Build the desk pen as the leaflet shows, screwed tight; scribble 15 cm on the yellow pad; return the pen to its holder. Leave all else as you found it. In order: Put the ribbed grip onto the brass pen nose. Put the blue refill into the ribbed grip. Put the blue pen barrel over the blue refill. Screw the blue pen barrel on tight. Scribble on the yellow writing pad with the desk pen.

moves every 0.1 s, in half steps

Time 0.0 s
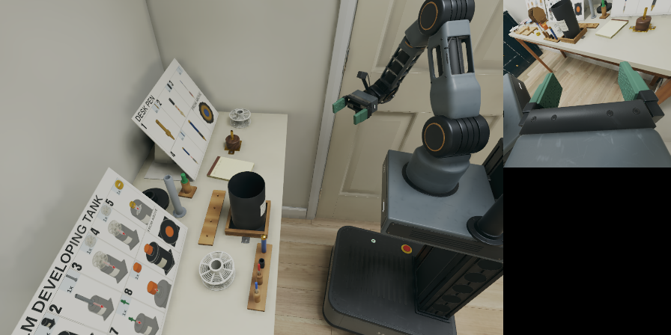C545 R577651469416518449450512586094e623566456

hold
B505500500
B518500500
B534500500
B546500500
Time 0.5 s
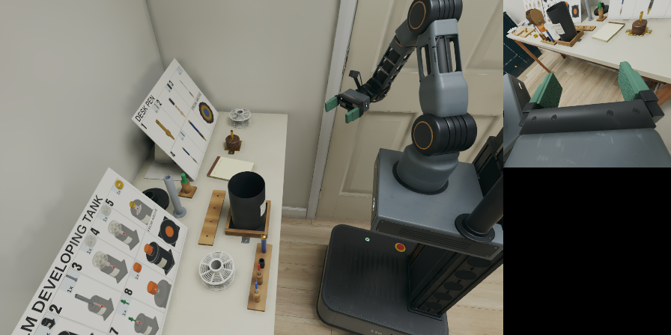C545 R567651473416518449450511586094e617566458

B550500500
B546500500
B535500500
B519500500
hold
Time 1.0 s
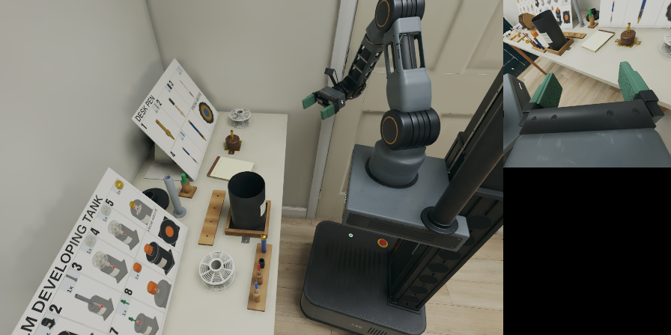C545 R550651478416518449450512586094e597566465

hold
hold
hold
R498492494502496499500
R494484487506490500497
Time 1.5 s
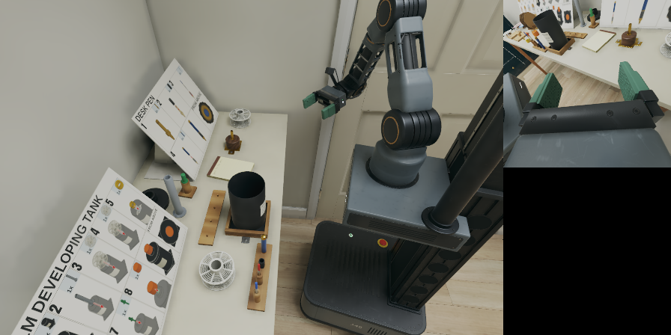C545 R550650477417519448449511585094e597566464

R487472477513482500500
R484462467517474501492
R480450454523462501500
R477444444530452503491
R474442435535442506500
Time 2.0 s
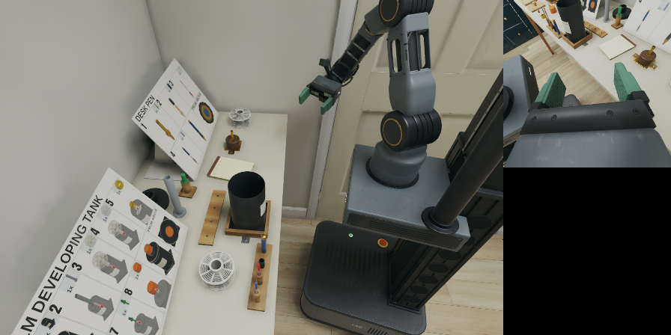C545 R545638466437531429424493564081e593558452

R475444430538434507495
R478452434536430510500
R483458436536428514494
R486466441534428517500
R488470445533426519495
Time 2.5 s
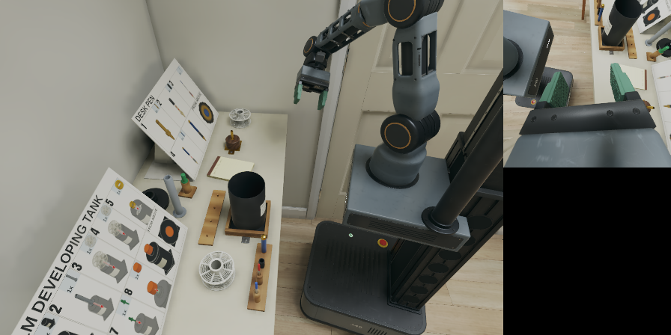C545 R540626449484554417404471499066e590552435

R490476453529426520500
R489480457527426521494
R488484460523426522500
R487488464521424523495
R484492467520424523500
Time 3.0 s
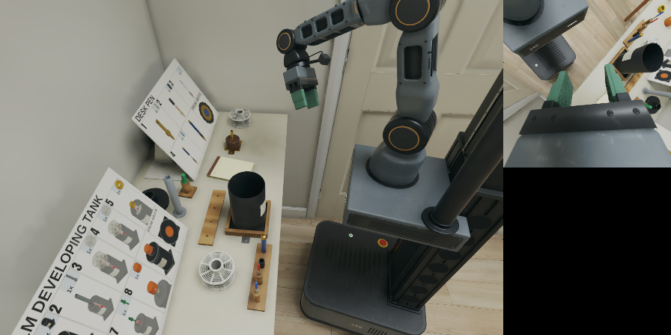C545 R537622438524573436437462433054e588550426

R482494468518424524495
R478498469516422524500
R476500470513422523495
R472502469511422522500
R469504466511422522495
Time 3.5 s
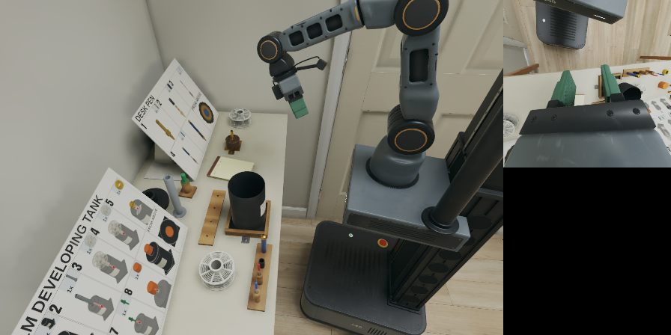C545 R531622429541587471506466406040e587550420

R466508462508422520500
R463510459508420520495
R460512456506420519500
R460514451506420519500
R459516446505420517500
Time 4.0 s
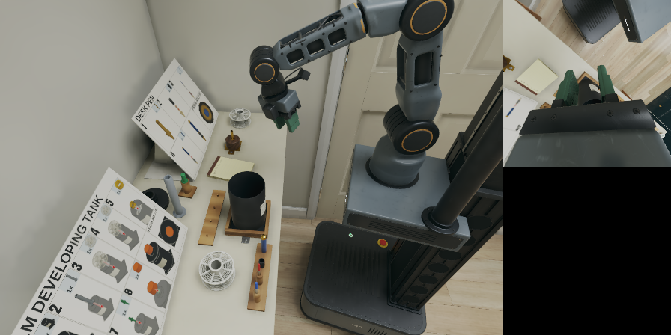C545 R520625418532594506573479435034e584550415

R459518439505420517496
R459520433505420517500
R463522427505420515500
R466524421505420515500
R468528414505420515500
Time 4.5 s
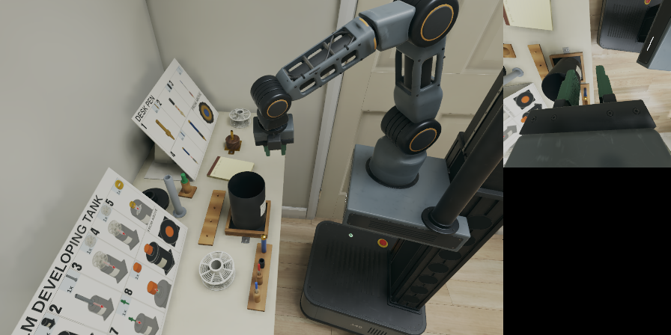C545 R510631398506596526600493503030e583551408

R472530406506420513500
R476532401506418513500
R483538396507420515500
R490542392507422515500
R498546390506422513500
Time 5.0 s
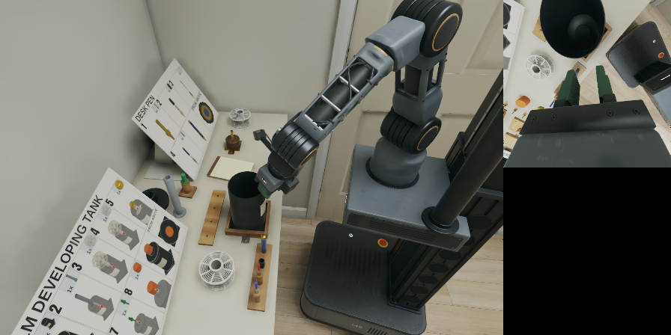C545 R505640371474593525572501570030e581553399

R505550392506426513500
R512552400505434511500
R513552411505442511500
R512546428505454509500
R512538444504464507500
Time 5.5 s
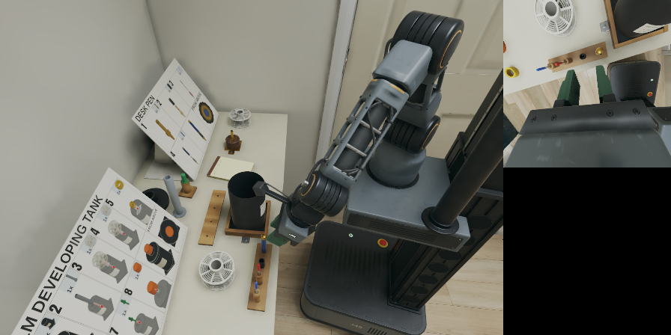C545 R508653347455589512525500597030e579557389

R510528464501476504500
R506520479501486502500
R502510491
R499502496498498501500
hold
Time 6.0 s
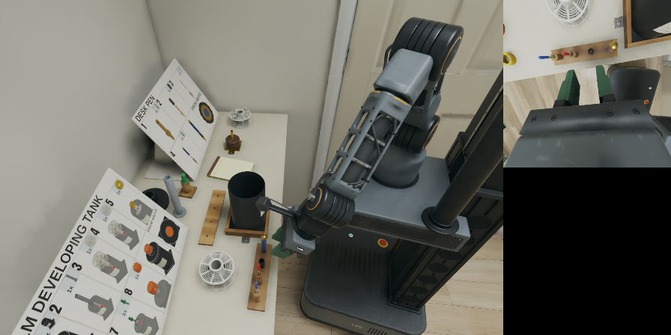C545 R509657343453588507516500599030e578558385

hold
R501500502
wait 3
R501506502
R499512502
R497520505
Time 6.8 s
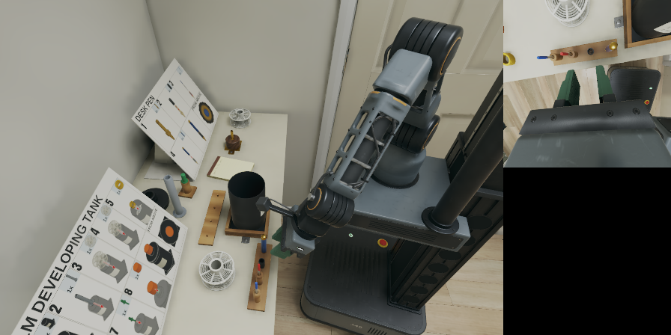C545 R509658343453588507516500599030e577558385

R498526507500502500500
R500530506
R500530506
R499530504
R499528504
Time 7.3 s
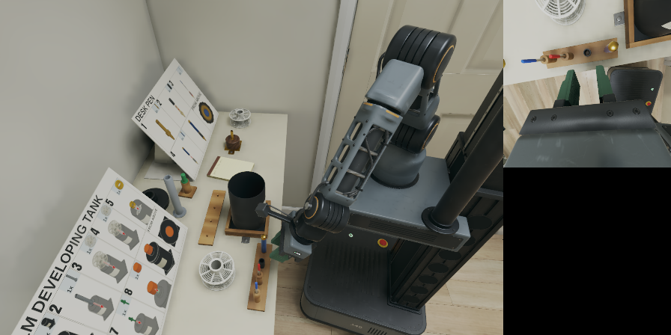C545 R508665345453588508517500599030e574561383

R499522502
R499516502
R500508500
hold
R500500500
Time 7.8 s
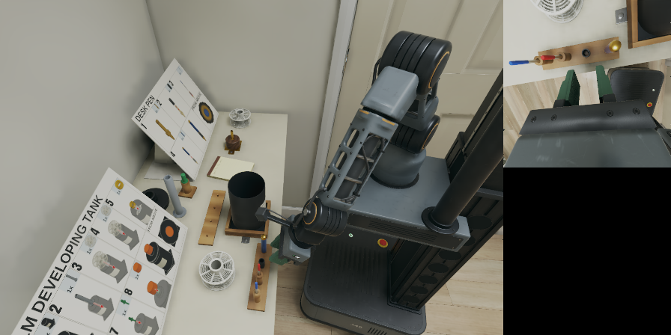C545 R508669345453588508517500599030e572563381

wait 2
R498504501
R494508502502500499500
R490518501
R486526502
R482534503
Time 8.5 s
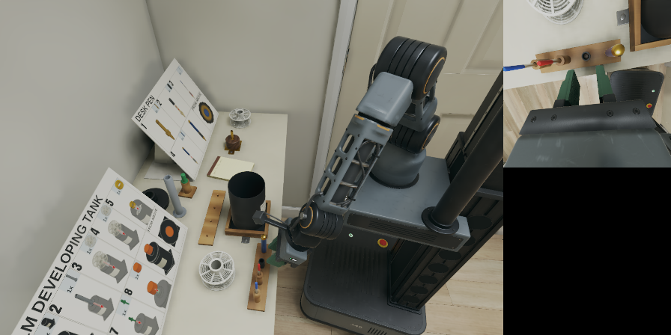C545 R506673345453588509517499599030e570565379

R478538504
R480538504
R482536503
R484528503
R489522503
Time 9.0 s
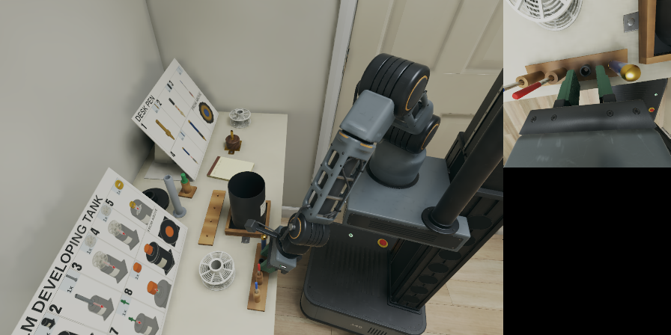C545 R501682346453588509517499599030e563571376

R492512502
R496506501
hold
R500500500
hold
R500500500500500500470
R500500500
hold
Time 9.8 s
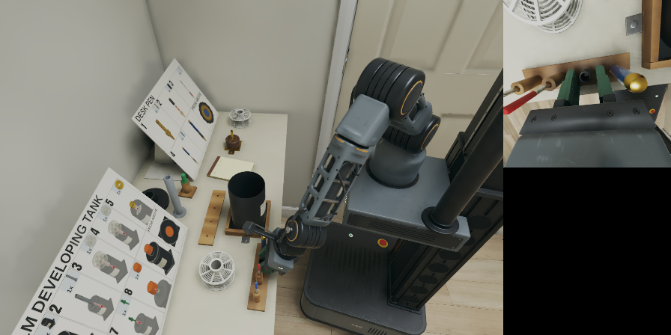C545 R500684346453588508517499599030e562573376

hold
hold
hold
hold
hold
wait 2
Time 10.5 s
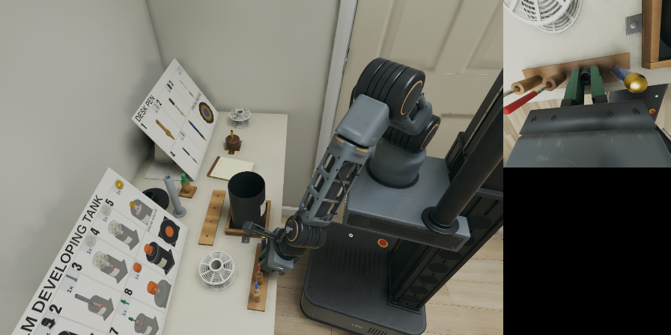C545 R500684346453588508517499599015e562573376

R500496500
R500490500
R500478500
R500466500
R500452500
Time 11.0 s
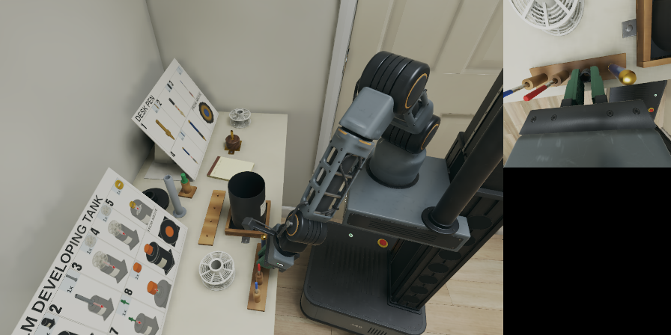C545 R500679346453588508517499599015e564570377

R501442502
R499434504500502500500
R498428509
R497420518500504500500
R494414529500504500500
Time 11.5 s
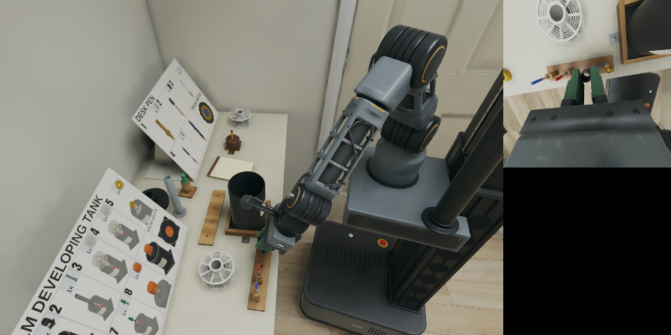C545 R500659349453588509518500598015e571561385

R491408547500506500500
R488408564500510500500
R486416584502514499500
R482428599502516499500
R480442613500516500500
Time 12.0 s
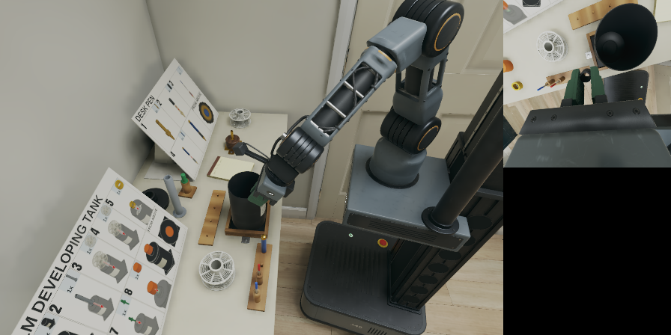C545 R496637370454588514529500596015e581553399

R480454619501518502500
R477468624502520501500
R478480628502522499500
R477492630500522500500
R477502630500522500500
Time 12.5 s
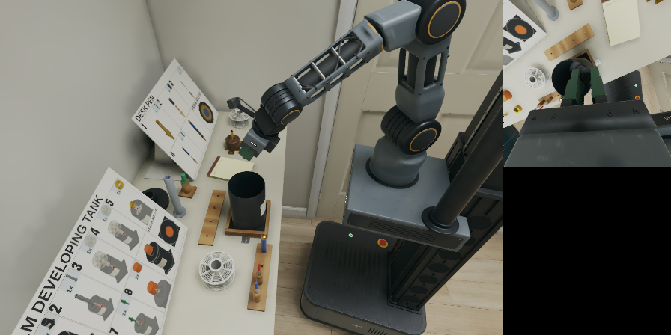C545 R491631403458588521546500589015e586550409

R476514628502520501500
R477524626502520501500
R479536625502520499500
R478546621500518500500
R478554620501516502500
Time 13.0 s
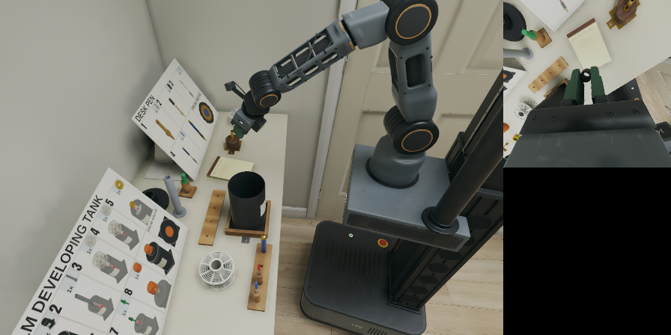C545 R485640436462588528560500580015e578552415

R479558617501516502500
R480562613500514500500
R480564606502512499500
R483564595502510501500
R486560584501510502500
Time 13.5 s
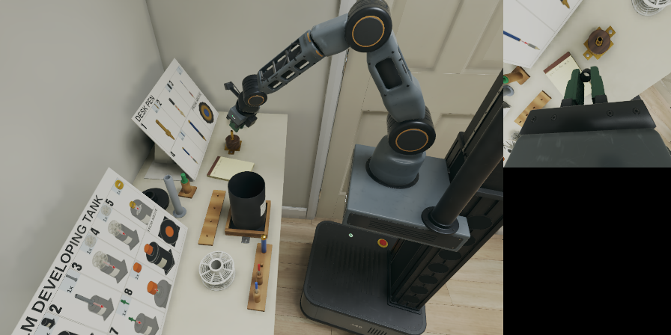C545 R480656463465588533569500573015e564560426

R488552564501508502500
R491542547500506500500
R494528529
R496518516
hold
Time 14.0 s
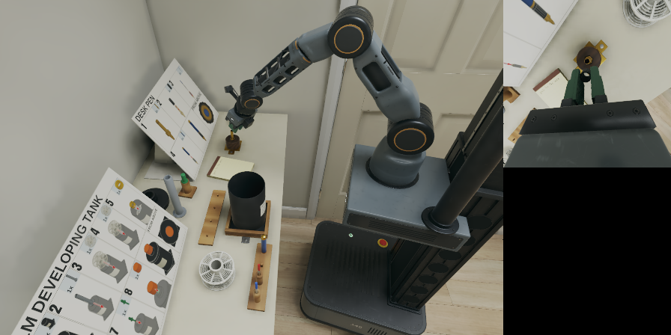C545 R478664473466588534571500570015e557566432

hold
R500500500
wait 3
R499502502
R495504506
R493504506
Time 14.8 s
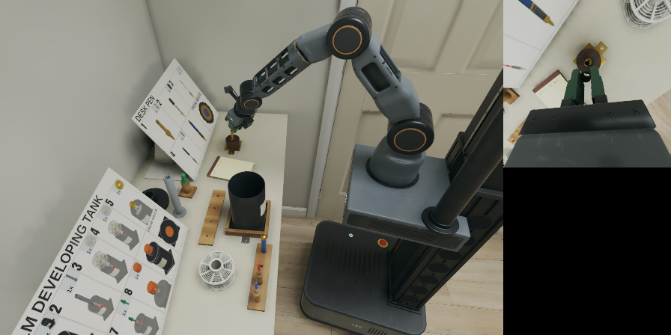C545 R478664473466588534571500570015e556567432

R494504508
R494504508
R492504509
R492504509
R494504508
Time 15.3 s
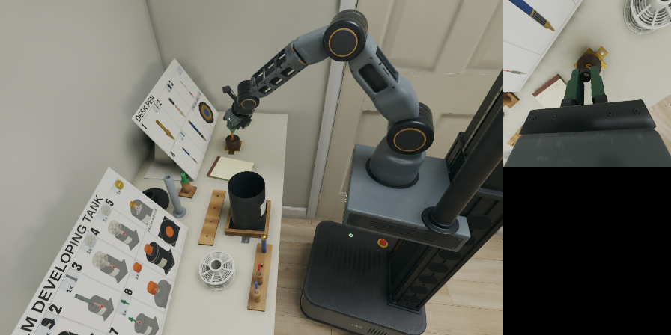C545 R476665475466588534571500570015e555569434

R495506506
R497508503
R499510502
R501510502
R500510500
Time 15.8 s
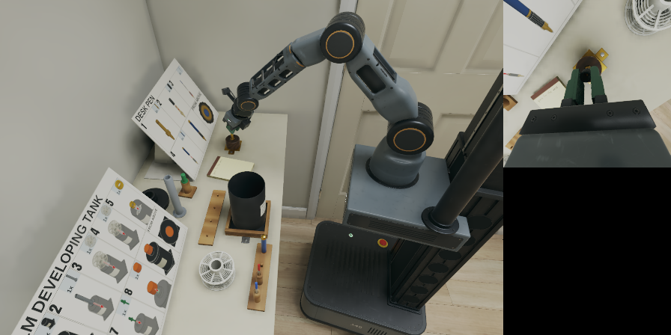C545 R475668476466588534571500570015e553570434

R500512500
R500512500
R500512500
R500510500
R500510500
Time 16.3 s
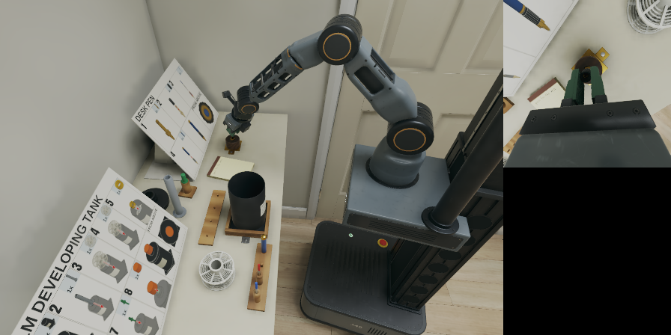C545 R475671476466588534571500570015e552572435

R500510500
R500512500
R500512500
R500512500
R500512500
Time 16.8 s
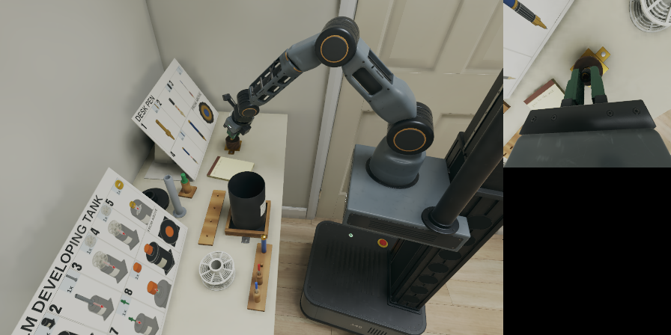C545 R475674476466588534571500570015e551573435

R500510500
R500510500
R500510500
R500512500
R500510500
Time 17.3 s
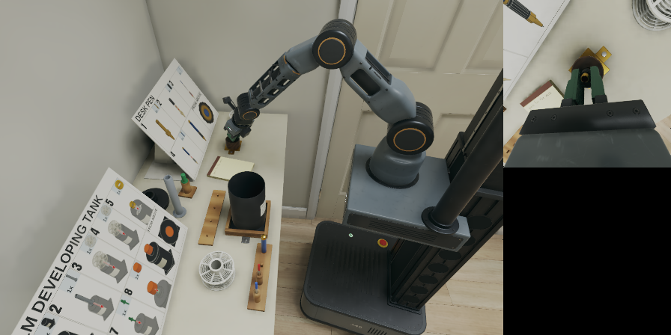C545 R475677476466588534571500570015e549575436

R500508500
R500510500
R500500500
hold
hold
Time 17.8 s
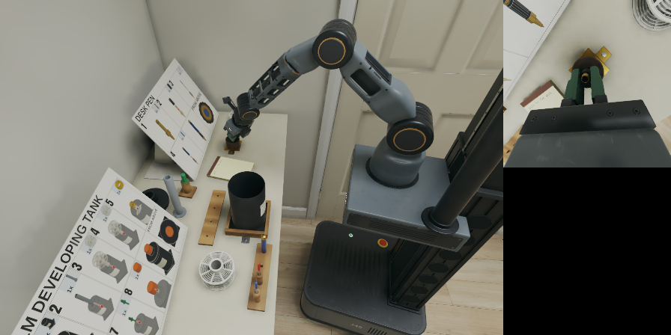C545 R475677476466588534571500570015e549575436

hold
hold
hold
R500500500500500500511
hold
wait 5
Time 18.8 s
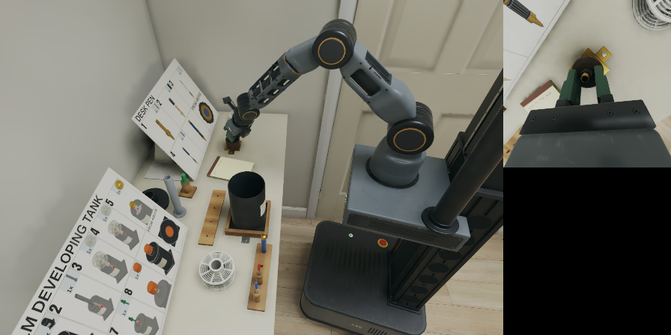C545 R475677476466588534571500570026e549575436

R502494499
R505486494
R511474488
R520464477
R531458464500498500500
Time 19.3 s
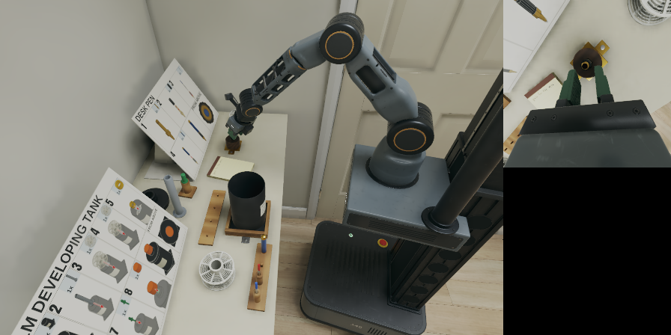C545 R479670473466588534571500570026e553571434

R541460448500494500500
R552468430499488498500
R563478412497484497500
R571484395494482493500
R572488386493478492500
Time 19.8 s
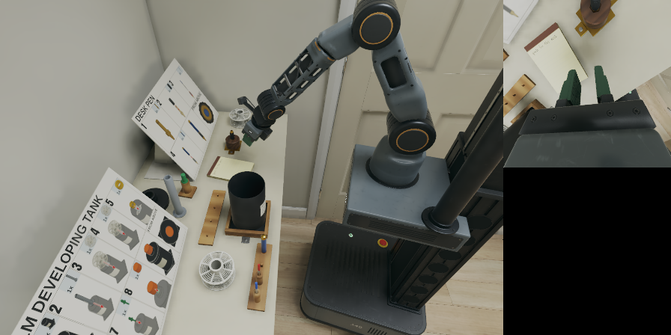C545 R494663451465589527562500579026e567558424

R571492382495474489500
R568494379495470491500
R564494374495466491500
R557494370496462493500
R546494367497458497500
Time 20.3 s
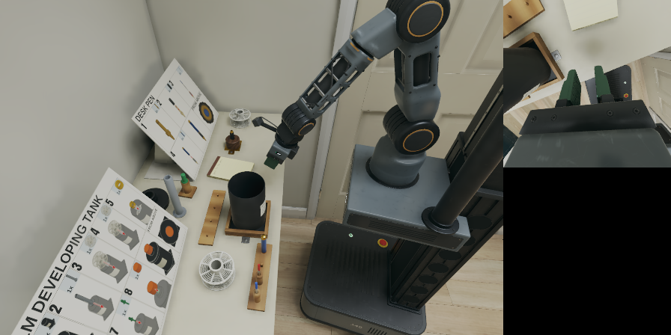C545 R511661418464592514536499593026e582551414

R535494366498456499500
R524492363498454501500
R512492361499454502500
R501492358499456502500
R489494359499458502500
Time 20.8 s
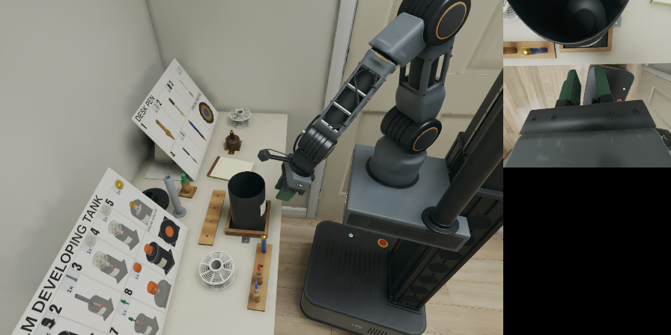C545 R514658382460592499496499600026e587550407

R479494360500462500500
R472494360499466498500
R467494362499468498500
R464494367499472498500
R462496374499476496500
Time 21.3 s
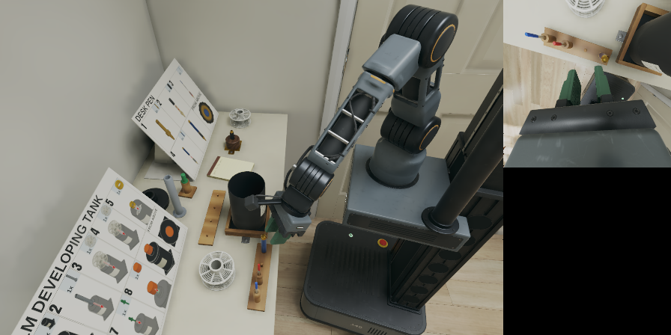C545 R506657347463592489469499595026e577555393

R463500384499480496500
R467504405499484498500
R476506428498488501500
R484506453
R490506474498496501500
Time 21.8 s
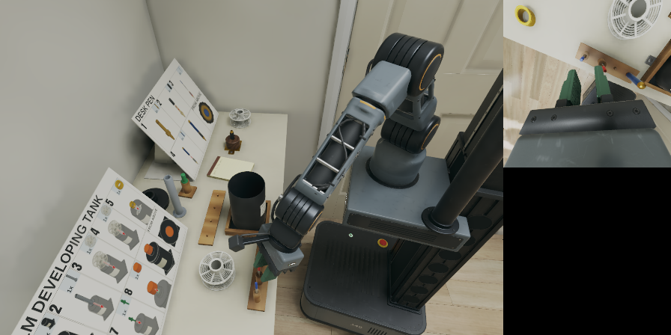C545 R500658327466593485459499591026e570564382

R495502489500498500500
hold
hold
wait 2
R498504499
R497510497
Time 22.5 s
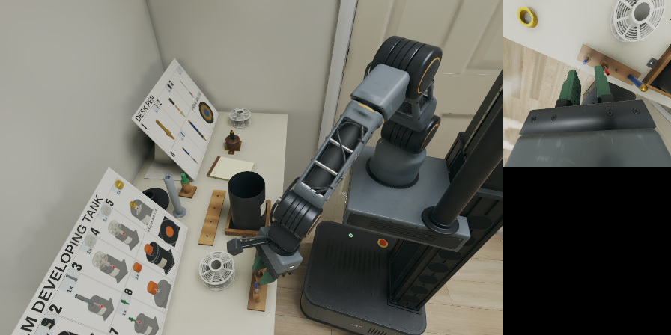C545 R499659326466593485458499591026e569565381

R494518495
R492524494
R490530495498500499500
R490532495
R491526497
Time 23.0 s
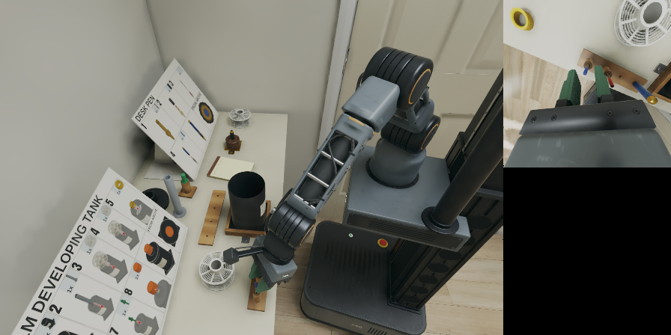C545 R497666325467593484458501591026e565569378

R493520496
R496512499
R498506499
hold
hold
R500500500500500500474
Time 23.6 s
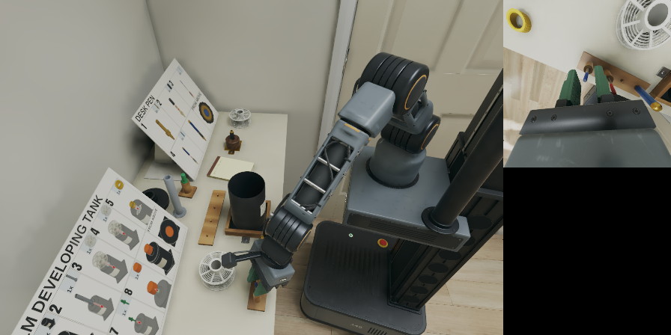C545 R496668324466593484458501591026e564571377

hold
hold
hold
hold
hold
hold
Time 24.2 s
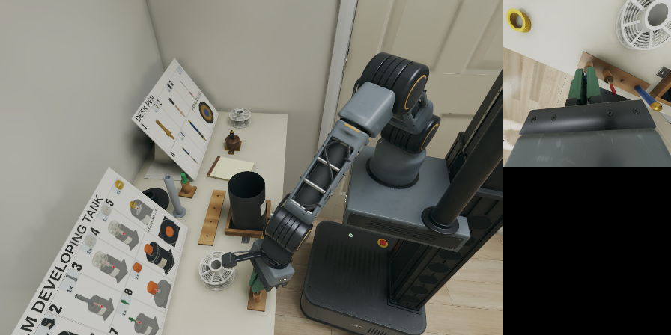C545 R496668324467593484458500591005e564571377

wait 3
R500496500
R500488500
R500474500
R501462502
R501448502
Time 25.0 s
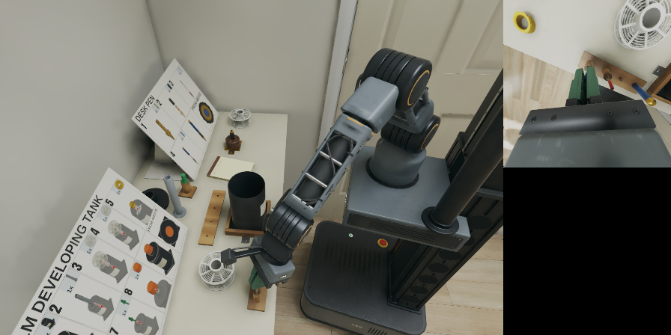C545 R496663324466593484458500591005e565568378

R497438505
R488432514500504500500
R478436530500508500500
R464448553501514502500
R449460574501520502500
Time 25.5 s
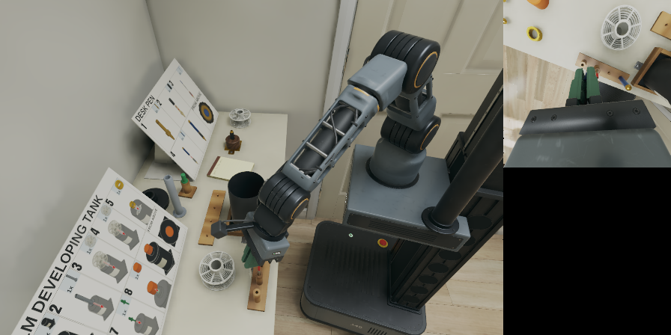C545 R492647331465593486463500593005e569563385

R437470594501526502500
R430480607499528502500
R430488615499530504500
R431492619501530504500
R436494622501530502500
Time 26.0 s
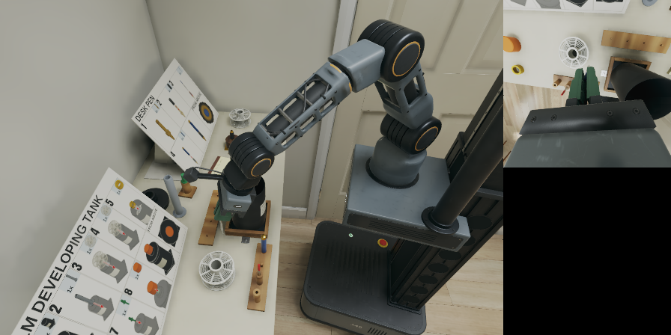C545 R474642359461592495488501599005e564562394

R441496624501530502500
R449496628501530502500
R458498630502530501500
R467498633502530501500
R478498636501530502500
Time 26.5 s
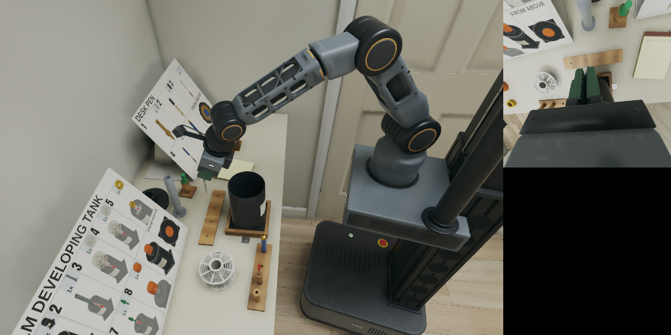C545 R462641393460591506515500599005e559563405

R491496636500530500500
R504496637502530499500
R514498636501530498500
R520498636499532498500
R528498634499532498500
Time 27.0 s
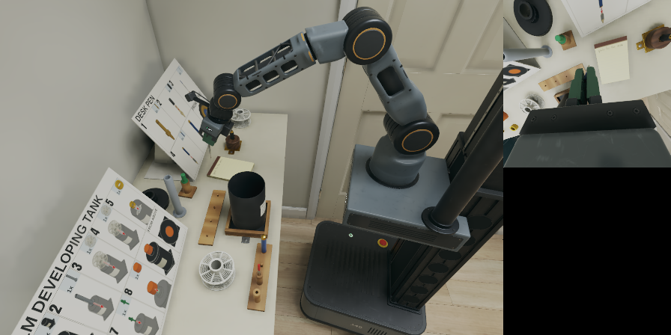C545 R463640429464592516542500591005e559562416

R534500632499530498500
R537504629499528498500
R537508623499528498500
R535514610501526498500
R533520595501522498500
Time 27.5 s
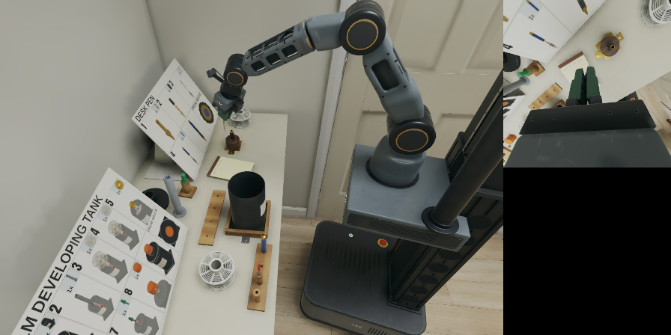C545 R472642462471593524564500577005e561562427

R526526572499518498500
R519526551500512500500
R511522530500508500500
R507516515
R502508506
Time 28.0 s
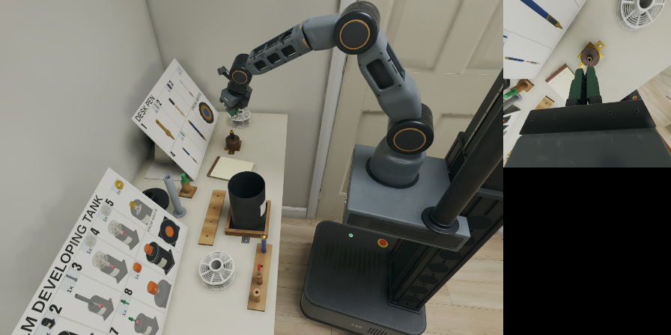C545 R477648474474593526572500570005e560564432

hold
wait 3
R498500501
R499502502
R497504505
R495506506
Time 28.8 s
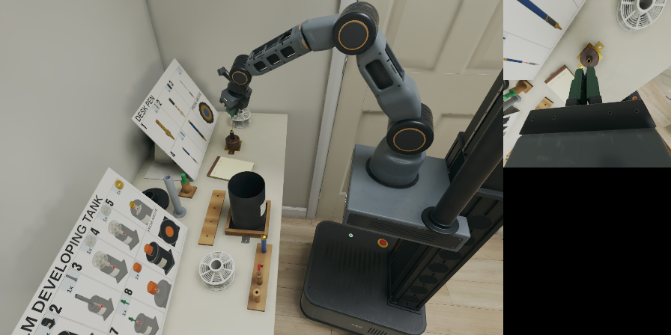C545 R476649475474593526571500570005e559565433

R493506506
R495508506
R497508503
R498510501
R498510501
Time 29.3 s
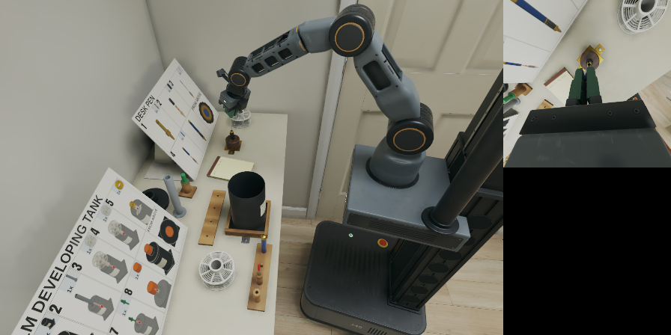C545 R475651476474593527571500570005e558566433

R500512500
R500510500
R500510500
R500510500
R500512500
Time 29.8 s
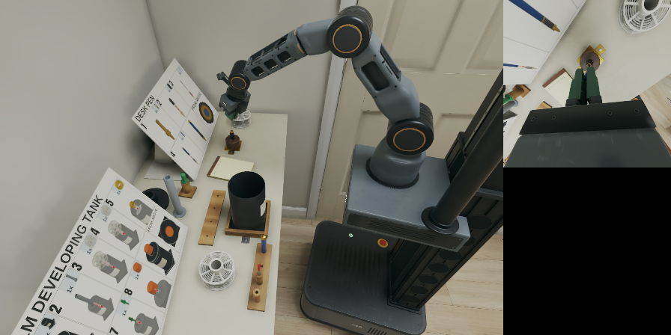C545 R475654476474593527571500570005e557567434

R502512499
R502512499
R500512500
R500512500
R500508500
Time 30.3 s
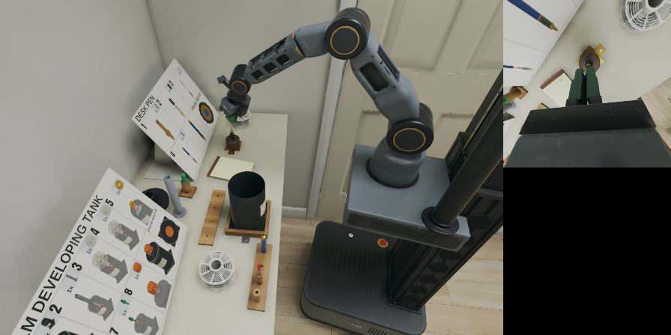C545 R475657476474593527571500570005e556568434

R500506500
R500504500
hold
hold
hold
R500504500
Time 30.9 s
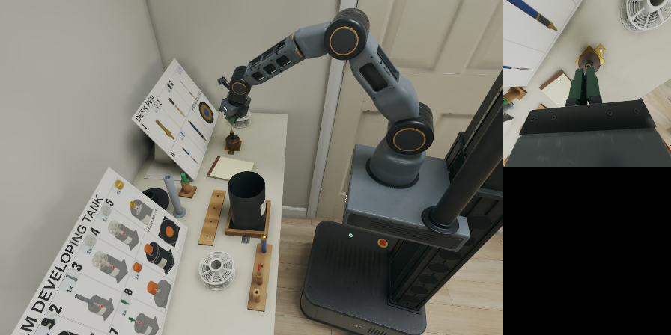C545 R475658476474593527571500570005e555568434

R500508500
R500516500
R500522500
R500526500
R500528500
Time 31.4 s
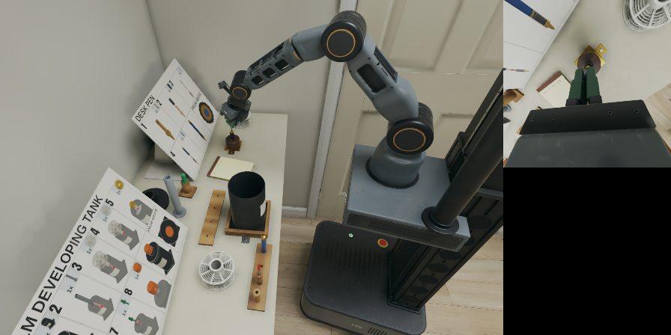C545 R475662476474593527571500570005e554570435

R500526500
R500524500
R500518500
R500512500
R500508500
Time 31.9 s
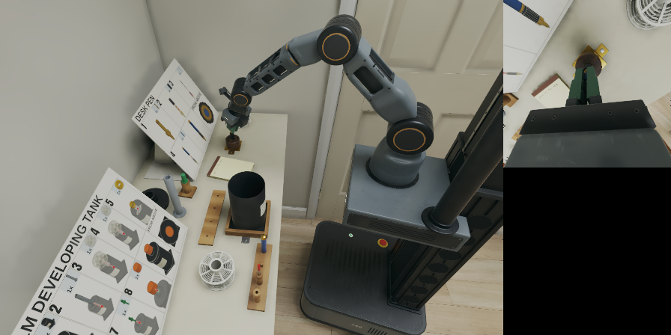C545 R475668476474593527572500570005e552572436

hold
R500502500
hold
hold
hold
R500500500500500500525
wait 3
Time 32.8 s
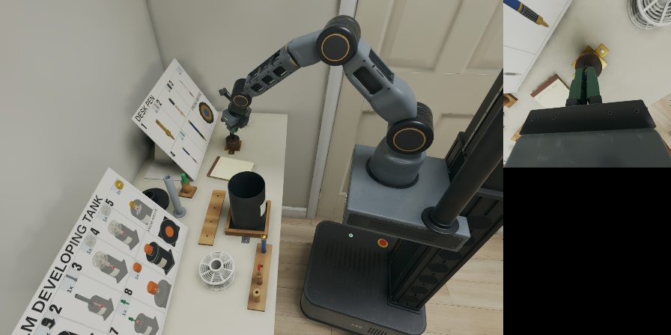C545 R475669476474593527571500570008e551573436

hold
hold
hold
hold
R502498499
R502492499
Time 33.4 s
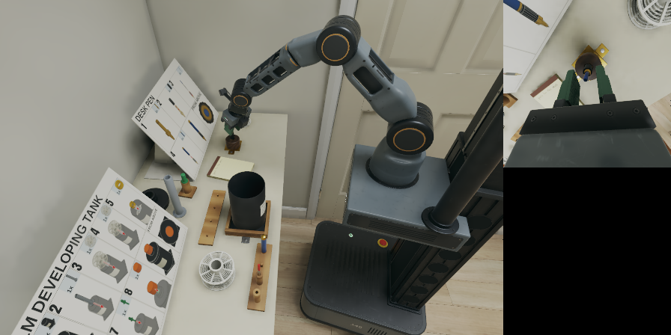C545 R475668476474593527571500570030e552573436

R505482496
R508470491
R512454484
R514440477500498500500
R517432466500496500500
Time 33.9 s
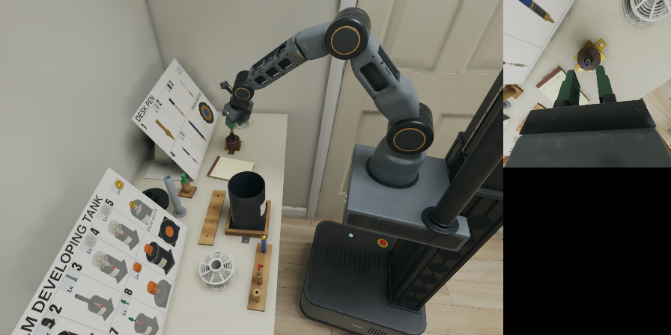C545 R478659473474593527571500570030e557567433

R516430449501494502500
R518436428501490504500
R520444408501488504500
R521456391501486504500
R520470381499482504500
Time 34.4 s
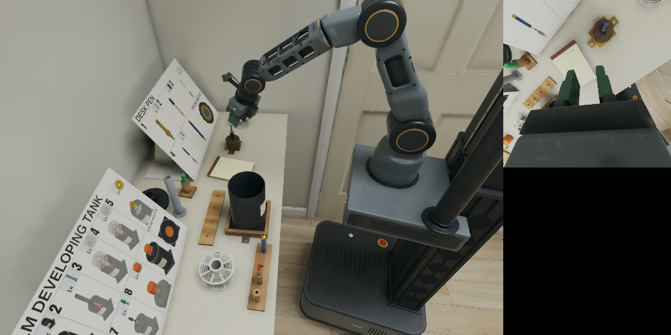C545 R483643452468591525564501577030e570556422

R519480377499480504500
R521486375496480501500
R520488373495478497500
R520490373494478495500
R522492372491476492500
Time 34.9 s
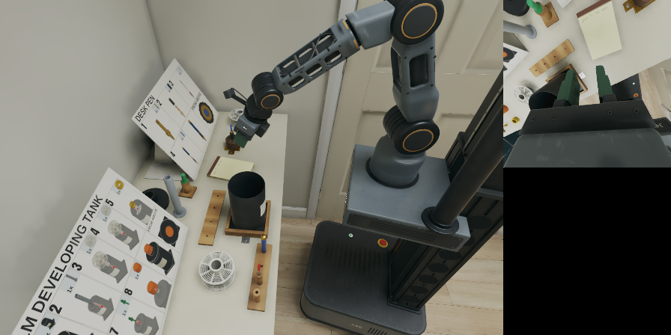C545 R488638419464592517549504587030e580551413

R524492372490476486500
R524492372492476481500
R524494372493476477500
R524500372492476475500
R525508374494476473500
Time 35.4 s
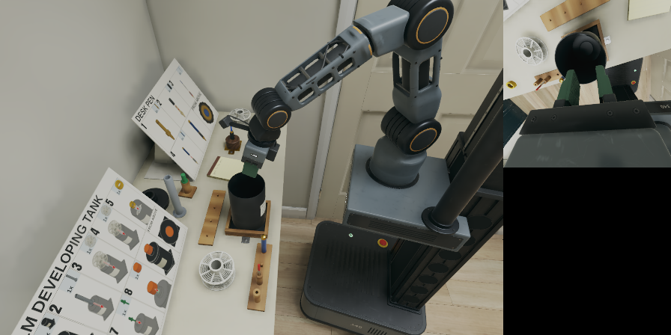C545 R495637386477597504530503595030e580552406

R525524382496478472500
R524544392498480471500
R520564413497484478500
R514578435499488484500
R508578458499492490500
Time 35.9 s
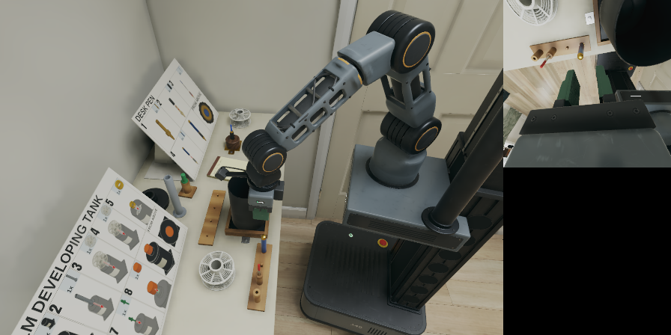C545 R501649361498600501514500599030e568559395

R503568476
R501550489499498498500
R501532496500498500500
R501518498
hold
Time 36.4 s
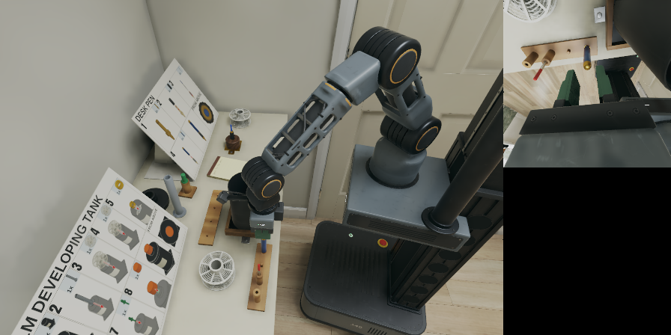C545 R501661357500600501511499599030e563564391

hold
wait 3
R498506501
R498512501498500501500
R499522502
R501532502
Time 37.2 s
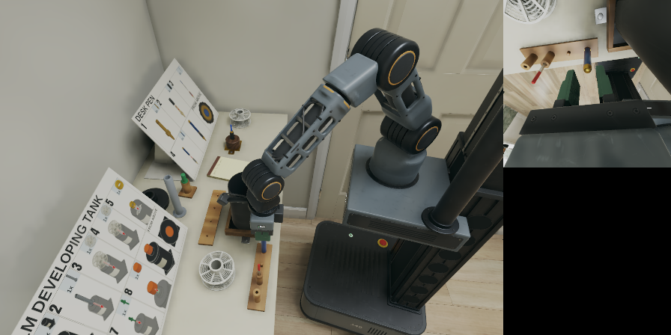C545 R501664357500600500512500599030e562565390

R500542500
R500544500
R500538500
R500528500
R500516500
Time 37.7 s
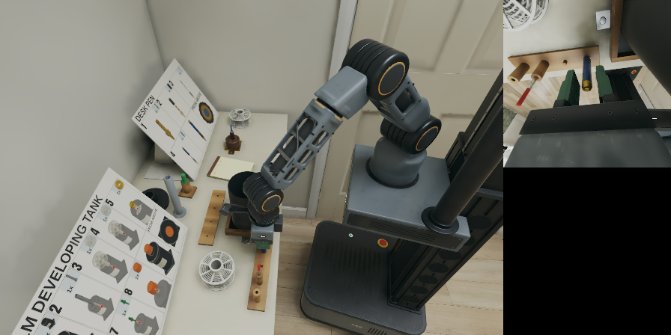C545 R501674357500600500512500599030e558569388

R500508500
hold
hold
R500500500500500500470
hold
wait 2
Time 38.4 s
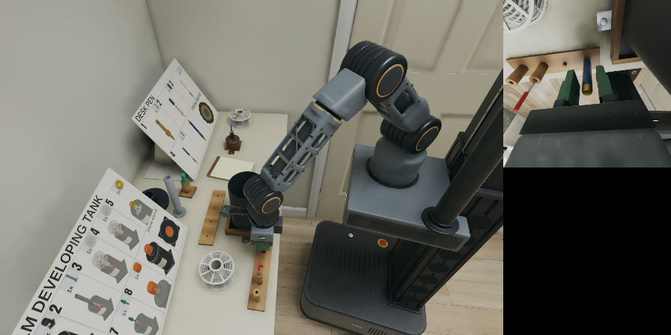C545 R501675357500600500511500599027e557570388

hold
hold
hold
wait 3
R500496500
R500490500
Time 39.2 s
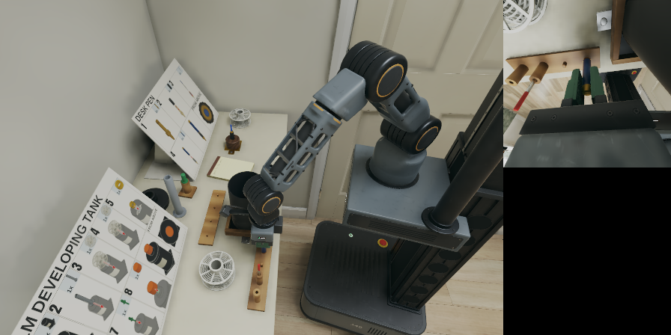C545 R501675357500600500511500599014e557569388

R501476502
R501464502
R501452502
R499442502
R499432504500502500500
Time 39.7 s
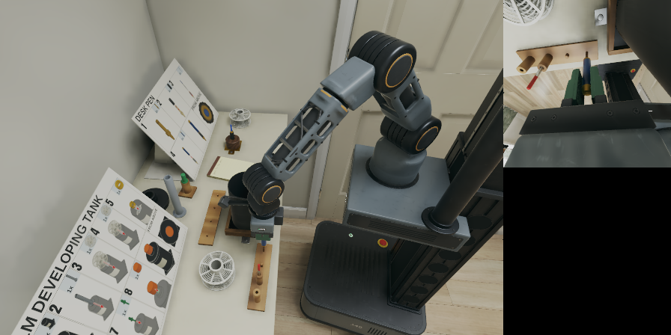C545 R501665358500600500511500599014e562565390

R500426508
R501414516499502502500
R500404527497504505500
R502400548497508509500
R501402566494510514500
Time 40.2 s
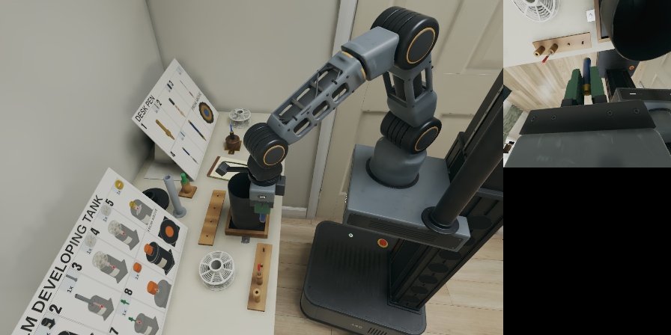C545 R501641364496600498515503599014e573556398

R499414588492514521500
R496432606492516528500
R495456621494520529500
R493474630498522528500
R490492634501524523500
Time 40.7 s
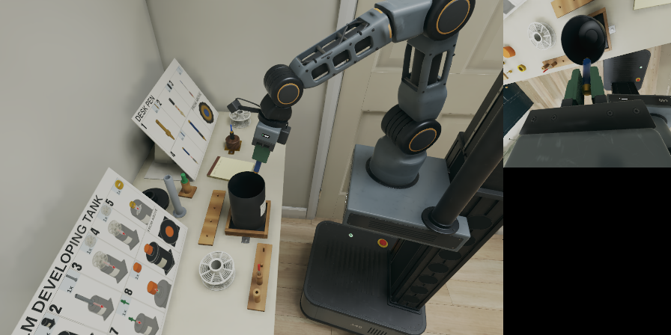C545 R500625392472596494529514595014e592549411

R485502636502526520500
R478510636504526513500
R474516635506524505500
R467526633505522496500
R463532632503522491500
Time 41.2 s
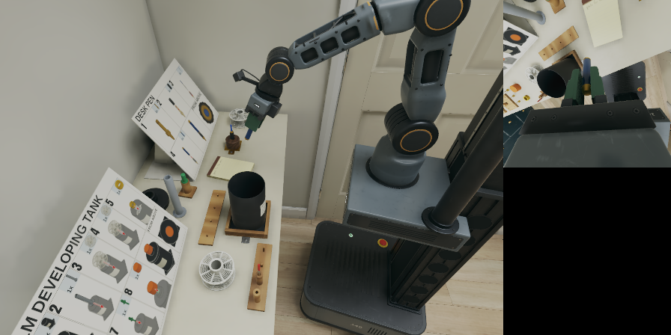C545 R495628428463593503547516587014e590549416

R459538627501518483500
R455540622499516477500
R452546617498512473500
R451548613496510472500
R453548602494508473500
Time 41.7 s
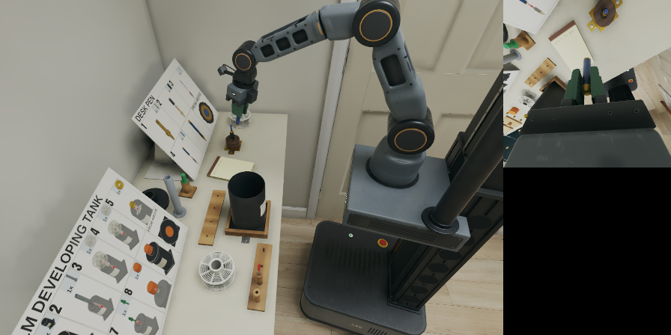C545 R483638459484599505560506580014e565560429

R458546588492506475500
R466542569494504481500
R476536551496504487500
R485526532
R490516516499502496500
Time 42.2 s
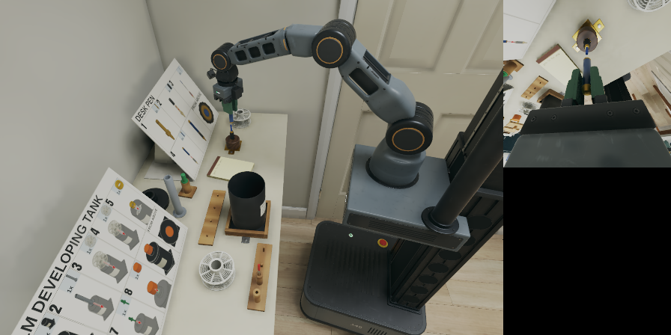C545 R475648476500600500564500577014e549577440

R495508506
R499502502500500500500
hold
R500500500
hold
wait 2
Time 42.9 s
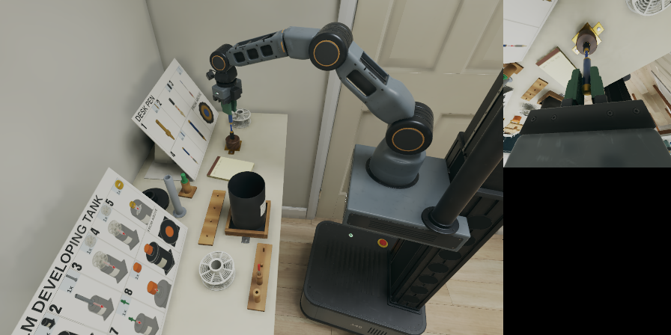C545 R475649477500600500564500577014e548578441

R499504498
R499508498
R499516498
R499522498
R499526498
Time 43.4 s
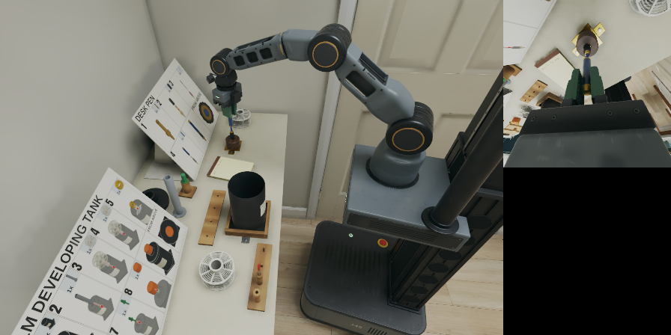C545 R475653477500600500564500577014e548579441

R500524500
R500520500
R500514500
R500508500
hold
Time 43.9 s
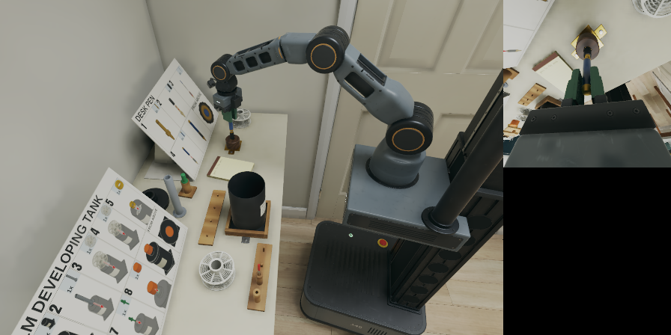C545 R474657476500600500564500577014e547580441

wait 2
R500502500
R500506500
R500508500
R501510502
R502510501
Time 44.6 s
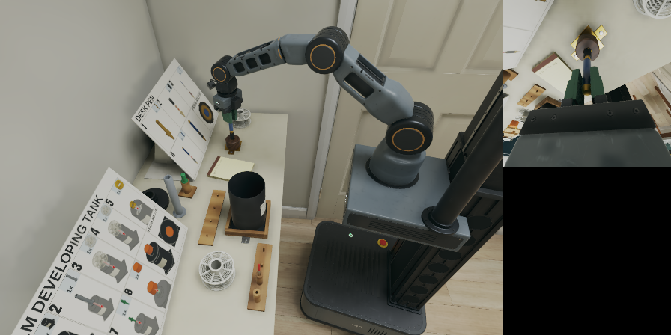C545 R474658477500600500564500577014e547581442

R502510501
R500506500
R500506500
hold
R500500500
hold
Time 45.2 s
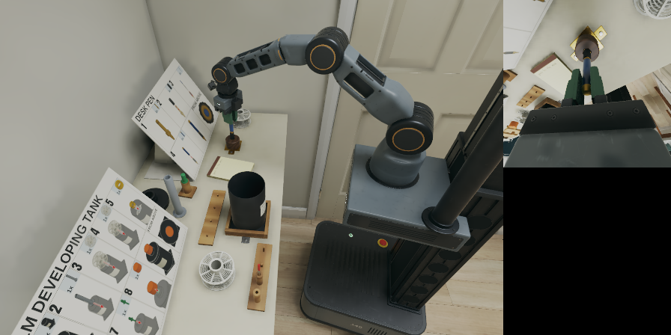C545 R475659477500600500564500577014e546581442

hold
hold
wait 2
R500502500500550500500
R500502500500598500500
R500502500500618500500
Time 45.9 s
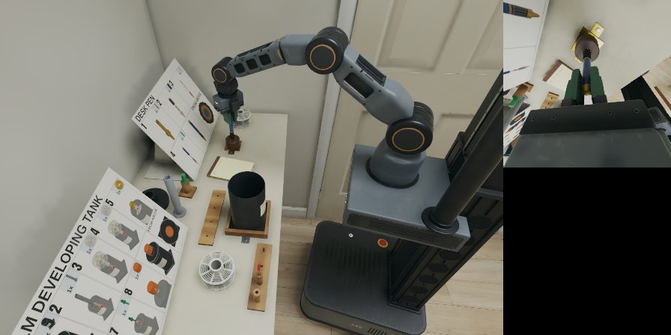C545 R475659477500600500587500550014e546581442

R500502500500620500500
R500502500500622500500
R500502500500622500500
R500502500500622500500
R500502500500620500500
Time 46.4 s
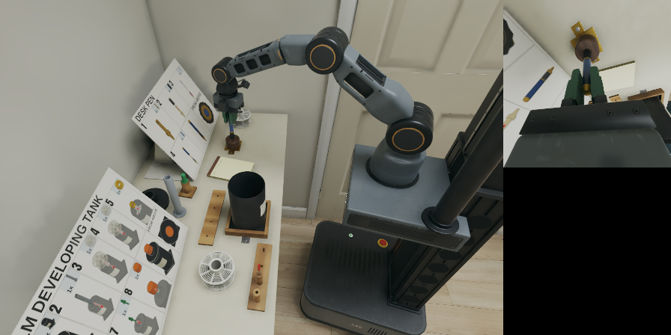C545 R475659477500600500583500445014e546581442

R500502500500620500500
R500502500500622500500
R500502500500622500500
R500502500500620500500
R500502500500620500500
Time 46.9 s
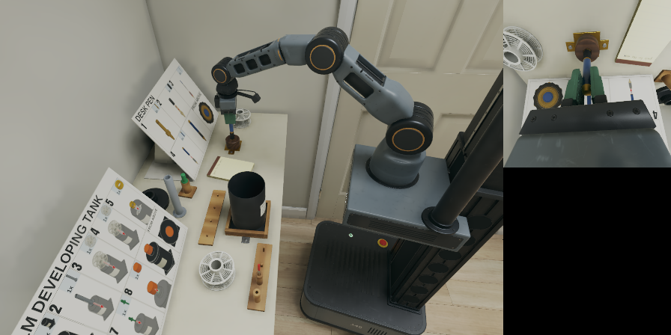C545 R475659477500600500488500401014e546581442

R500502500500622500500
R500502500500622500500
R500502500500622500500
R500502500500622500500
R500502500500620500500
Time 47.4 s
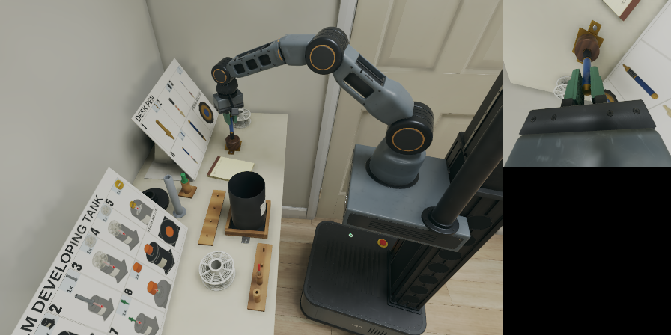C545 R475659477500600500406500467014e546581442

R500502500500620500500
R500502500500622500500
R500502500500622500500
R500502500500620500500
R500502500500620500500
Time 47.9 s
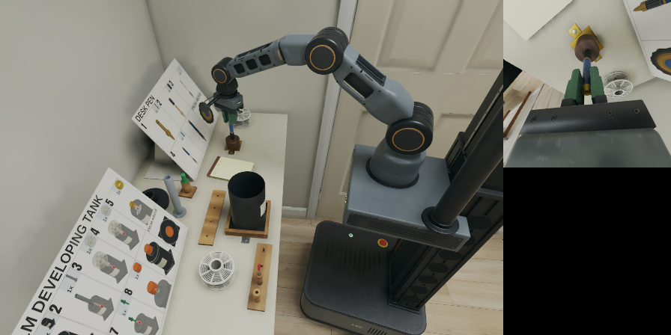C545 R475659477500600500428500570014e546581442

R500502500500622500500
R500502500500622500500
R500502500500612500510
R500502500500572500508
hold
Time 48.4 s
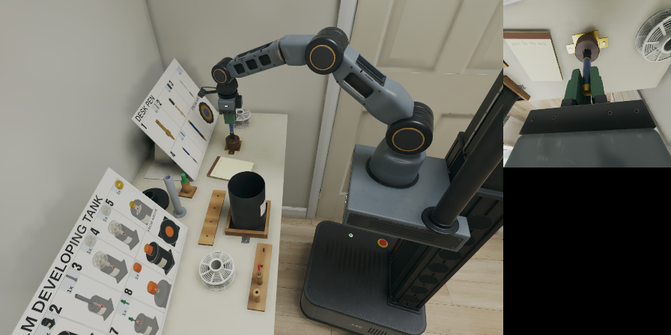C545 R475659477500600500517500599014e546581442

R500502500500504500500
hold
hold
R500498500500492500500
R500500500500450500500
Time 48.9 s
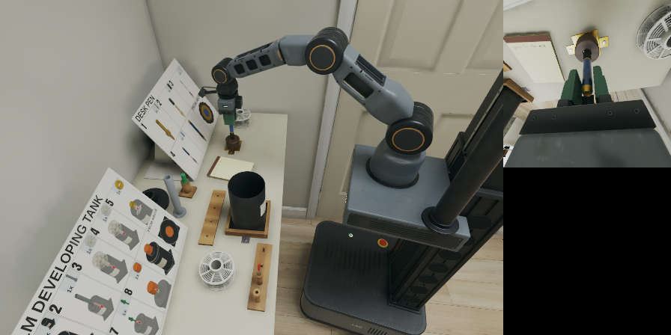C545 R475660477500600500517500599022e546581442

R500500500500406500500
R500502500500384500500
R500502500500380500500
R500502500500378500500
R500500500500378500500
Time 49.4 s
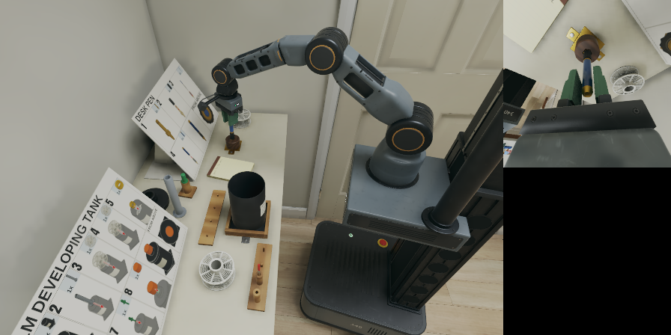C545 R475660477500600500427500568022e546581442

R500502500500380500500
R501502502500380500500
R501502502500378500500
R500500500500378500500
R500502500500380500500
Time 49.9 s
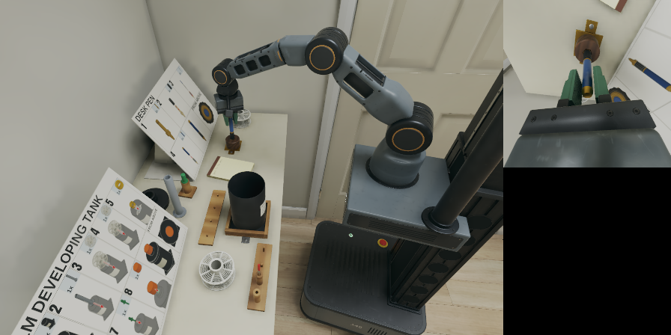C545 R475660477500600500406500465022e546581442

R500502500500380500500
R500502500500380500500
R500500500500380500500
R500502500500378500500
R500502500500378500500
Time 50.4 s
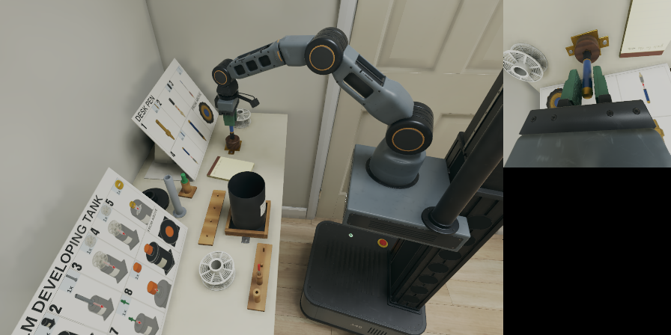C545 R475661477500600500490500401022e546582442

R500502500500380500500
R500502500500380500500
R500502500500380500500
R500502500500378500500
R500502500500378500500
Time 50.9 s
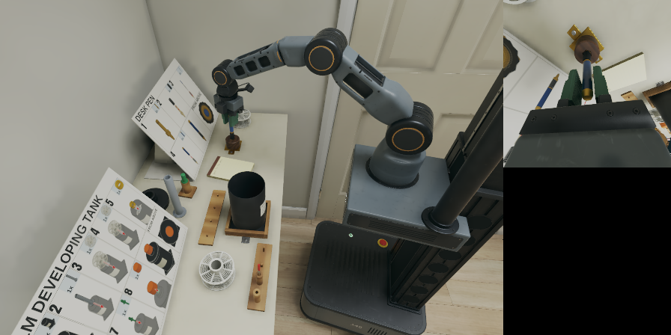C545 R475661477500600499584499446022e546582442

R500502500501380502500
R500500500501380502500
R500500500500380500500
R500502500500378500500
R500502500500386500478
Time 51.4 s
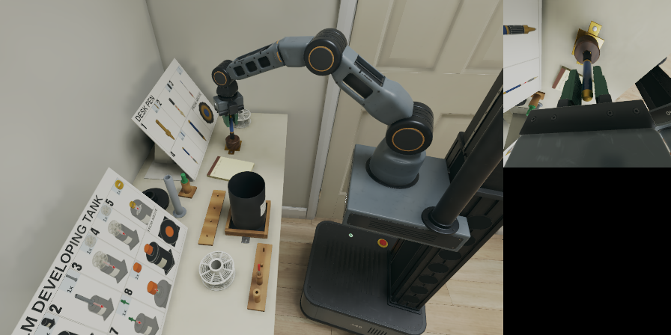C545 R475662477500600499586500552022e546582442

R500500500501428502500
hold
R500500500500496500500
hold
hold
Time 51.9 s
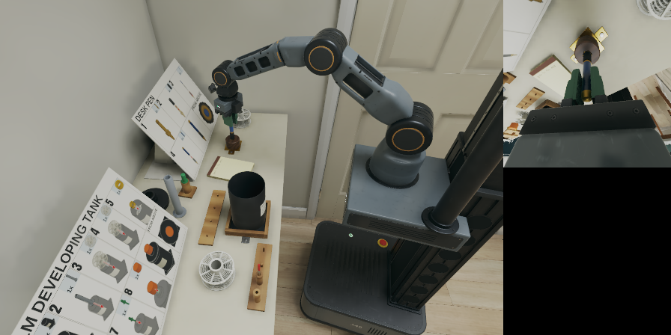C545 R475662477500600500565500576014e546582442

hold
hold
R500500500500550500500
R500500500500600500500
R500500500500620500500
R500500500500620500500
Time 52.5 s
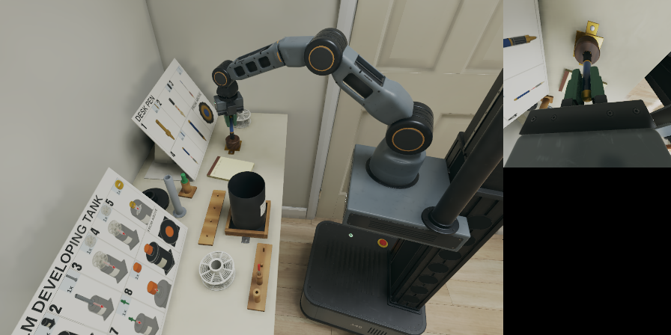C545 R475662477500600500598500518014e546582442

R500500500500620500500
R500500500500620500500
R500500500500622500500
R500500500500622500500
R500500500500620500500
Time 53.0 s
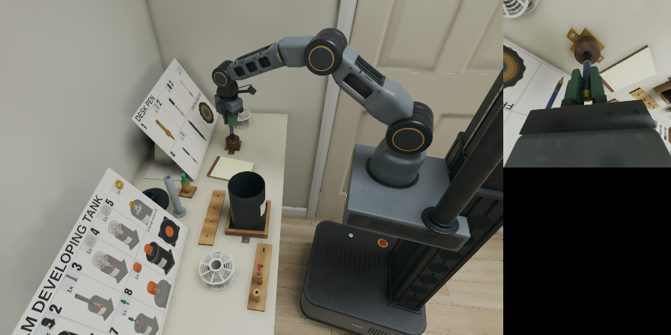C545 R475662477500600500560500420014e546582442

R500500500498620501500
R500500500498622501500
R500500500500622500500
R500500500500620500500
R500500500500620500500
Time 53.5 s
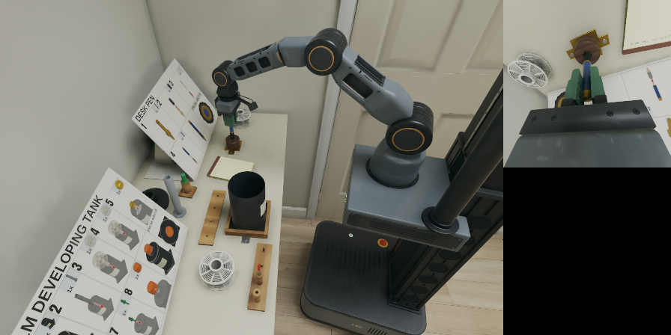C545 R475662477500600500456500410014e546582442

R500500500500622500500
R498500501500622500500
R500500500500620500500
R500500500500620500500
R500500500500622500500
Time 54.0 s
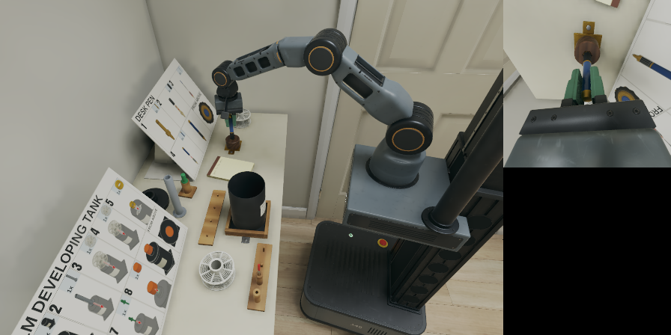C545 R475662477500600500400500500014e546582442

R500500500500622500500
R500500500500622500500
R500500500500620500500
R500500500500620500500
R500500500500622500500
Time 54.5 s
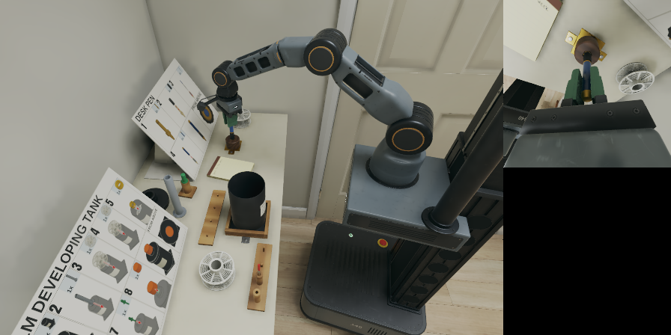C545 R475662477500600500456500590014e546582442

R500500500500622500500
R500500500500612500510
R500500500500572500508
hold
R500500500500504500500
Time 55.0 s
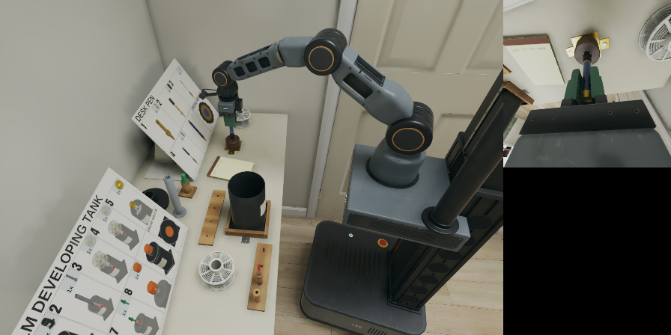C545 R475662477500600500519500598017e546582442

hold
hold
R500500500500492500500
R500500500500450500500
R500500500500406500500
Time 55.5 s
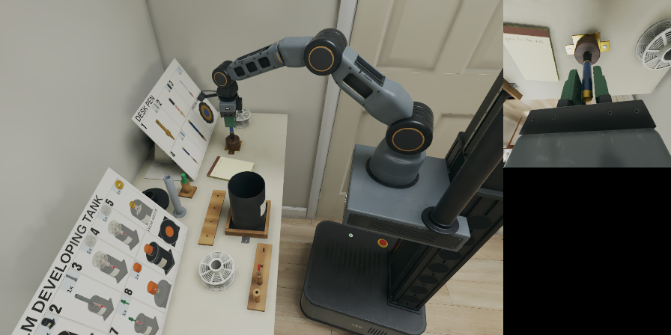C545 R475662477500600500495500600022e546582442

R500500500500384500500
R500500500500380500500
R500500500500378500500
R500500500500378500500
R500500500500380500500
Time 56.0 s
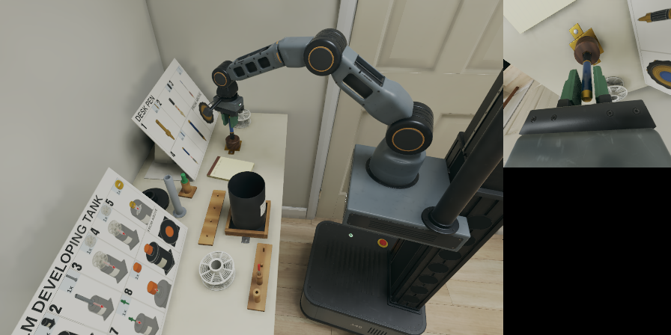C545 R475662477500600500409500541022e546582442

R500500500500380500500
R500500500500380500500
R500500500500378500500
R501500502500378500500
R501500502500380500500
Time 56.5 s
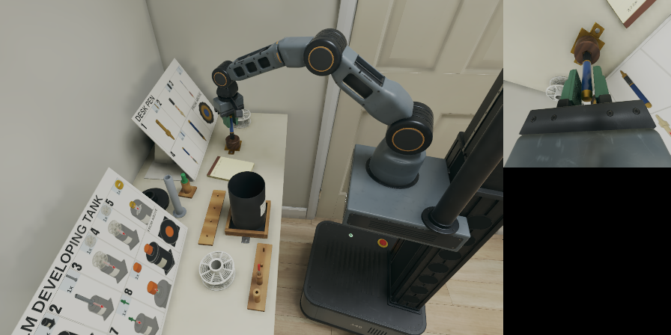C545 R475662477500600500423500437022e546582442

R500500500500380500500
R500500500500380500500
R500500500500378500500
R500500500500378500500
R500500500500380500500
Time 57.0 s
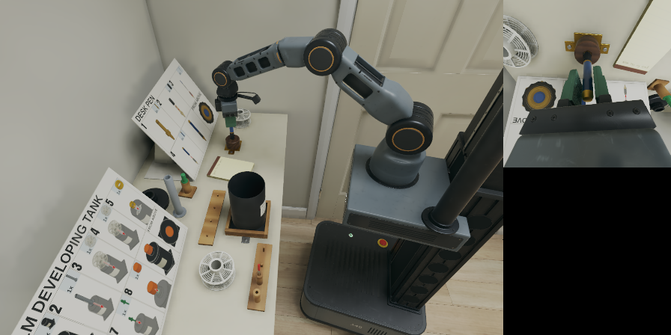C545 R475662477500600500522500402022e546582442

R500500500500380500500
R500500500500380500500
R500500500500378500500
R500500500500378500500
R500500500500380500500
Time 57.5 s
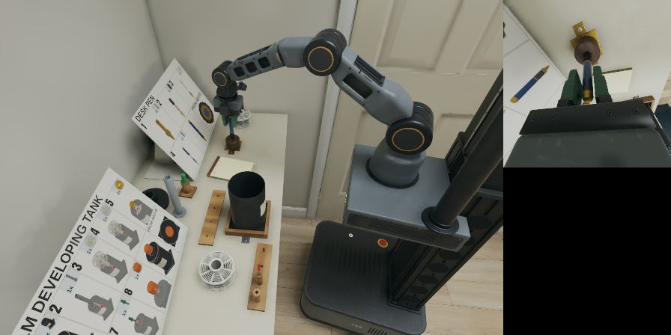C545 R475662477500600500597500476022e546583442

R500500500500380500500
R500500500501380502500
R500500500501378502500
R502498499500386500478
R500498500500428500500
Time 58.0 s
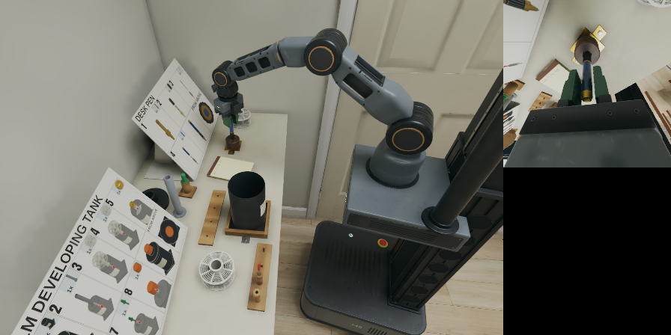C545 R475662477500600500569500572022e546582442

R500500500500474500500
hold
hold
hold
hold
hold
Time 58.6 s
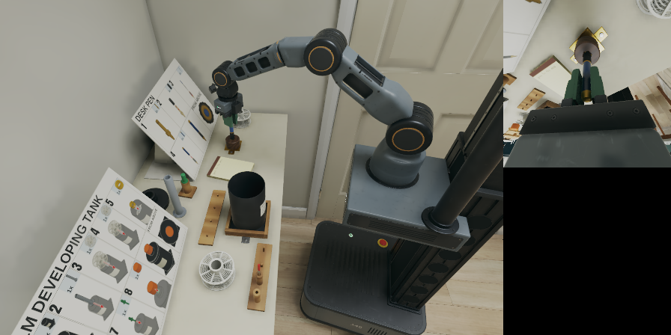C545 R475662477500600500566500575014e546582442

R500500500500548500500
R500500500500598500500
R500500500500620500500
R500500500500620500500
R500500500500620500500
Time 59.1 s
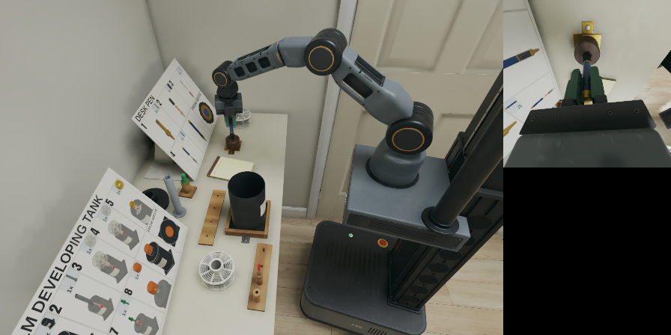C545 R475662477500600500600500496014e546582442

R500500500500620500500
R500500500500622500500
R500500500500622500500
R500500500500620500500
R500500500500620500500
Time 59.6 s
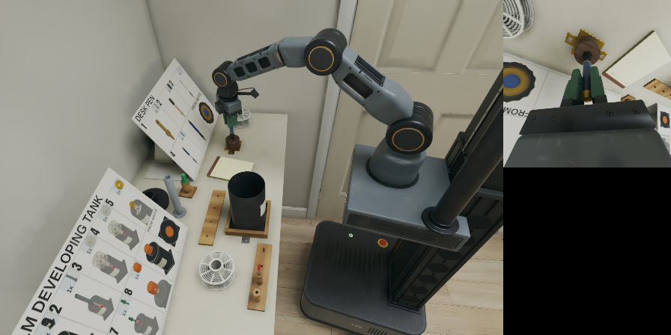C545 R475662477500600500541500409014e546582442

R500500500500620500500
R500500500500620500500
R500500500500622500500
R500500500500622500500
R500500500500620500500
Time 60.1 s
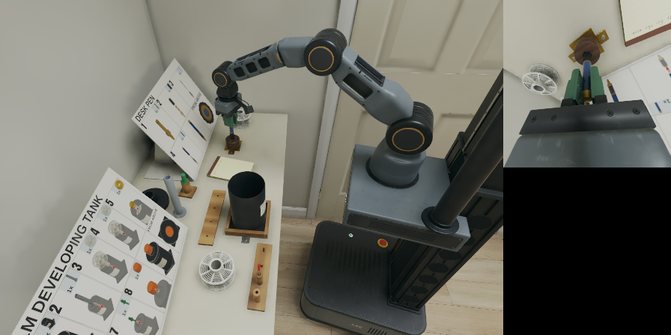C545 R475662477500600500437500423014e546582442

R500500500500620500500
R500500500500620500500
R501500502500620500500
R501500502500622500500
R500500500500622500500
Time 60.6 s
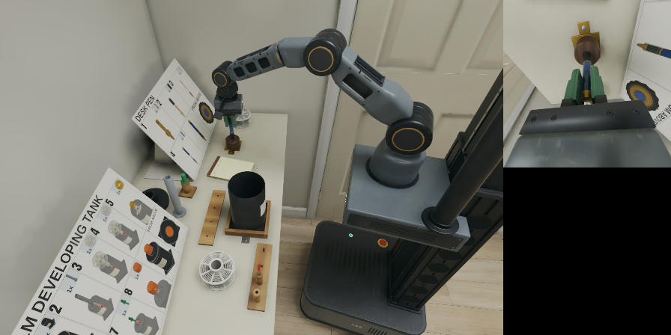C545 R475662477500600500402500522014e546583442

R500500500500620500500
R500500500500620500500
R500500500500622500500
R500500500500622500500
R500500500500620500500
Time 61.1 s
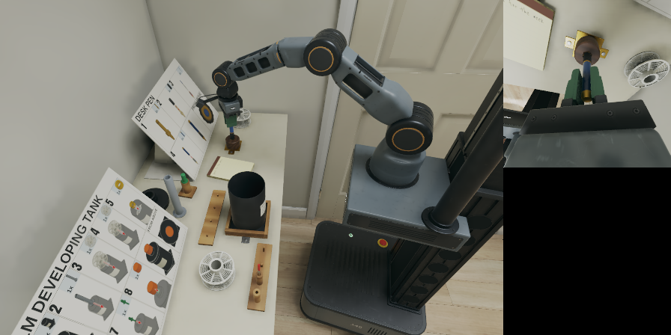C545 R475663477500600500476500597014e546582442

R500500500500612500510
R500500500500572500508
hold
R500500500500504500500
R500500500500492500500
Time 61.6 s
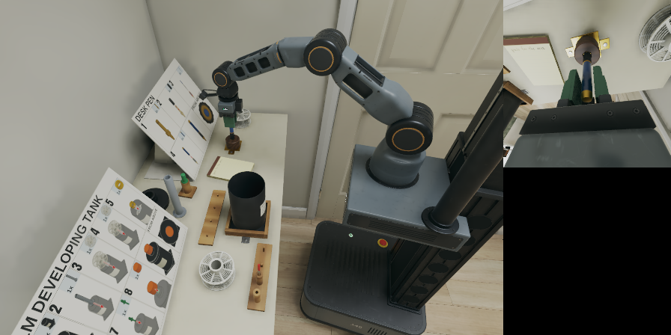C545 R475663477500600500518500598022e546582442

R500500500500454500500
R500500500500412500500
R500500500500390500500
R500500500500386500500
R500500500500384500500
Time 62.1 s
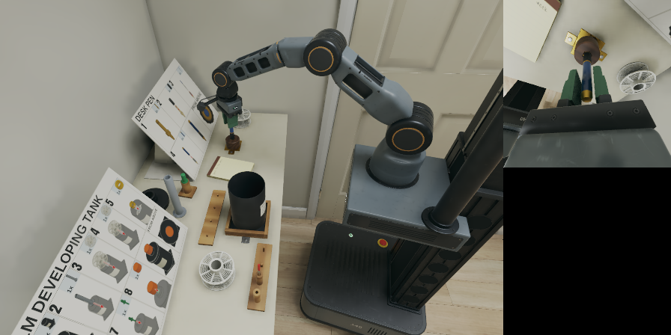C545 R475663477500600500439500579022e546583442

R500500500500384500500
R500498500500386500500
R500498500500386500500
R500500500500386500500
R500500500500386500500
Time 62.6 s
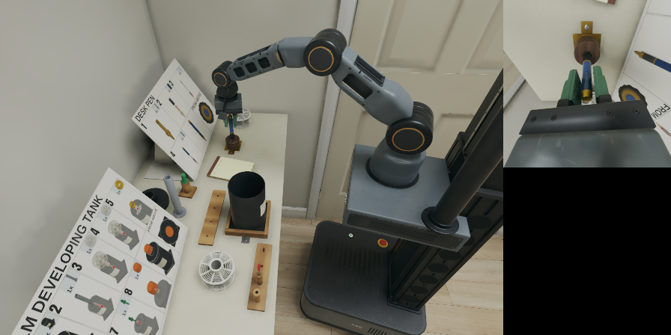C545 R475662477500600500401500486022e546582442

R500500500500386500500
R500500500500386500500
R500500500500386500500
R500500500500386500500
R500500500500386500500
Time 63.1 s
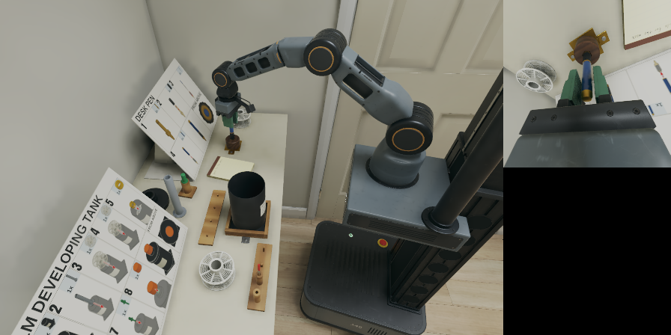C545 R475662477500600500463500407022e546582442

R500500500500386500500
R500500500500386500500
R500500500500386500500
R501500502500386500500
R501500502500394500478
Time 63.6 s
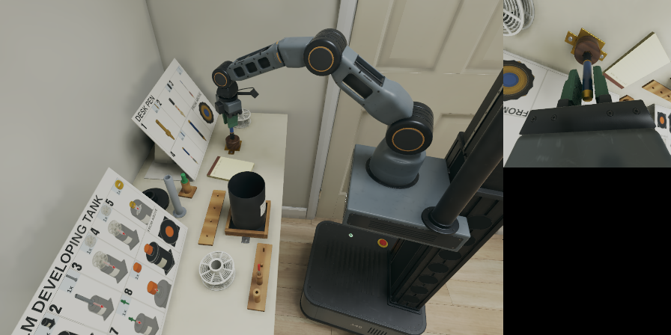C545 R475663477500600500561500421022e546582442

R500500500500432500500
R499500498500474500500
hold
hold
hold
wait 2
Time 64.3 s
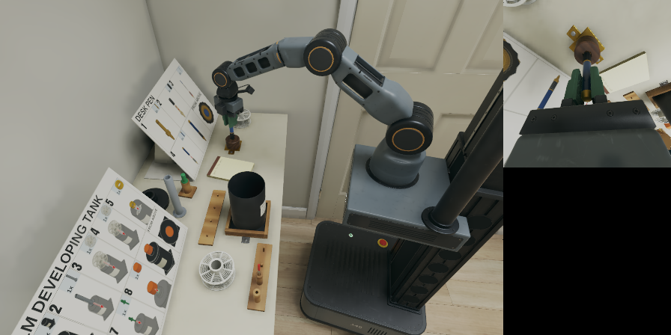C545 R475663477500600500576500435014e546582442

R501500502500540500500
R501500502500580500500
R500500500500598500500
R500500500500598500500
R500500500500598500500
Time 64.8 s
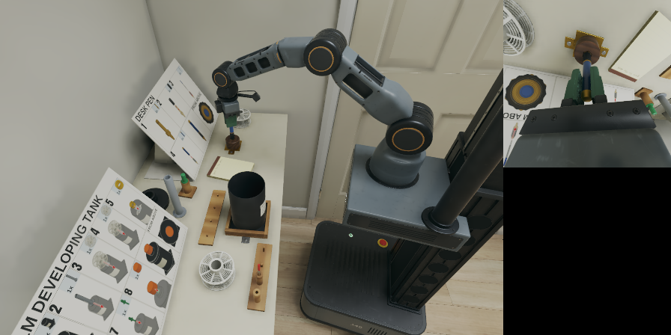C545 R475663477500600500522500402014e546582442

R500500500500598500500
R500500500500598500500
R500500500500598500500
R500500500500600500500
R500500500500596500500
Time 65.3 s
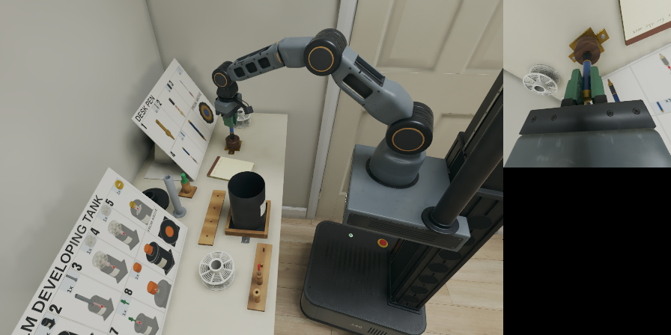C545 R475663477500600500436500423014e546582442

R500500500498580501500
R500500500498564501500
R500500500500556500500
R500500500500554500500
R500500500500494500500
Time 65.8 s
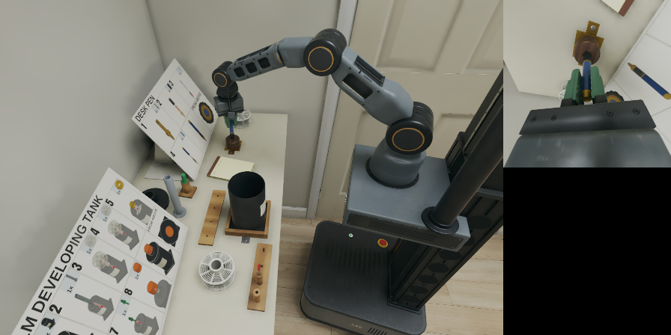C545 R475663477500600500404500473015e546582442

hold
hold
hold
hold
R500500500500498500500
R500500500500496500500
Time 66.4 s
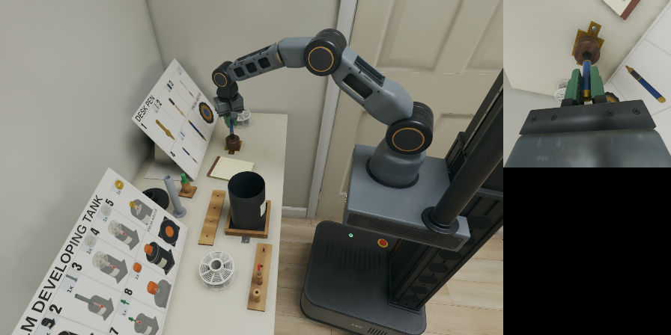C545 R475663477500600500408500460014e546582442

R500498500500494500500
R500492500500492500500
R500482500500492500500
R500470500500494500500
R500456500500496500500
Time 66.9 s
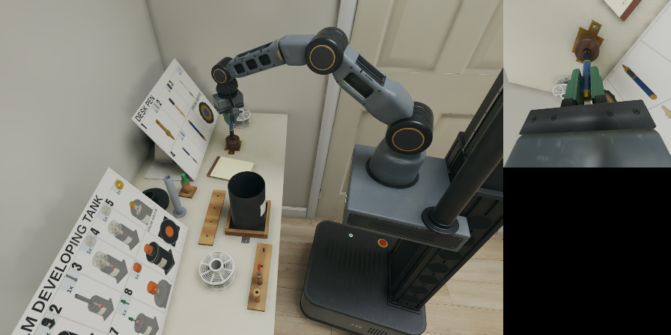C545 R475658477500600500411500455014e546581442

R501444498500494500500
R503438491501482504500
R504440480504468505500
R509448468507448508500
R511456461509428510500
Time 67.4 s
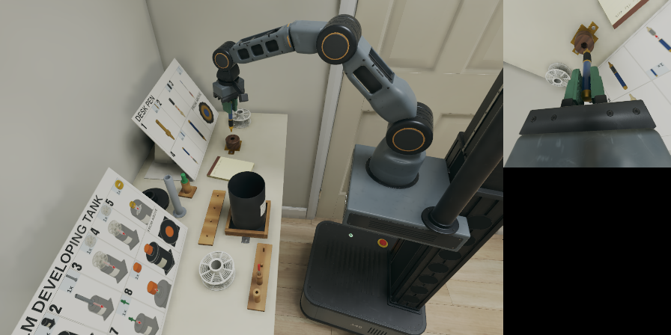C545 R476643472495600503429498430014e552573438

R514466456512414511500
R513474452514408511500
R512482450516408510500
R513488452520408511500
R513496452522406510500
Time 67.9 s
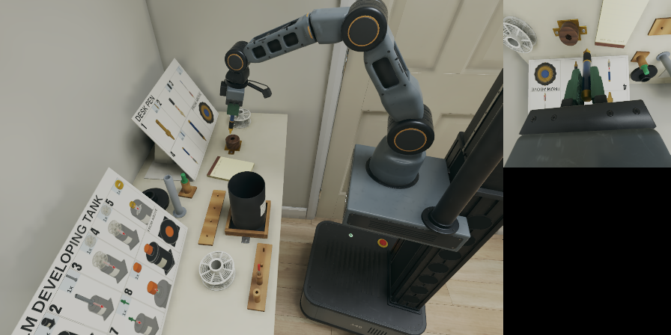C545 R479638459480598507504509400014e563561429

R513504452524406510500
R513512452528408508500
R515520452530410508500
R514528450530410508500
R513534452531414507500
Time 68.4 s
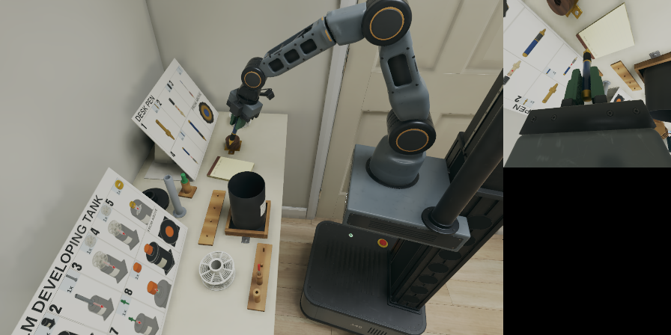C545 R483643446465593509574533441014e571556423

R511536459529424506500
R510536466524440503500
R508528477516460504500
R504520486507478502500
R502510493502490501500
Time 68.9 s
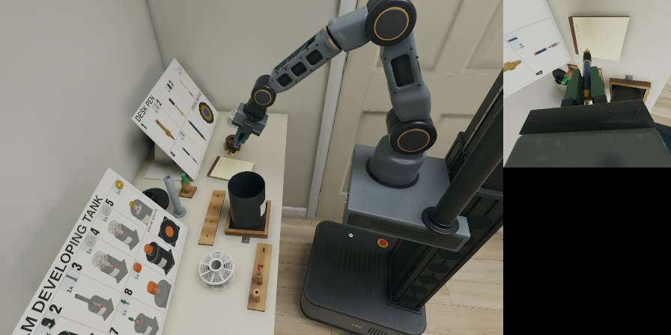C545 R485651439459591508589542481014e572555421

hold
hold
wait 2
R505504503
R510510505
R517520509
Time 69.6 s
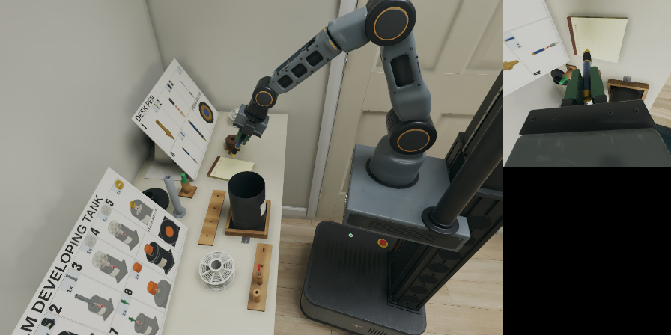C545 R486652440458590508589543482014e572555421

R524528511
R527534513
R527536513
R519534509
R510528505
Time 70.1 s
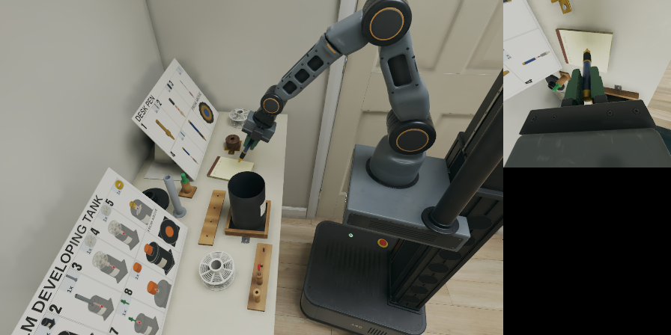C545 R492661443458590508589543482014e571556423

R505522503
R501514502
R500508500
hold
hold
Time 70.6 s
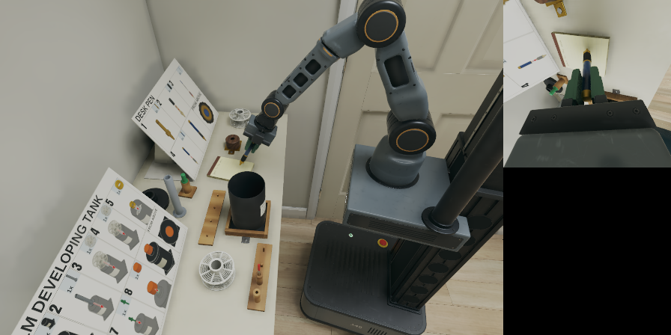C545 R492664443458590508588543482014e569557424

hold
R495504491
R488504483
R484504474
R480504468
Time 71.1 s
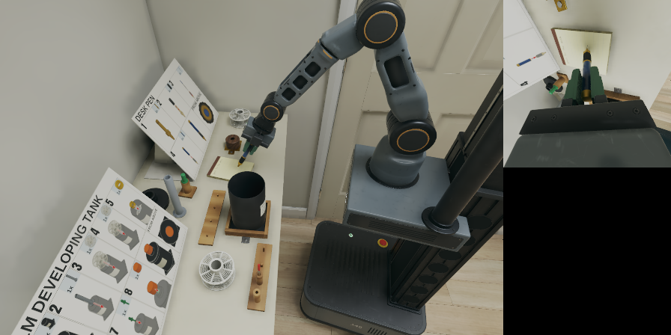C545 R490664440458590509588543482014e568557422

R479504467
R481504466
R483504472
R487504477
R494504493
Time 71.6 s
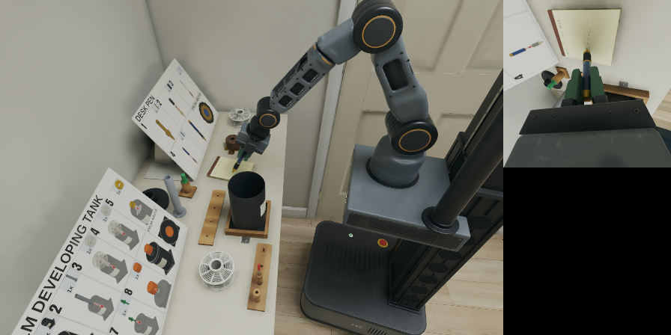C545 R486664433458590509588543482014e565558420

R500504513
R502504529
R503504537
R503504539
R505504538
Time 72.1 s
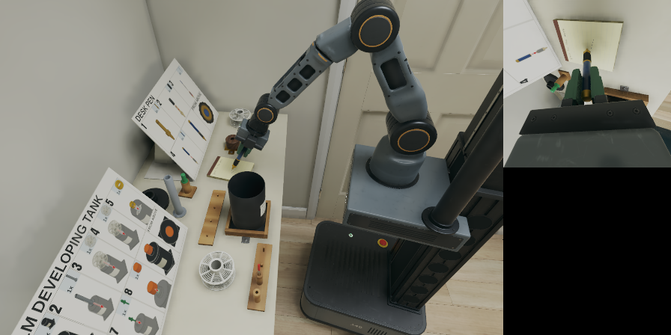C545 R486664439457590508588543482014e565559422

R506504534
R504504526
R497504509
R491504492
R485504477
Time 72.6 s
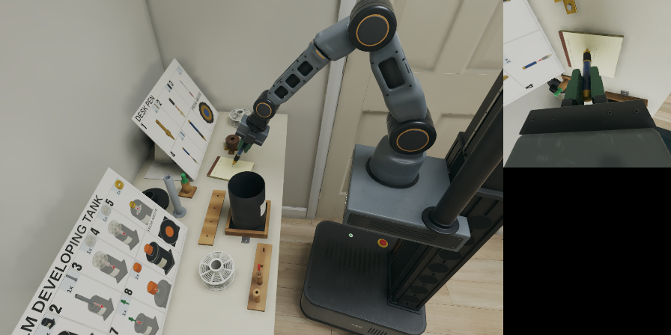C545 R486664443458590508588543482014e565559424

R480504468
R479504467
R481504466
R483504472
R487504479
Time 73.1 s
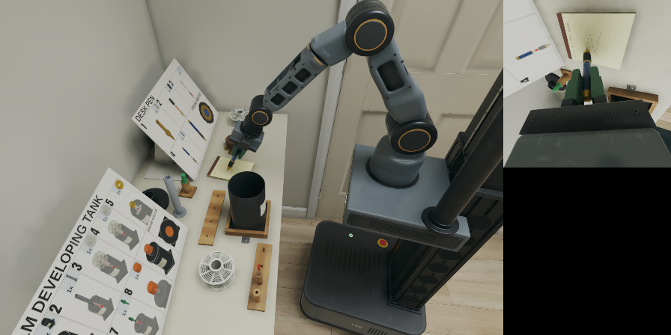C545 R481664436458590509588543482014e562560421

R494504495
R500504513
R502504527
R503504537
R503504539
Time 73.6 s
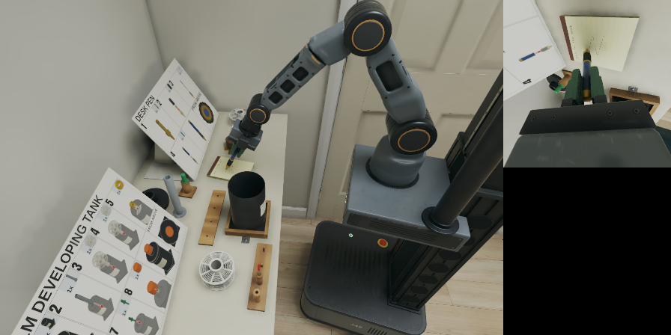C545 R480664439457590508588543482014e562561423

R503504539
R504504534
R504504528
R503504516
R502504508
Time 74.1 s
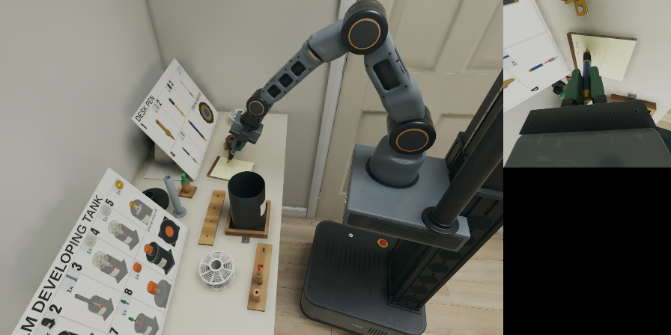C545 R481664446457590508588543482014e562561426

hold
hold
R501500502
R501494502501502498500
R501480504499506498500
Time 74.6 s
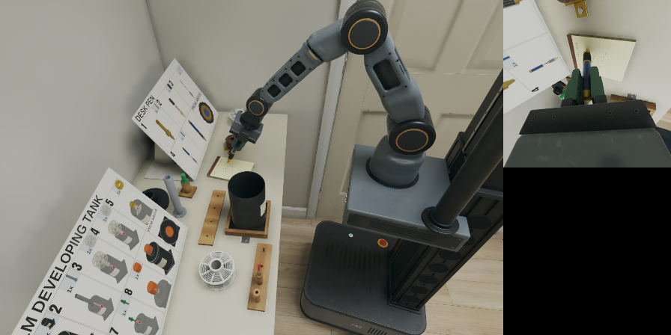C545 R481664447458590508589543481014e562561426

R498466507496512499500
R496456516489528497500
R494452523480544496500
R492452530473564494500
R493454533470576492500
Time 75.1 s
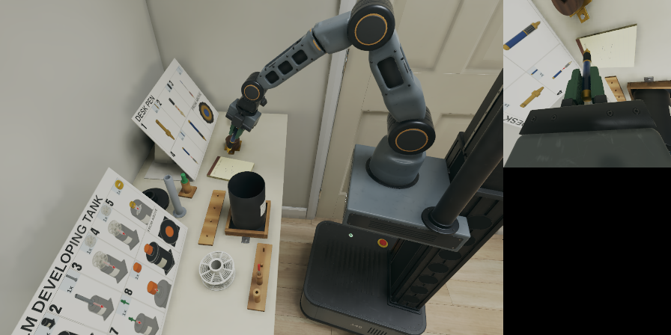C545 R480653451464593508578535448014e565559426

R492460536470582492500
R493466538472586492500
R493474538474588491500
R492480536476588490500
R492488536477588492500
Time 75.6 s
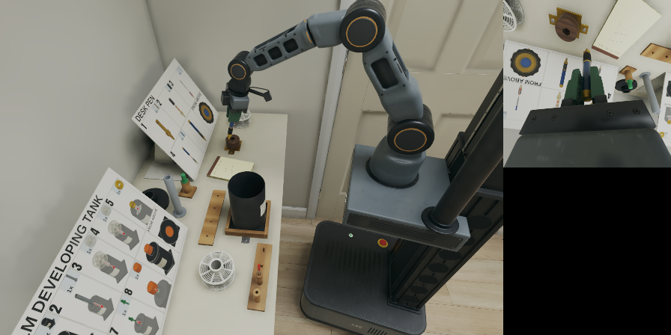C545 R478644461479597507518511402014e562562430

R493494538479588492500
R493502538482590489500
R492508536484590488500
R492516536486588489500
R492520536490584488500
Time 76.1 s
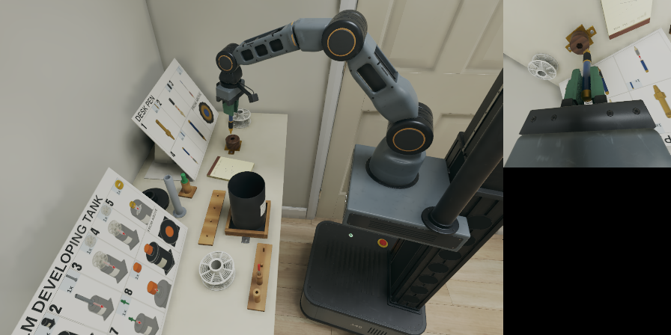C545 R476645471493600503441498419014e554571436

R493524531493574490500
R495526525496558493500
R496522516496536495500
R497514509499520498500
R499506504500508500500
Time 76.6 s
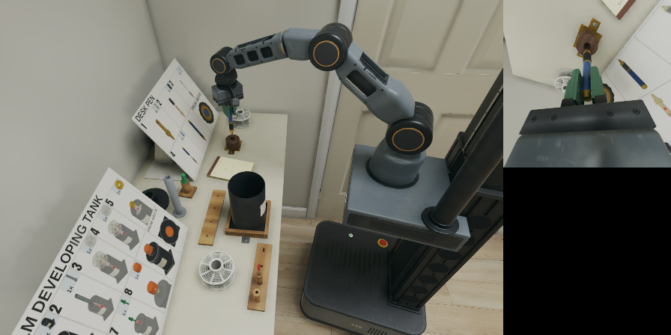C545 R475651477500600500411500454014e548579441

hold
hold
R500500500
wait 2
R500504500
R500508500
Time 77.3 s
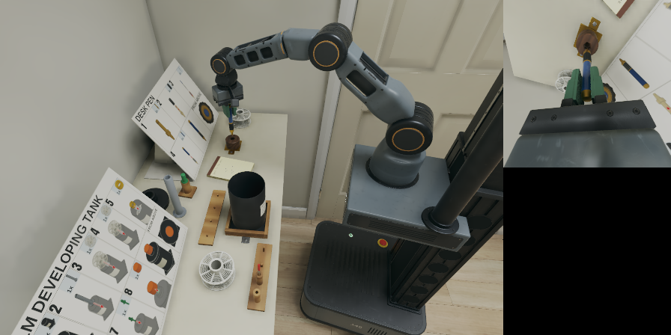C545 R475651477500600500411500455014e548579441

R500516500
R500520500
R500524500
R500526500
R500522500
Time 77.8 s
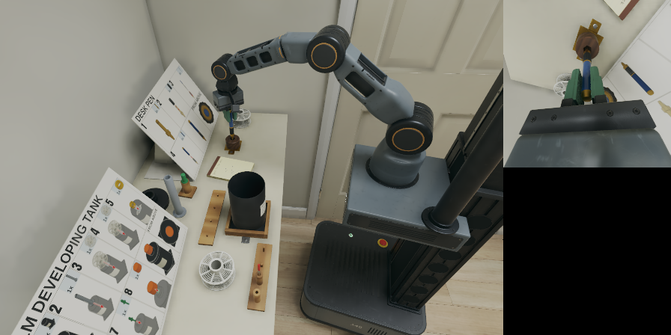C545 R475657477500600500411500455014e547580441

R500516500
hold
R500502500
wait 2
R500502500
R500504500
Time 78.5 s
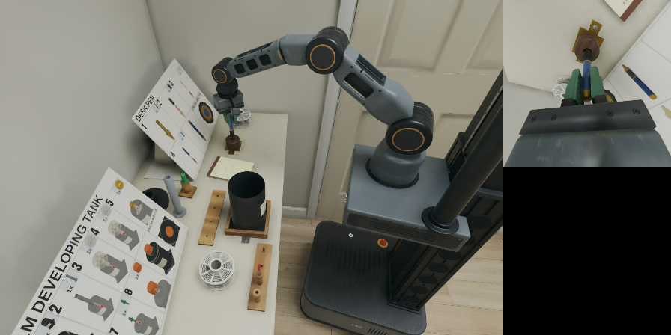C545 R475659477500600500411500455014e547581442

R499508498
R499510498
R500510500
R500510500
R500508500
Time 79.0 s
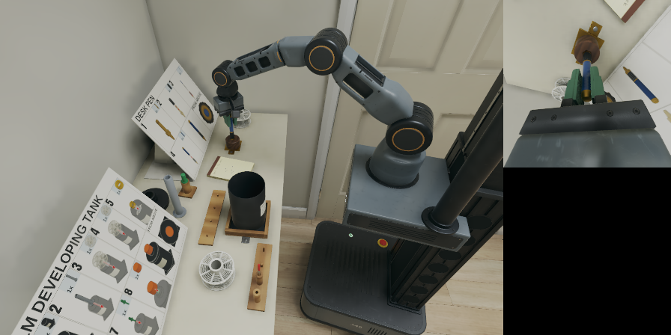C545 R475662477500600500411500455014e546582442

R502510499
hold
hold
R500506500
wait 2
R500500500
hold
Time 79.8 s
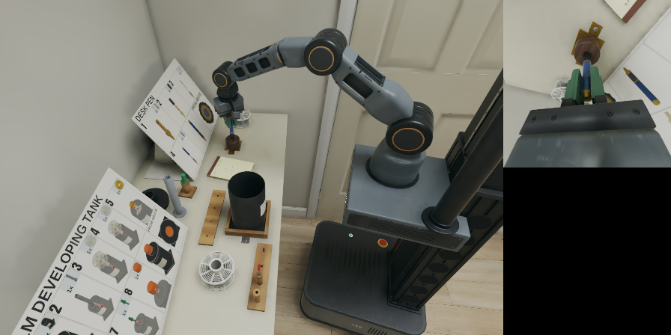C545 R475663477500600500411500455014e546582442

hold
hold
R500500500500500500514
hold
hold
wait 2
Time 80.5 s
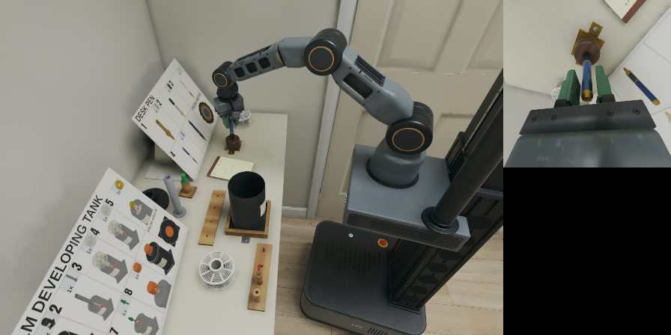C545 R475663476500600500411500455028e546582442

hold
R500498500
R500494500
R500482500500500500508
R500464500
R503448497500500500514
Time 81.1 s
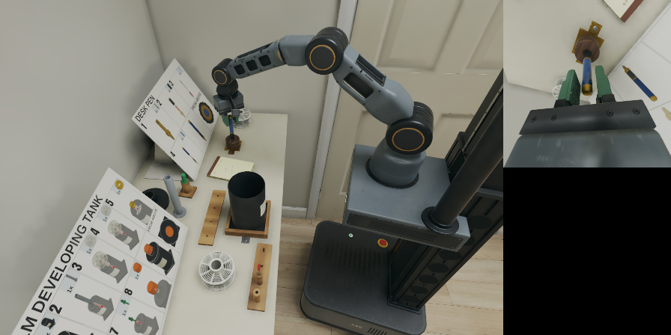C545 R475659476500600500411500455031e547581441

R511442495502500506500
R524444489505500511504
R538448482509500516500
R553456474511500522500
R562464469512500528500
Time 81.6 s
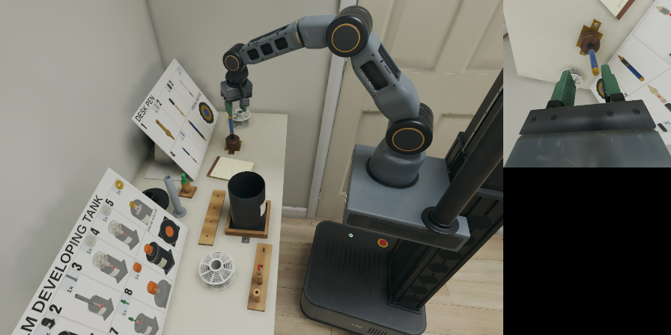C545 R482645473488599506411492454044e560565435

R566468470513500529500
R560472471512500528500
R549476477511500522500
R535484483507500515500
R520492490504500507500
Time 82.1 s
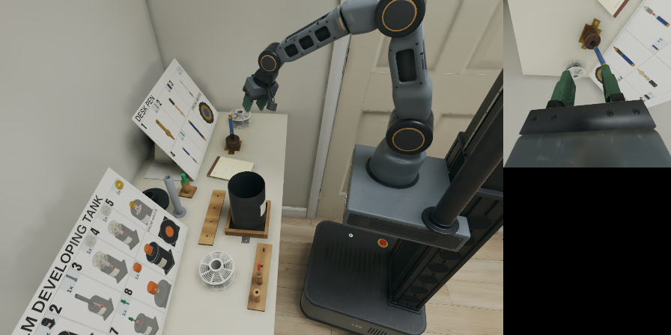C545 R496638466466593516415477453044e581552425

hold
hold
R500500500
hold
hold
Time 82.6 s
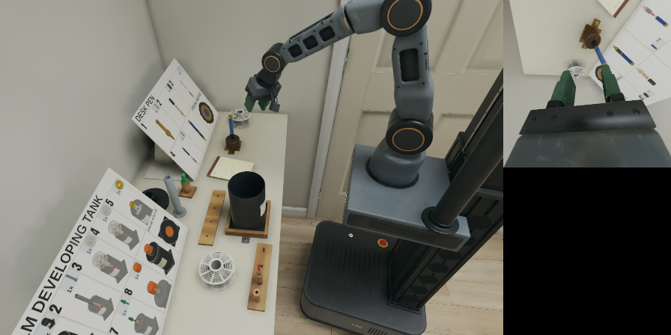C545 R497638465465592517415477453044e582552425

hold
hold
hold
hold
hold
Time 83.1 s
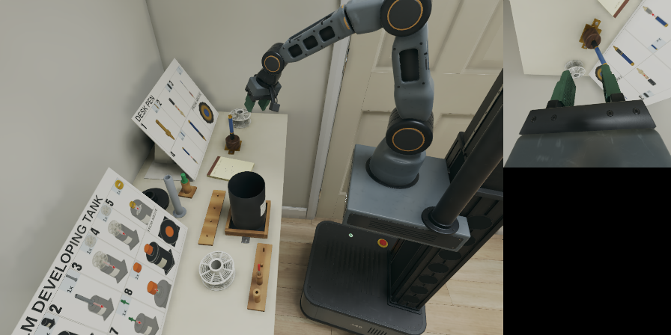C545 R497638465465592517415477453044e582552425

done
